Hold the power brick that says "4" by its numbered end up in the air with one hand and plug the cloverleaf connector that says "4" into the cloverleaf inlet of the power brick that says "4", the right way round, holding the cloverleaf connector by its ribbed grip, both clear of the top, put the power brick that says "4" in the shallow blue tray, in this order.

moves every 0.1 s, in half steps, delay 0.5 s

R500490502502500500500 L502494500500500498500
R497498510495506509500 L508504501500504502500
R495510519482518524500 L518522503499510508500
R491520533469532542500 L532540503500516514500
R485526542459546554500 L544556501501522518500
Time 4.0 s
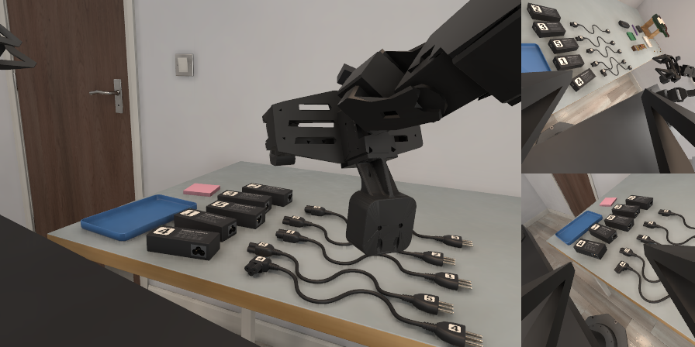C514 R512520360470539587595505531066 L403495417590543499518459411066

R483530546454556564480 L553566496505526519500
R483532546451564567500 L560572493511528522500
R484532548451572567500 L564574494515528523500
R483530548453576566500 L566572494519526521500
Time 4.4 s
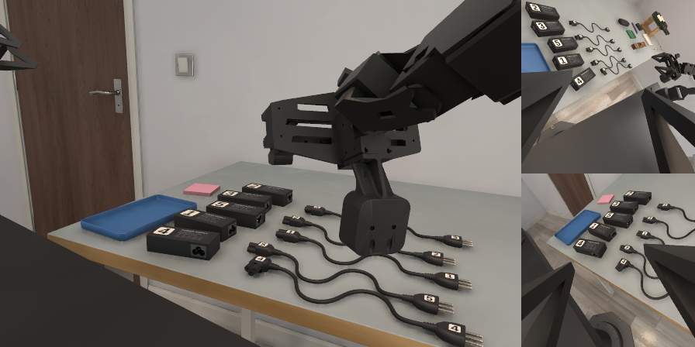C514 R512522361472543586596513525066 L404496417590544497517460410066

R483530548454578564500 L566572494521526519500
R481528548456582562500 L568574494523524520500
R483528546459584558500 L567574496523524520500
R483528546461588557500 L567572498523522520500
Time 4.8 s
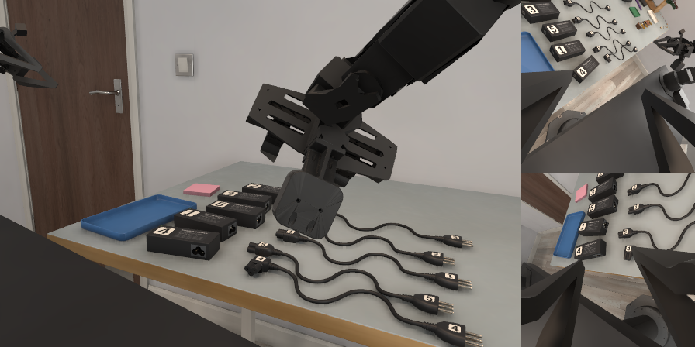C514 R510528367480557580587547488046 L411505417584553487509464407066

R485528544463590555500 L567572498524522518500
R485526542465594553500 L569572496524522518500
R487526543466596549500 L574574495524524518500
R489526543468596548500 L578574494524526518500
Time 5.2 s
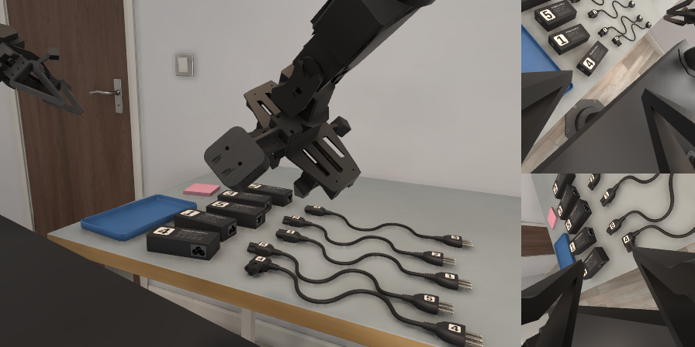C514 R508534374491572569552563442046 L421518417574565483500474403066

R489526543469598546500 L582576494524526518500
R488524541469600544500 L583578497524524516500
R486524538468600540500 L582580496522522514500
R486526536468602538500 L577582498519522511500
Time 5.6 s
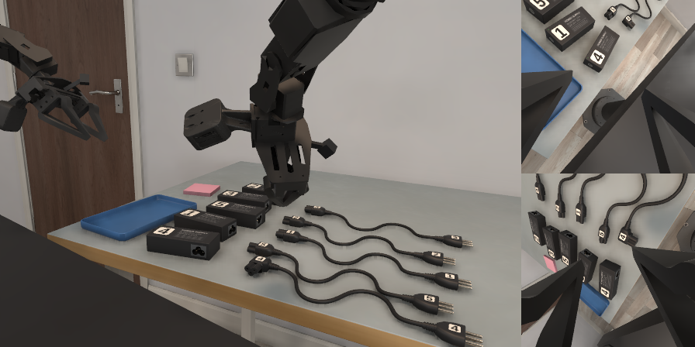C514 R506540380499584554497554416046 L430530416564575483491485402066

R486526536468602536500 L572580495517520511500
R486526538467602533500 L566580492513516510500
R486528536465602529500 L558572489509510507500
R489532533464602525500 L548560489507506505500
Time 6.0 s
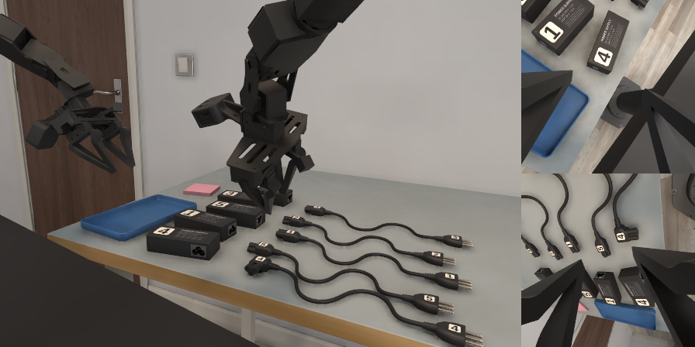C514 R505545385502593537442531425046 L441543416553583485479495402066

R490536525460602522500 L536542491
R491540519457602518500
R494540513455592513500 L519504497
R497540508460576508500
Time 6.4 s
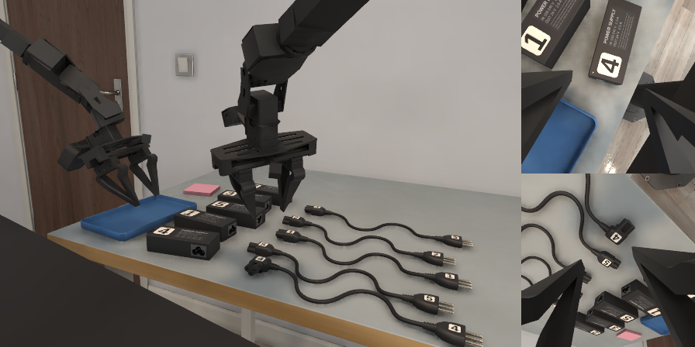C514 R502551390500598518406506466046 L450557415545588487470501405066

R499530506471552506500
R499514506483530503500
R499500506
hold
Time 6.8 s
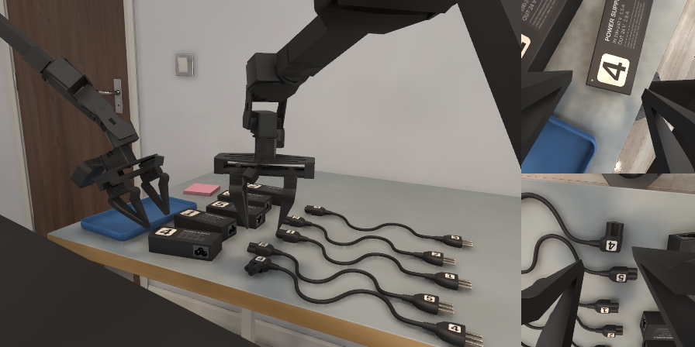C514 R501558392493600496403494522046 L454565414542590488468502405066

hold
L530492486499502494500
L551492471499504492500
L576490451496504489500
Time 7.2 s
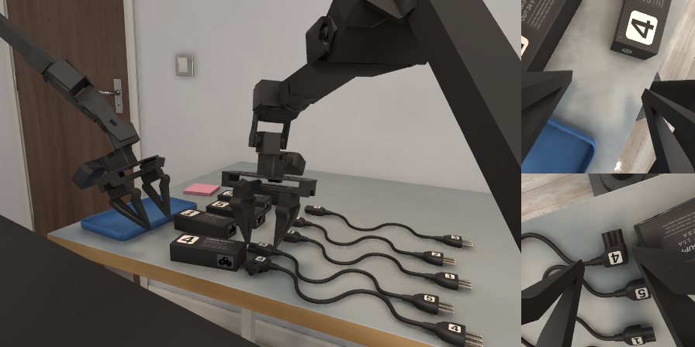C514 R501565392488598482413499549046 L454565414542590488468502405066

L593492437496504487500
L585506444496504489500
L569522458
L552532476
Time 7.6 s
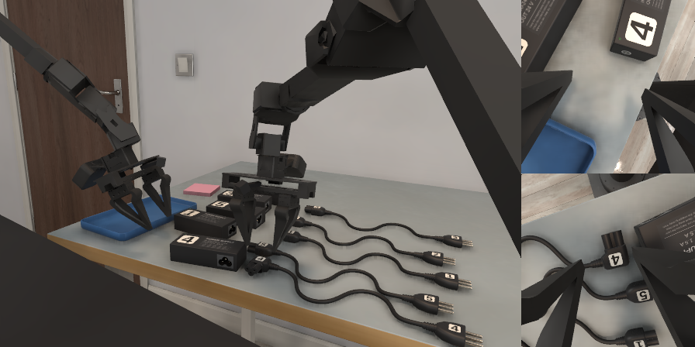C514 R500565392488597481413499549046 L455565413542590487468502405066

L541532486
L534526491
L527518494
L523506495
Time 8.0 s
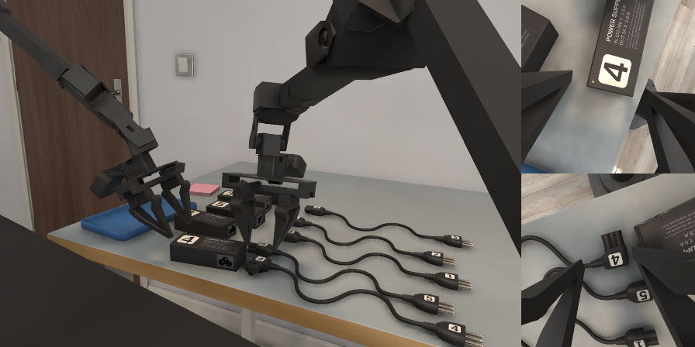C514 R500565392488597481413499549046 L466566405545588485465501406066

L519498497501500494500
hold
hold
L513488496501500496460
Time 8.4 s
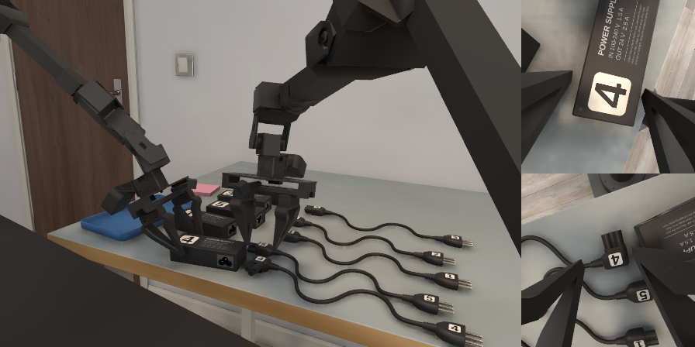C514 R500565392488597481413499550046 L471573403545588484465501406066

L513488496501500496460
L512488498499500496460
L510488498499500496490
L508482499499500496490
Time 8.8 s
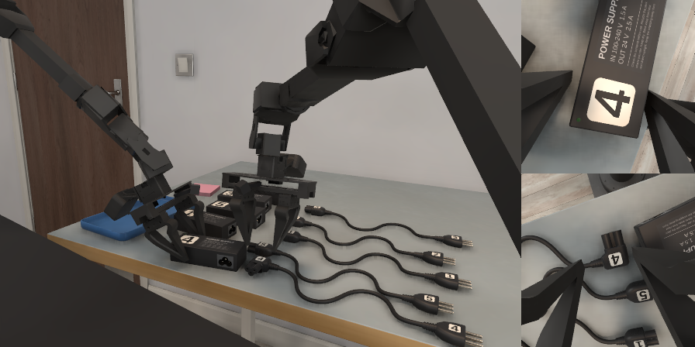C514 R500565392488597481413499550046 L472574403545588485465501406066

L491458507496498497490
L470430514490498498500
L446402522484496502500
R499488508 L435380526478496501500
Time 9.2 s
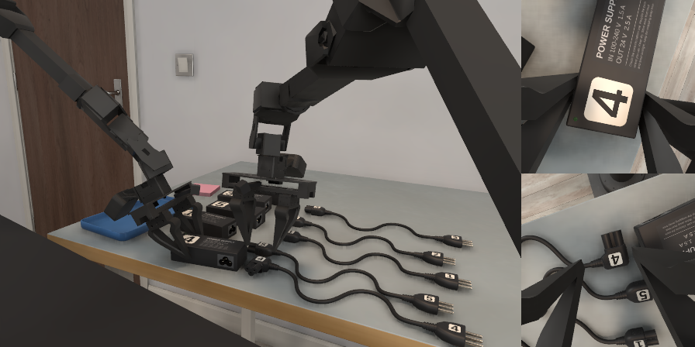C514 R500565392488597481413499550046 L472575403546588485465502406049

R498496510504500503500 L433368526472494500500
R498504512 L436370523465494501500
R498514514505500505500 L449378518461492502500
R498520516505498507500 L464384513460492500500
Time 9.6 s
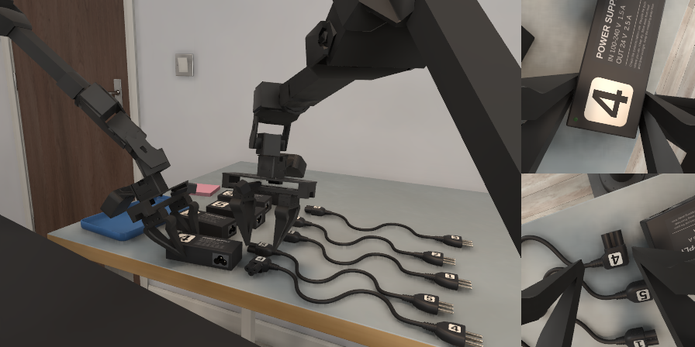C514 R500565392488597481413499550046 L468573404543589482465498406049

R500520514 L474392510459494502500
R500518510 L479400507460494500500
R500512510501500504500 L485408508466496499500
R501506508 L493418507472496496500
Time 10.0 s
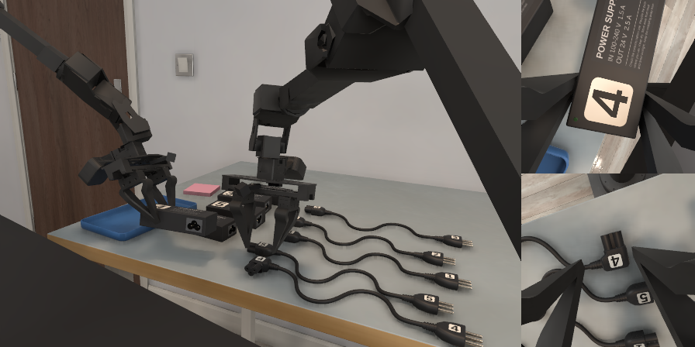C514 R500567392488597481413499549046 L457560407538587470468482407049

R501500508 L499430506
hold
hold
L512456502
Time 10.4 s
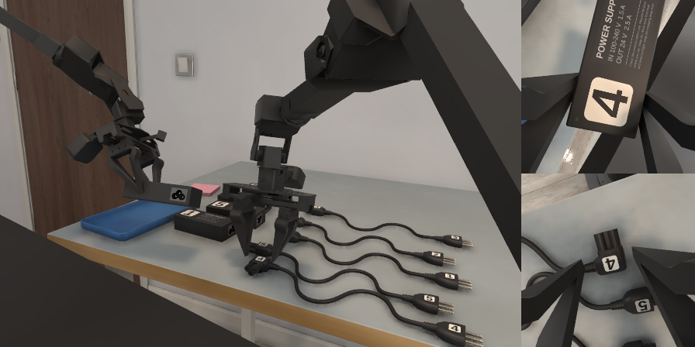C514 R500571393486597481413497549046 L451550408534581452474460412049

hold
R498490512
R497492510504500503460
R497492510504500503460
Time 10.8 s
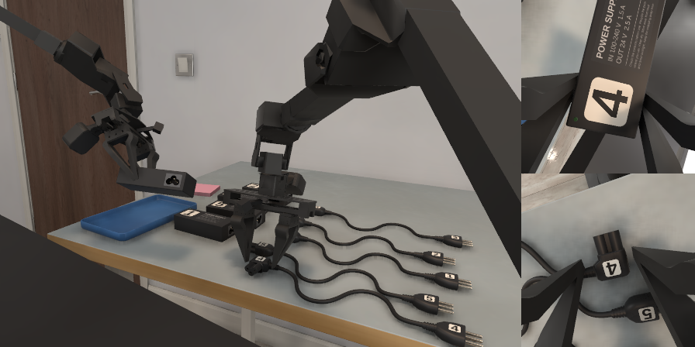C514 R500573393485597480413497549046 L449546408532577445476451417049

R498490512506500501469
hold
R496484512 L512460502498498490500
R497448510514498498500 L514468500491496495500
R497408510525498496500 L514474500479494503500
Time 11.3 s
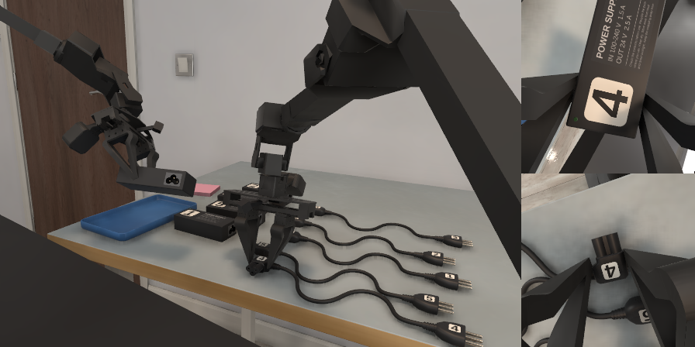C514 R500573393485597479413497549030 L449545408532577445476451417049

R495368507537498494500 L518472501469492507500
R492332511548498491500 L518470501460490512500
R486326512554498492500 L520462499456490511500
R482334511554498490500 L520454499452490511500
R480350509554496490500 L520452499452490511500
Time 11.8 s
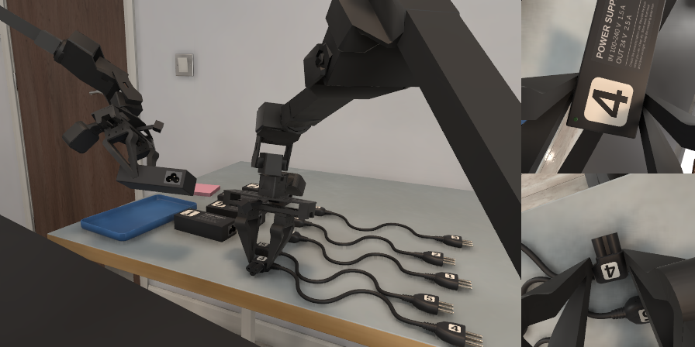C514 R500573393486597480413497549030 L449544408533576443476449418049

R481362507554496490500 L518452499450490510500
R479370505554496490500 L518452499450490510500
R479372505554496492500 L518452499450490509500
R477374505554496492500 L520450501452490509500
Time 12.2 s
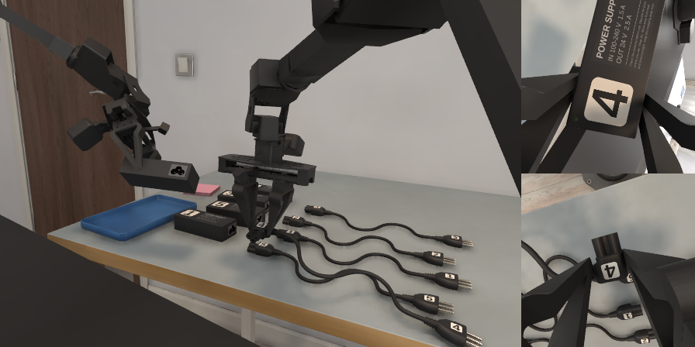C514 R500556393491600498412493547030 L450542408530566431484432429049

R477374505554496492500 L520448501452490509500
R475374502554496492500 L520448501452490511500
R474372500556496492500 L518450501450490510500
R472374500556496492500 L514454502450490510500
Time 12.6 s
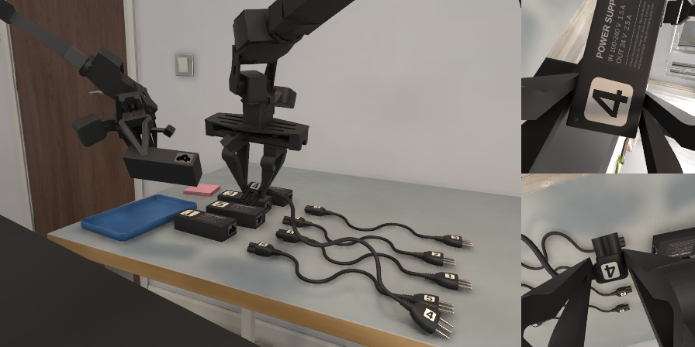C514 R497542394498598521411489543030 L452537407529548417494415448049

R471378502556496492500 L510456502450490512500
R465386507554494492500 L508456503450490512500
R458398510552492494500 L506458503449492514500
R449426518550488491500 L508458503450492512500
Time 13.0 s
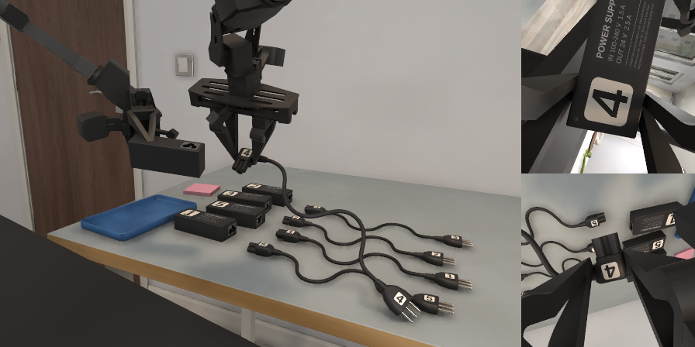C514 R494529395503590543409484539030 L454532406530528409503404471049

R442450523544486491500 L510456502450492512500
R446460522540486492500 L510460500456494509500
R453470519531488493500 L508464499465496507500
R468482511 L504474499477498503500
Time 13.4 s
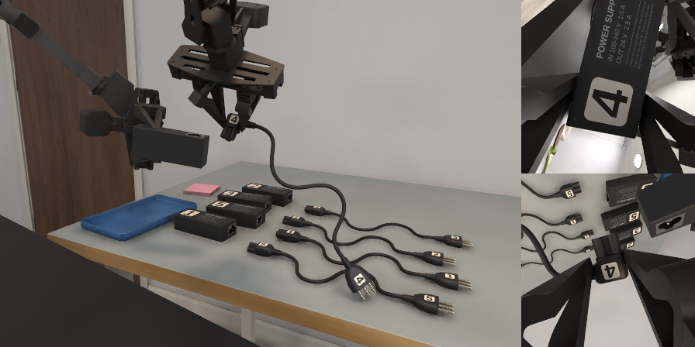C514 R489518396507577564408480534030 L455527406533507406512401497049

R481486507 L502480498486498500500
R490488502506496499500
L500488498
hold
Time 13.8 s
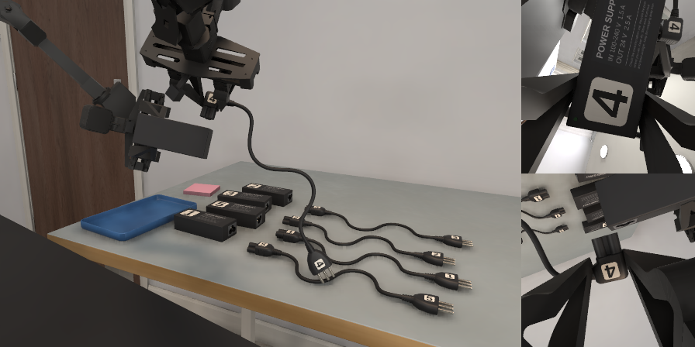C514 R481511399506561579406478524030 L456522407537487408519404521049

hold
R498490502
R500488510508496499500
R503484523512494500500
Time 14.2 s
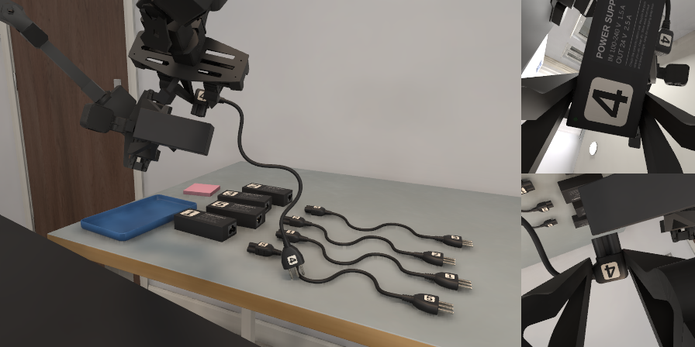C514 R479511400505556583405478521030 L457521407538481409520406528049

R502484537512494500500
R505486547510496502500
R502490551
R501490549508498501500
R500500536
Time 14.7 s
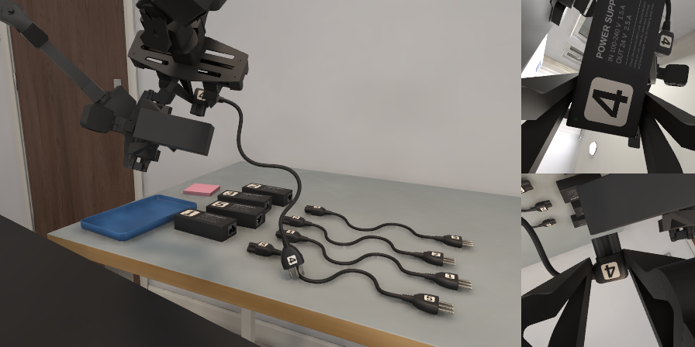C514 R478510401505556583405478520030 L457521407538481410521406528049

R499506520504498499500
R500500510
R499492506
hold
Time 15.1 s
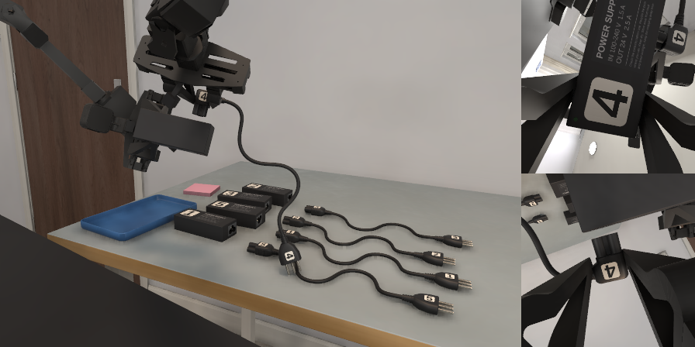C514 R479511406503553585404477517030 L457521406538481410521406528049

hold
R502490502502500502500
R502490502
R504492503499500504500
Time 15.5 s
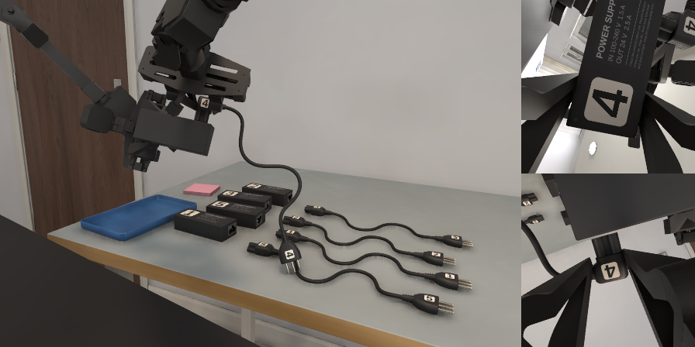C514 R479514410503552585404478517030 L457521406538481410521406528049

R504492503
R500496502500500502500 L502486500499498496500
R498502502500500502500 L502482500497498493500
R496508499499502504500 L504478503498496490500
R494512499497502506500 L503474505498494488500
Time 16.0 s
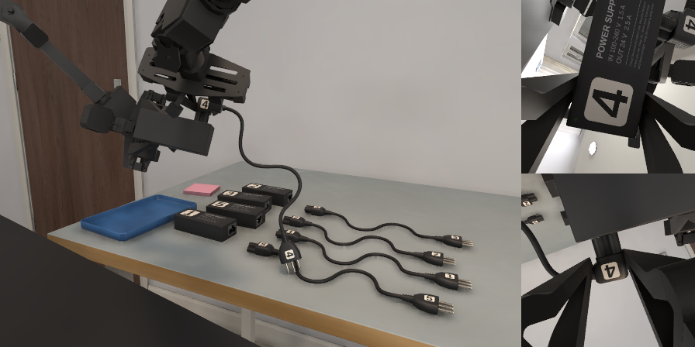C514 R479514410503552585404478517030 L457521406538481410521406528049

R492512497 L503474505
R492512497497500504500
hold
hold
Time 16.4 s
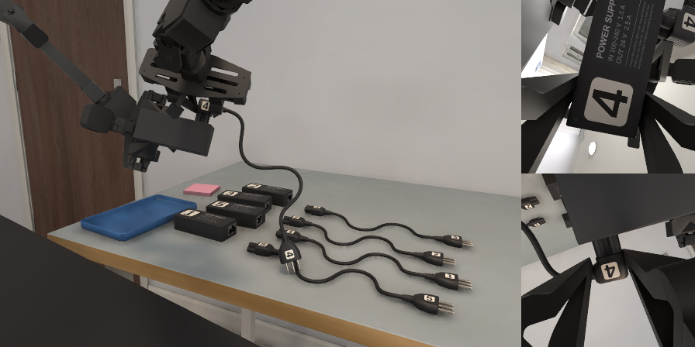C514 R479515410503553585404477517030 L457521406538481410521407529049

R490512497496498501500 L505468505498494486500
R486514496494496499500 L505464505499492482500
R487510490495496503500 L507458507499492480500
R490504484498496510500 L508454511500490476500
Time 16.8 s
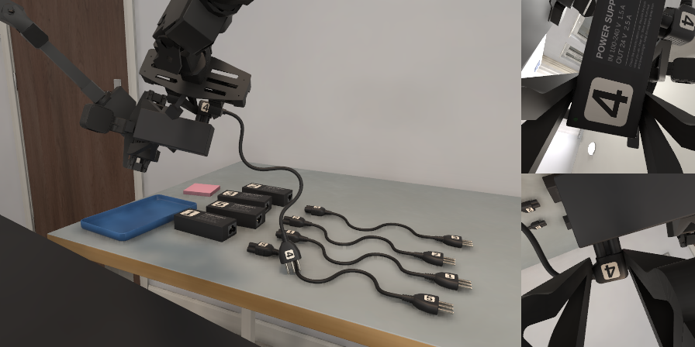C514 R479515410503554584405475519030 L457521407539481410521407529049

R489506482498496514500 L510450514500488474500
R487512480498498516500 L510448516
R487516480496498514500 L509446518500488472500
R485518481 L511446518500486472500
R484516483497498508500
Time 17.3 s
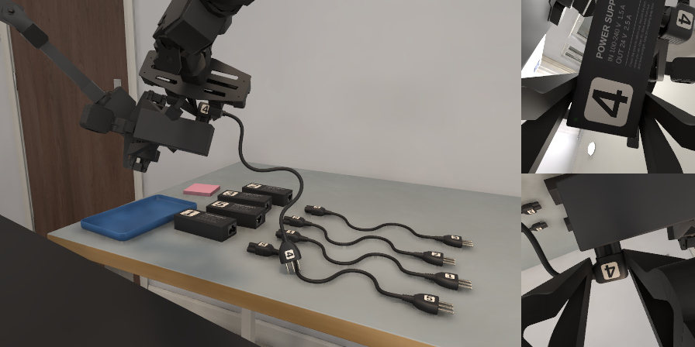C514 R479516410502555584405476519030 L457521406539480410521407529049

L511444520
hold
hold
R473538490491496495500 L511442522501486470500
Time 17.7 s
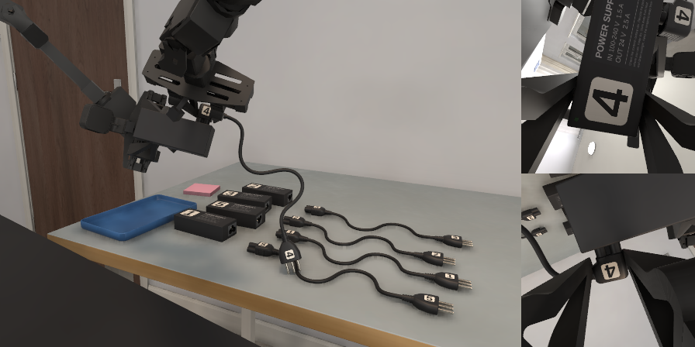C514 R479517409499555584406470519030 L457521406538480410521407529050

R469558493486496488500 L510438524499484467500
R467564493484498487500 L510436526499484465500
R467562491485500494500 L510434526
R468542483490496502500 L510434526500482464500
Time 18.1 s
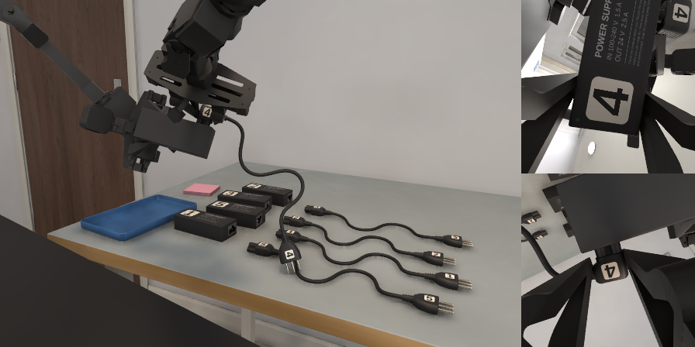C514 R480517408498554584407468519030 L457521406538480410521407529050

R471524477491492507500
R471520475493494509500
R471518475493496507500
L510436524
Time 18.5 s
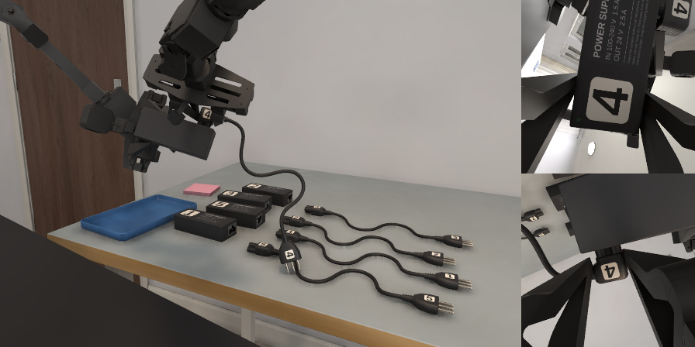C514 R480518409501556583406472520030 L457521406539480410520407530050

L510436524501484468500
hold
hold
R472524482495490505500
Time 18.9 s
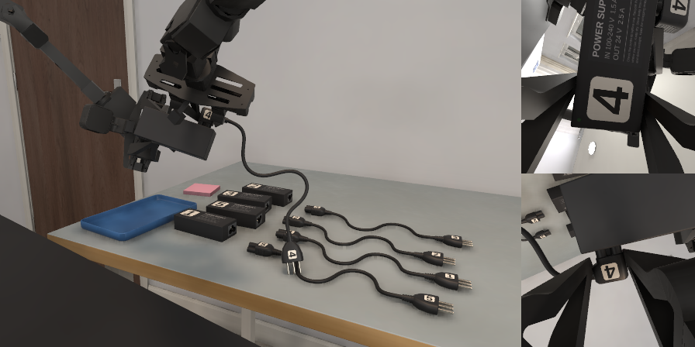C514 R480518409500556583407471520030 L457520406539479410519406530051

R474526482495486505500
R474528482
R473528480495490505500
R473528480493492507500
R472528482493492509500
hold
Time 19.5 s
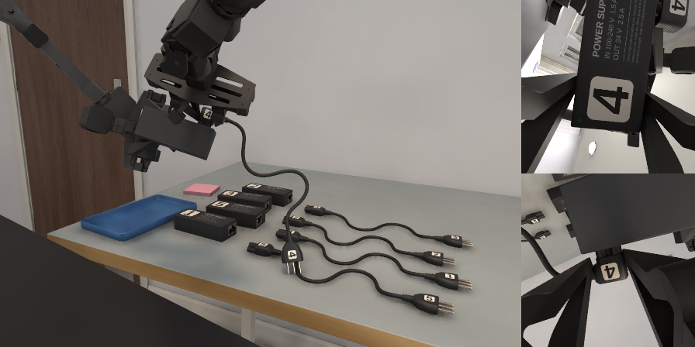C514 R480518409499556583407470520030 L457520406539479410519406530051

R471528479493496505500
hold
hold
R471526479494496501500
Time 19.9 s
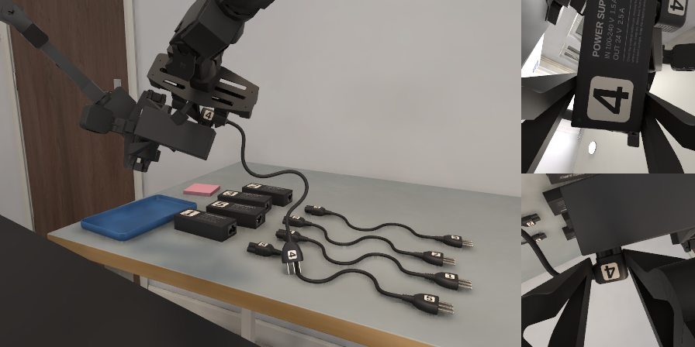C514 R480518409495555583407467516030 L457520406539479410519406530051

hold
R471530479
R468546483488494496500 L510434524
R466562487485494494500 L510434526501482466500
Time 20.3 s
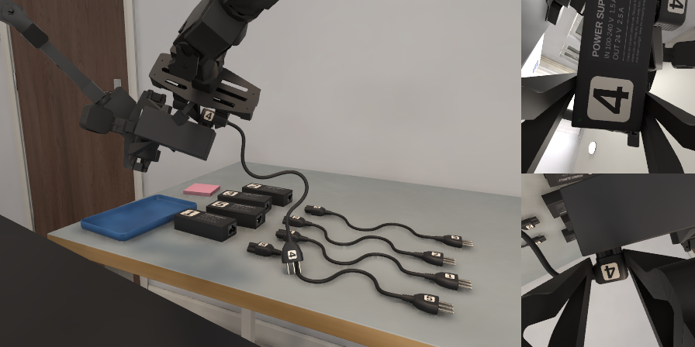C514 R480519409494555583408465516030 L457520406539479410519407530051

R466566487485496494500 L510432526
R466560487486498496500
R470542483490496502500
R473526480491492505500 L512432528
R471522479
R469522477493494505500 L510432526
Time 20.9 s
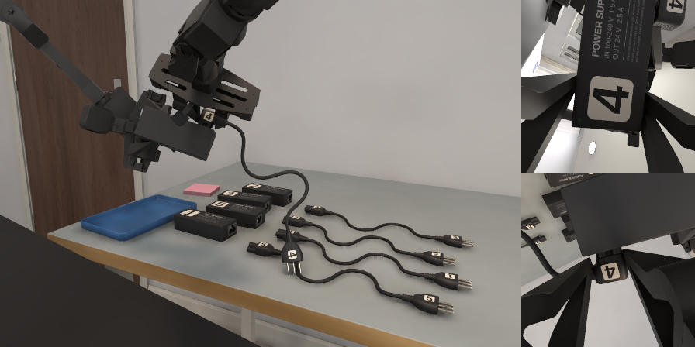C514 R480519409494556583407466516030 L457520406539479410519407530051

hold
hold
hold
R481516489498494500500 L505454517501490478500
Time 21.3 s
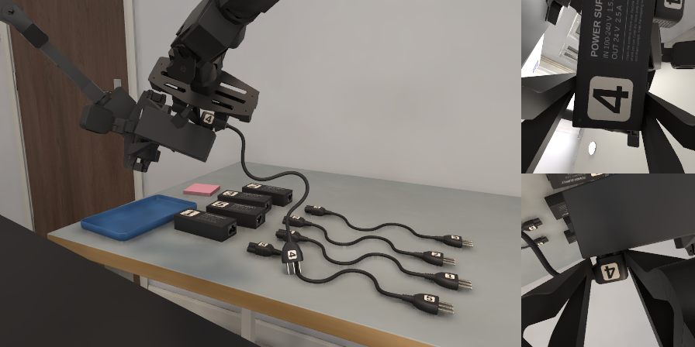C514 R480520409495557582407467517030 L457520406539479410519407530051

R490508500503492496500 L499474508502496490500
R493488507509492493500 L495486503502500498500
R494466511512492490500 L494496499501504504500
R494454511512494486500 L494498497501504506500
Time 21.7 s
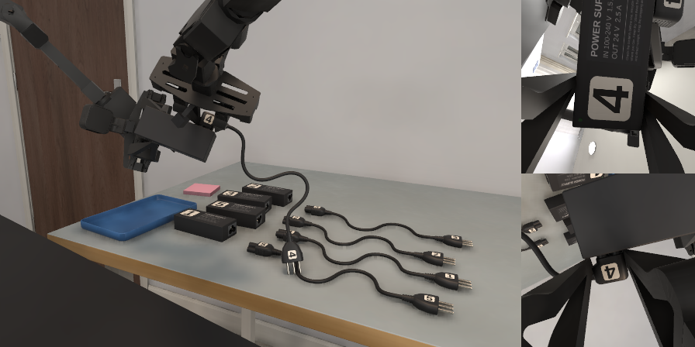C514 R480520409494557582408465517030 L457520406539479410519407530051

R497446510512494486500 L495500495
R499442504511496494500 L498494498500502500500
R504438499512500504500 L500490500500500498500
R505440497 L502488500501500496500
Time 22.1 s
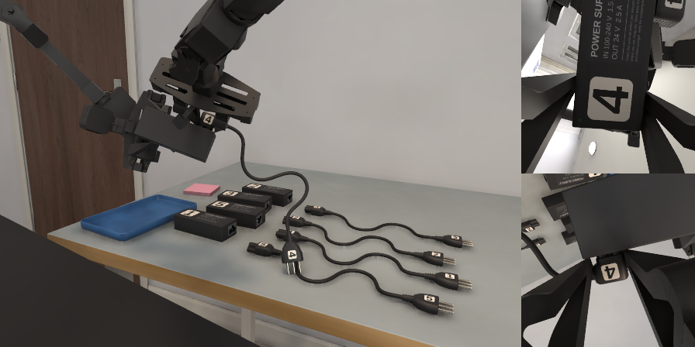C514 R480520410493556583407466515030 L457521406539480410519406530051

hold
hold
R505440497511500506523
hold
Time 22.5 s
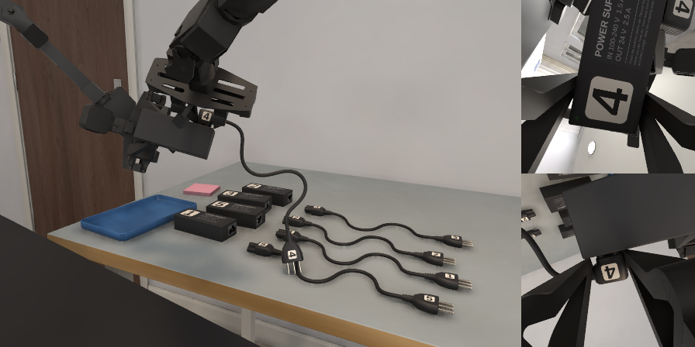C514 R479519410494555583405473512030 L457521406538480410521407529050

hold
L502488502
hold
hold
R506436489
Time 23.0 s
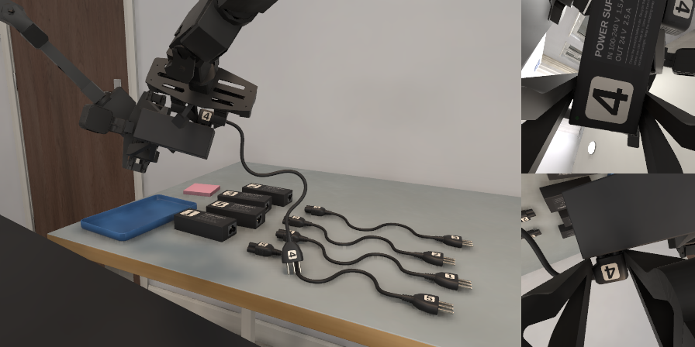C514 R479519410495555583405473512030 L457521406538480410521407529049

R506424475511500508500
R509412457
R509404439511498508500
R516410424 L499486504503492496500
R528414413507498505500 L494484511505478497500
R545418408 L489486521510460498500
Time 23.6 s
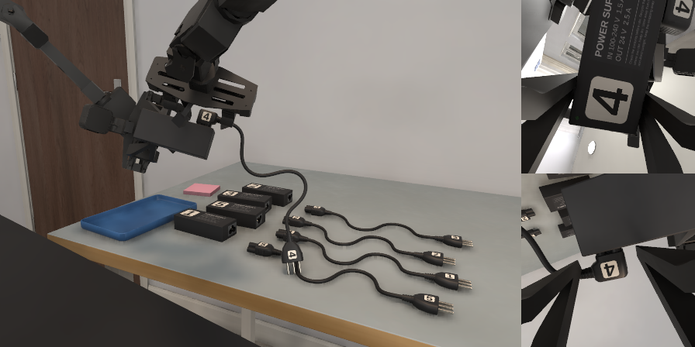C514 R479518410494555584405472512053 L456521406538480410521407529049

R563422408506502503500 L485480530517446497500
R573426408 L480478539525436496500
R577430407 L477484543531434495500
R574436414508502503500 L475488547537434496500
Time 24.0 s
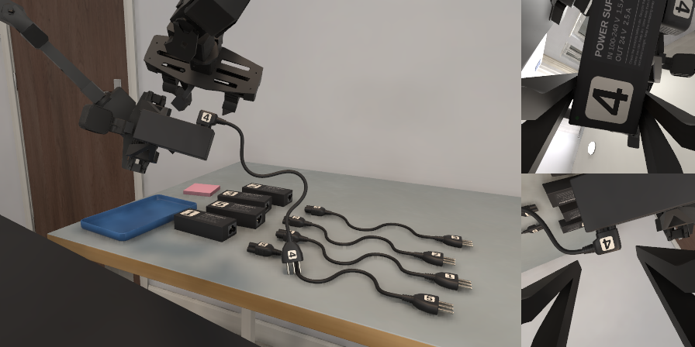C514 R481511402493553584405471511053 L456522406539481410522407529049

R564444427 L472492548541436494500
R547454446 L472492548547438495500
R529464466 L470494548551442496500
L468494548555446498500
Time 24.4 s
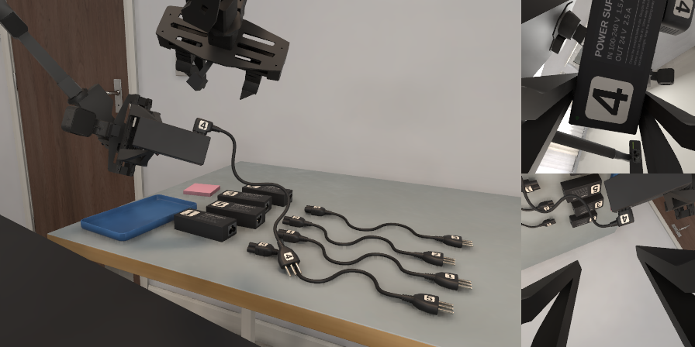C514 R489504389493553584405471511053 L454525410562490422519406527049

R512476488 L468496550557450501500
L466498551558454503500
L462500549562458507500
L460500549563462512500
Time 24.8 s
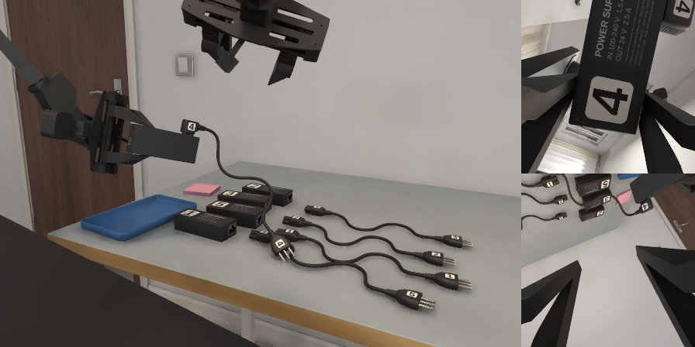C514 R497499379493552585405470511053 L451528416584506446514402511049

L460500547562464516500
L462498549562468520500
L466496551561472526500
L468500550556478533500
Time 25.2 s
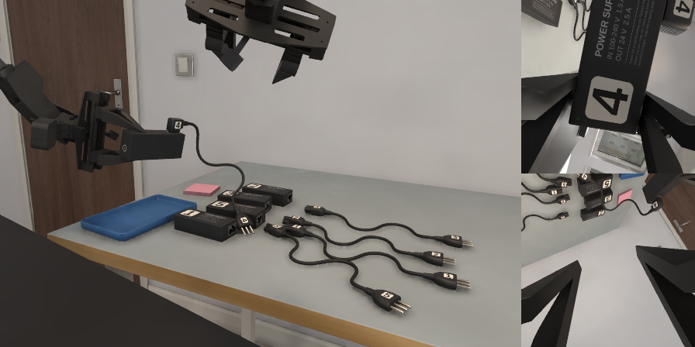C514 R498499378493553585405470511053 L446532424594522473519403486049

L471508544550482540500
L478518535543488547500
L488526526536494554500
L495534519531498559500
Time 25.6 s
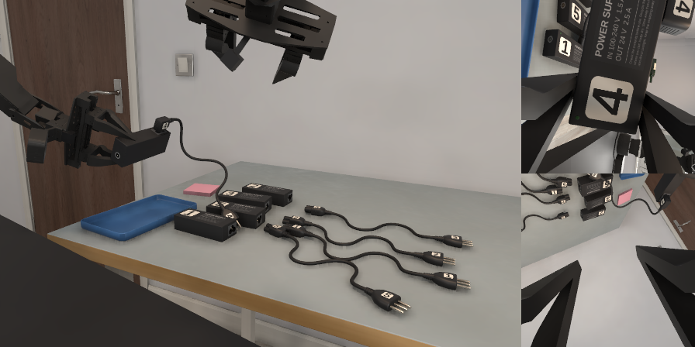C514 R498499378494553585405470511053 L440536432592539501536415460049

L498546514528500565500
L501558508526504569500
L500560502522506570500
L500558500516508565500
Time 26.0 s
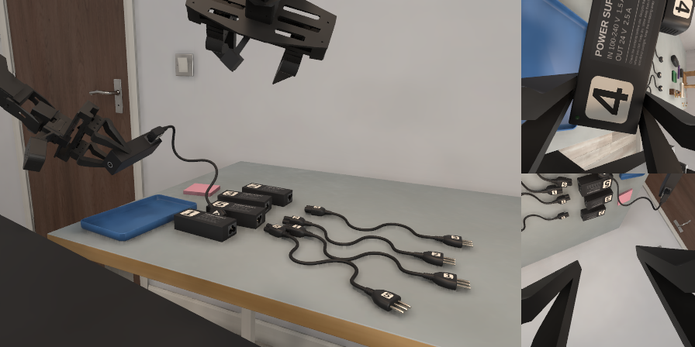C514 R498499378494553585405470511053 L434542438578559521559441445049

L502550498510506554500
L504536499504504537500
L508518499503502521500
hold
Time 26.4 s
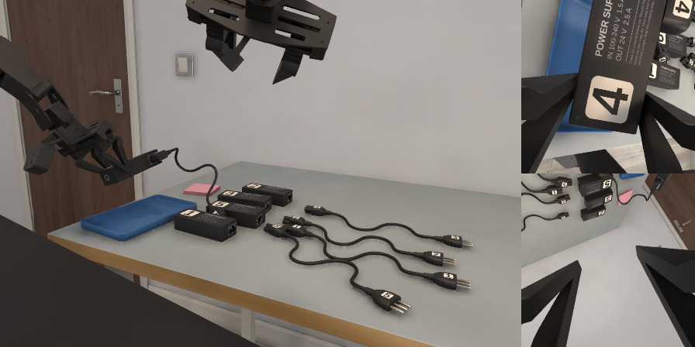C514 R498499378494553585405470511053 L431551440552579531575474440049

hold
hold
hold
L510504500500502498500
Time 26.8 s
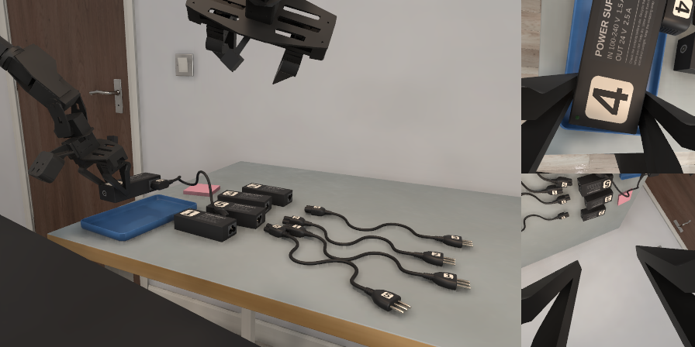C514 R498499378494553585405470511053 L430560440528590534577500437049

L507522497
L509540495500502500500
L507554493
L507552493500504500500
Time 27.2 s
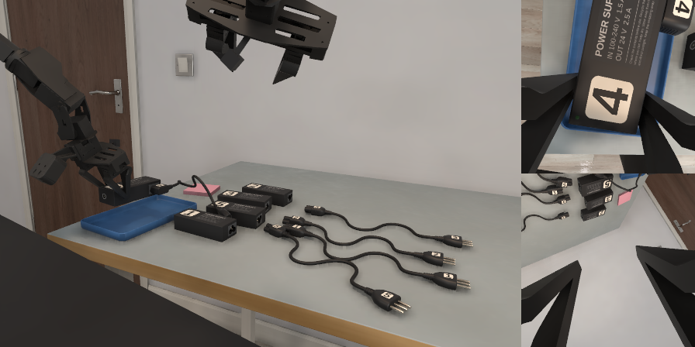C514 R498499378494553585405470511053 L430561440525591534578503437049

L505546495
L505534497
L503524496
hold
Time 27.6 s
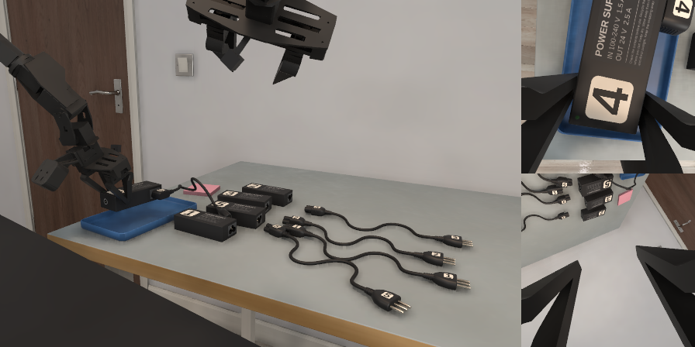C514 R498499378494553585405470511053 L430565440524591534578502437049

hold
hold
hold
L500502498500502500516
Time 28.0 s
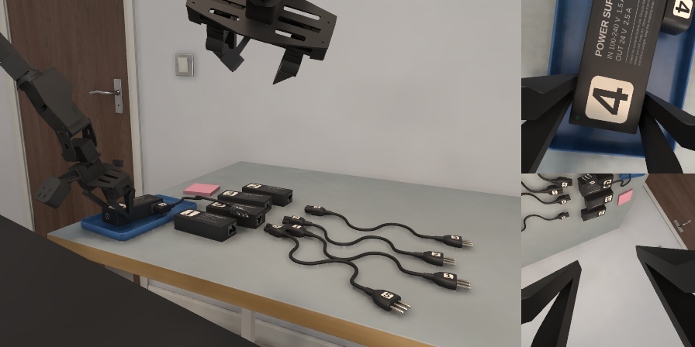C514 R498499378494553585405470511053 L431572439524591533577503437049

hold
hold
L500502498
L501488496500500498500
L501466494501500494500
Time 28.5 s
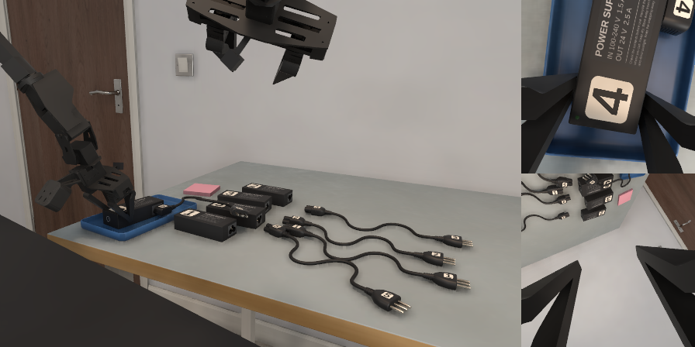C514 R498499378494553585405470511053 L431573439525591534577502436049

L496444489
L492422485501500492500
L491406480502500490500
L493392479500500490500
L493380479500500490500
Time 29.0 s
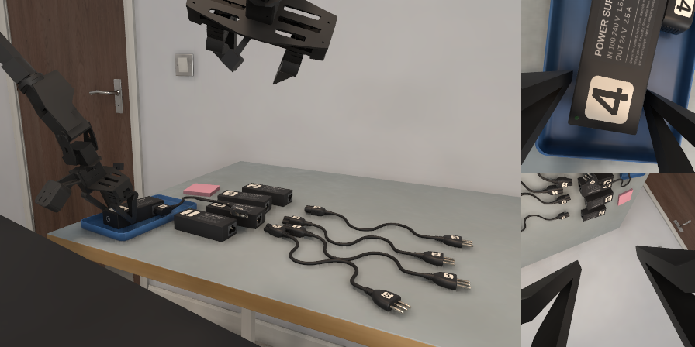C514 R498499378494553585405470511053 L431573439525591533577502436065

L493370479
L497374481
L498390486
L502418490
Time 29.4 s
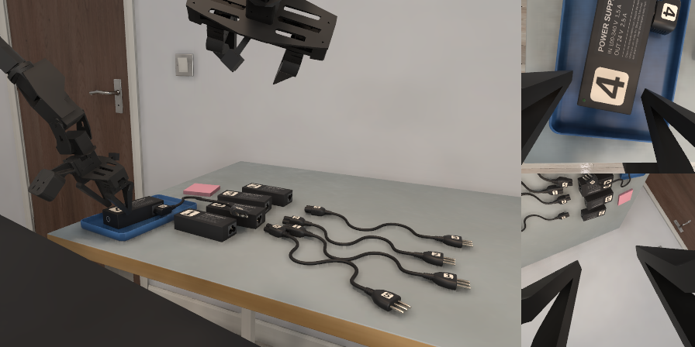C514 R498499378494553585405470511053 L429566438525591534577502436065

L505444495
hold
hold
hold
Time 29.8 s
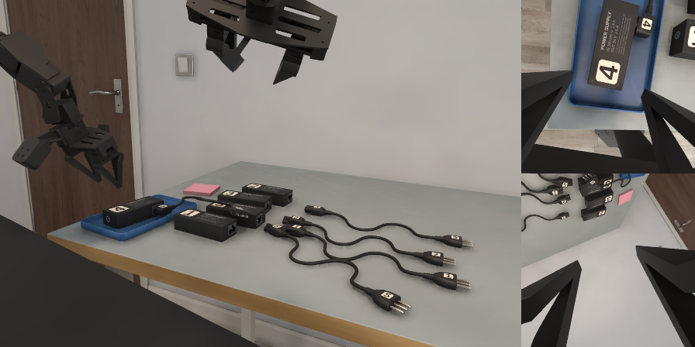C514 R498499378494553585405470511053 L427551435526591534577502436065

R505496517498494498500
R506520537493490491500
R509542562488482486500
R508558578482478483484
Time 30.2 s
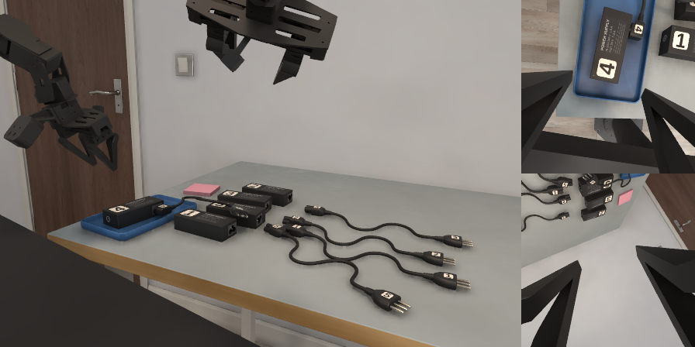C514 R498499378494553585405470511053 L426544434526591533577501437065

R513562587482476483500
R518562592482476483500
R521562590482474485500
R519562588482472485500
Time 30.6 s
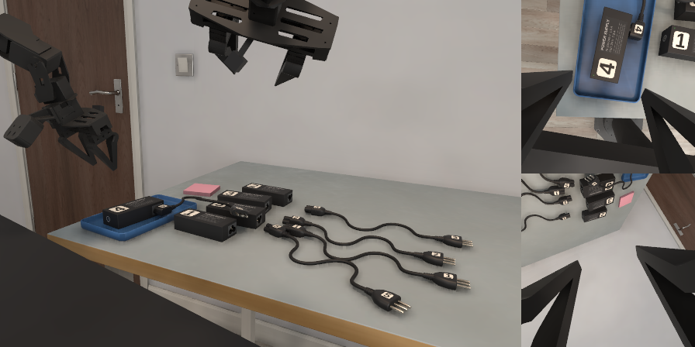C514 R499500379493554584404473510053 L426544433526591533577501437065

R519564588480470485500
R520566592480468485500
R520568592482464487500
R520568592481462489500
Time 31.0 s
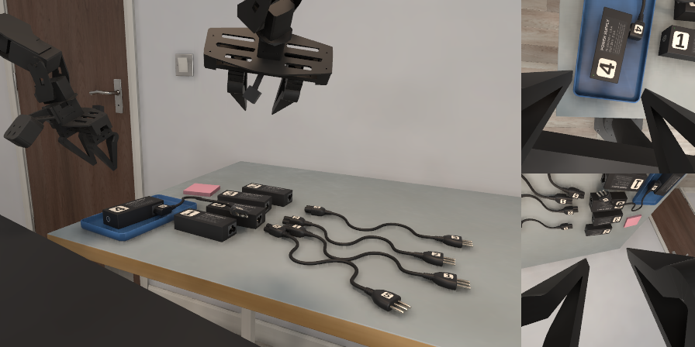C514 R500512391489565576401485499037 L426544433526591533577501437065

R520570594485462492500
R519572598487460492500
R523574603491460493500
R525578601495462493500
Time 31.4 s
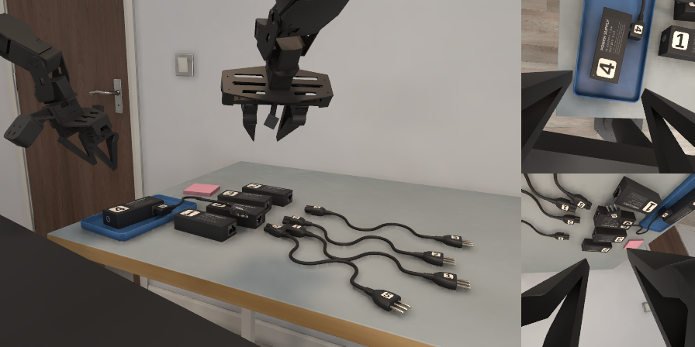C514 R503524404485574565402495482037 L426544433526591533577501437065

R523586585494464497500
R517592563492468499500
R510584538490472502500 L508476499
R503566521490480502500
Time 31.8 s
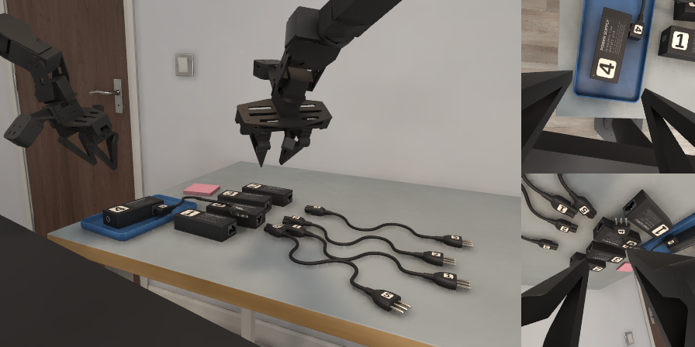C514 R505537417477582553408499461037 L426544433526591533577501437065

R500534512
R501506508500494502500
R501488508
hold
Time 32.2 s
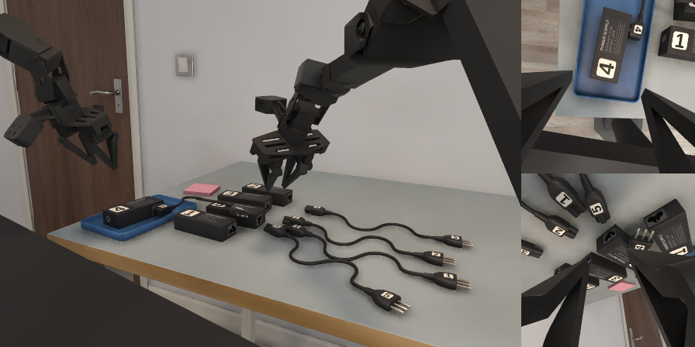C514 R508553430470585543418500443037 L426544433526591533577501437065

R500480510
R496488512
R492500515506498501500
R487514518506496501500
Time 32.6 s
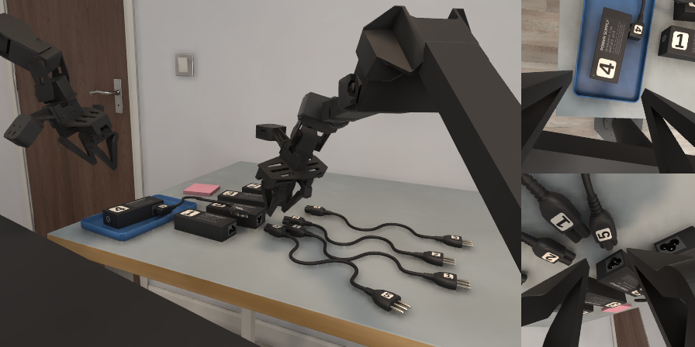C514 R509564432466588534423496436037 L426543433526591533577501437065

R485522520
R485522520506496501500
R485518518
R487508516
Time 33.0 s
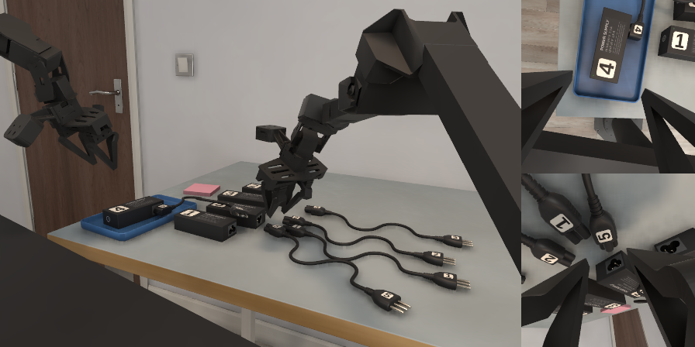C514 R509564432466588534424496436037 L426543433526591533577501437065

R489500517506498499500
hold
R496486514
hold
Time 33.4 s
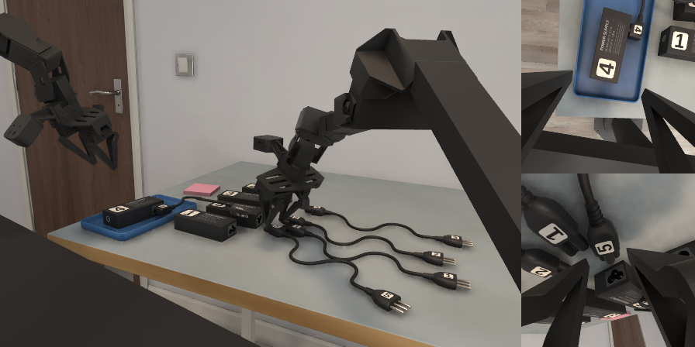C514 R507570433466588533425496434037 L426543433526591533577501437065

hold
R497484508504500501463
hold
hold
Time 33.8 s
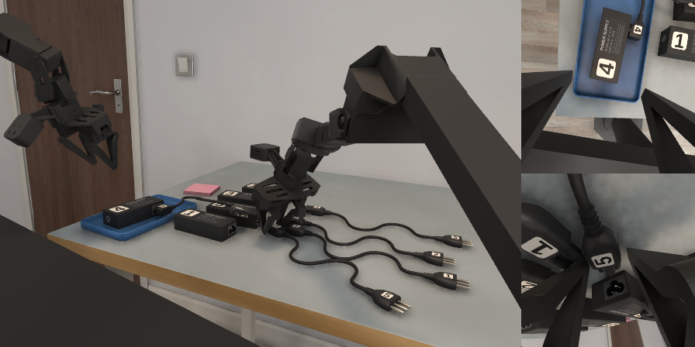C514 R506574434466588533425496434036 L426543433526591533577501437065

hold
R495480505504498501500
R484456496508494501500
R472430484510490502500
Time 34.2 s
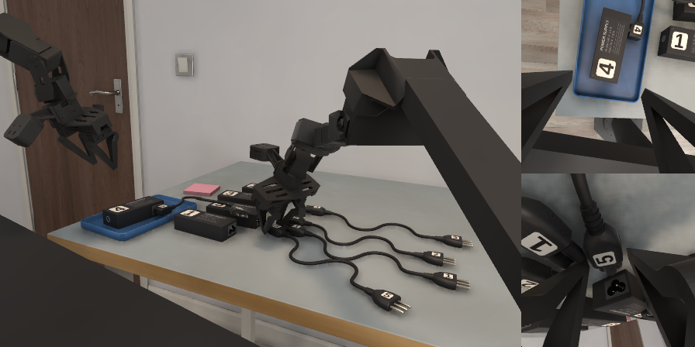C514 R506574434466588534425497434034 L426543433526591533577501437065

R459420463510484502500
R449414450512478502500
R454412442514472502500
R465416436516468500500
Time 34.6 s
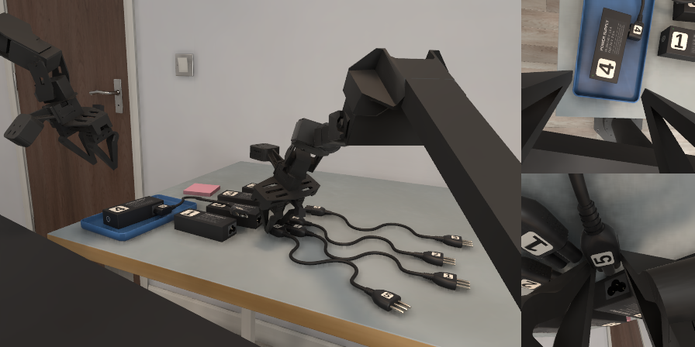C514 R506574434466588534425497433023 L426543433526591533577501437065

R479430436514468500500
R489444442514472500500
R499456455512478502500
R509464469512486502500
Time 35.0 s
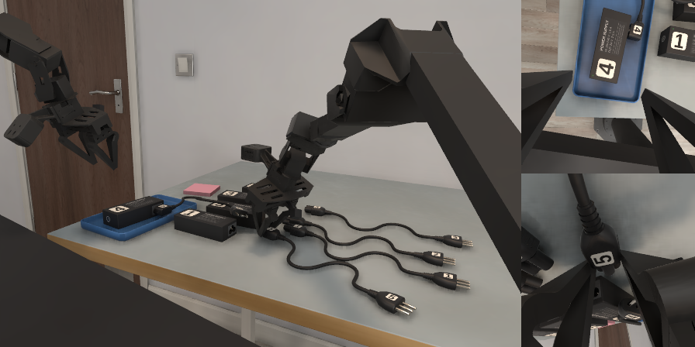C514 R502572427463588530432496427023 L426543433526590533577501437065

R515464484512492502500
R515460494512496502500
hold
R505448509
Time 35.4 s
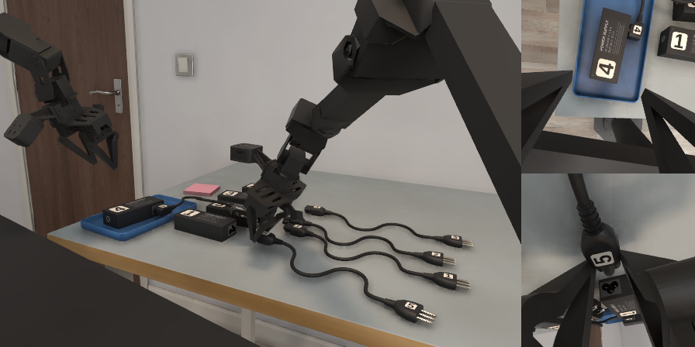C514 R499571416459588524445498416023 L426543433526590533577501437065

hold
hold
R502448514512500502533
hold
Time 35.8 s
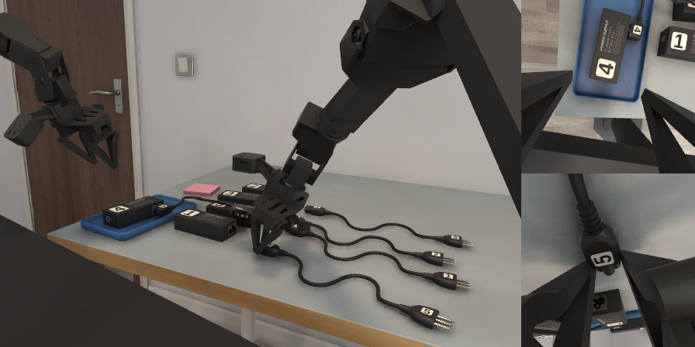C514 R501574410458588522450498413023 L426543433526590533577501437065

hold
R502448514
R502446514
R506436511
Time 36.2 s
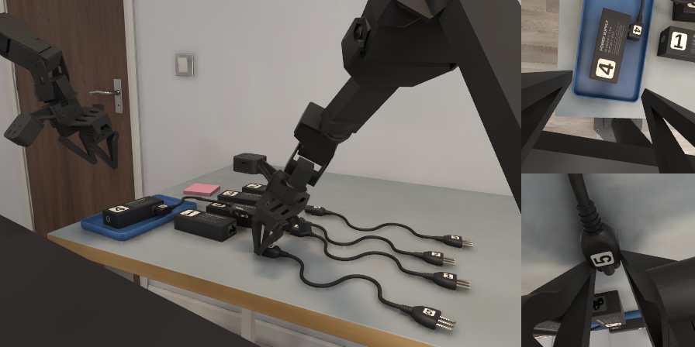C514 R501574410457588522451498413026 L426543433526590533577501437065

R511424506510500502500
R516402500
R523382493
R535372483510504502500
R549370471510508502500
R566380453510512502500
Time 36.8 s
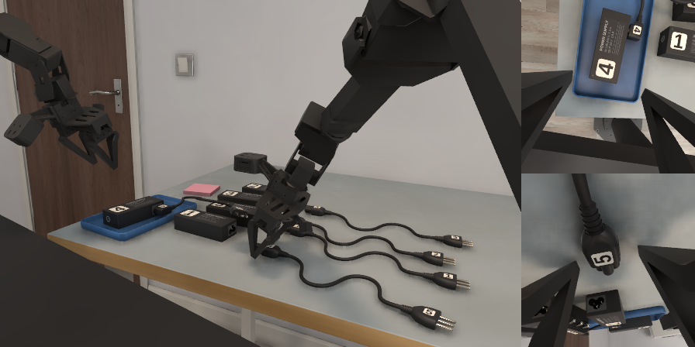C514 R501573410457588522451498413056 L426543433527590533577501437065

R576394437512516502500
R583410422512520502500
R584420412512522502500
R587428408512524502500
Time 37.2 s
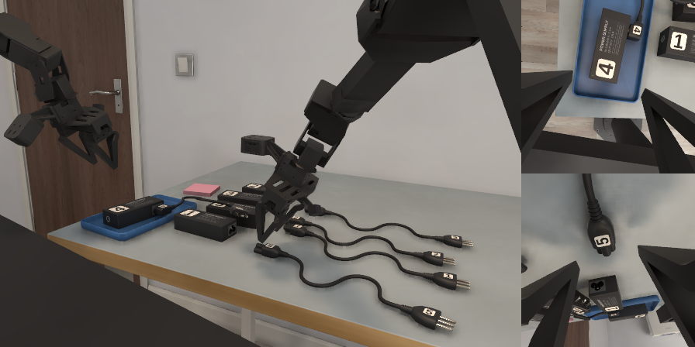C514 R505563408457587522451498413056 L426543433527590533577501437065

R591432407512524502500
R591434407512522502500
R589434408510522502500
R575440420510518502500
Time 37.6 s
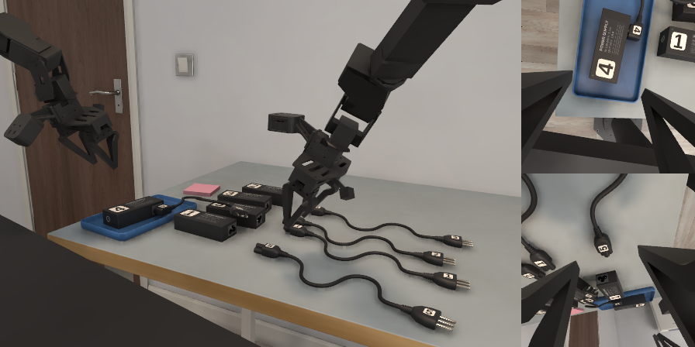C514 R516554397459587526444498417056 L426543433527590533577501437065

R556450438508516501500
R535462459
hold
hold
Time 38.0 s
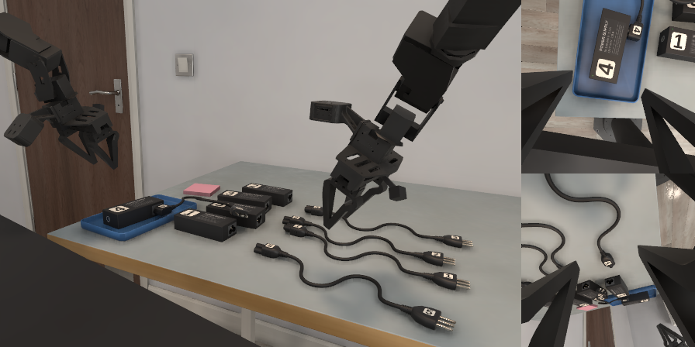C514 R530548383461586532435499424056 L426543433527590533577501437065

hold
hold
hold
hold
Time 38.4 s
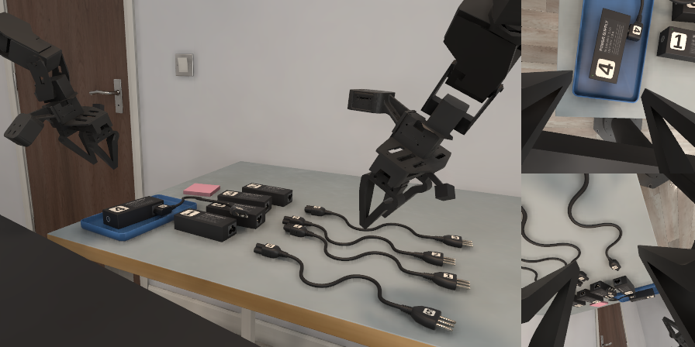C514 R538544373463586536429499429056 L426543433527590533577501437065

hold
R500474500
hold
hold
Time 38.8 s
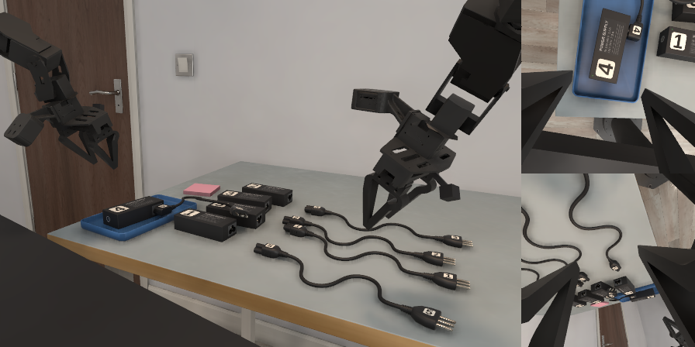C514 R539544373463586536429499430056 L426543433527590533577501437065

hold
hold
hold
hold
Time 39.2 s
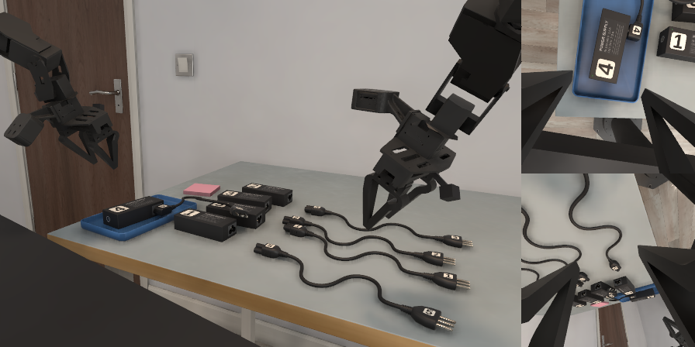C514 R539544373463586536429499430056 L426543433527590533577501437065

done
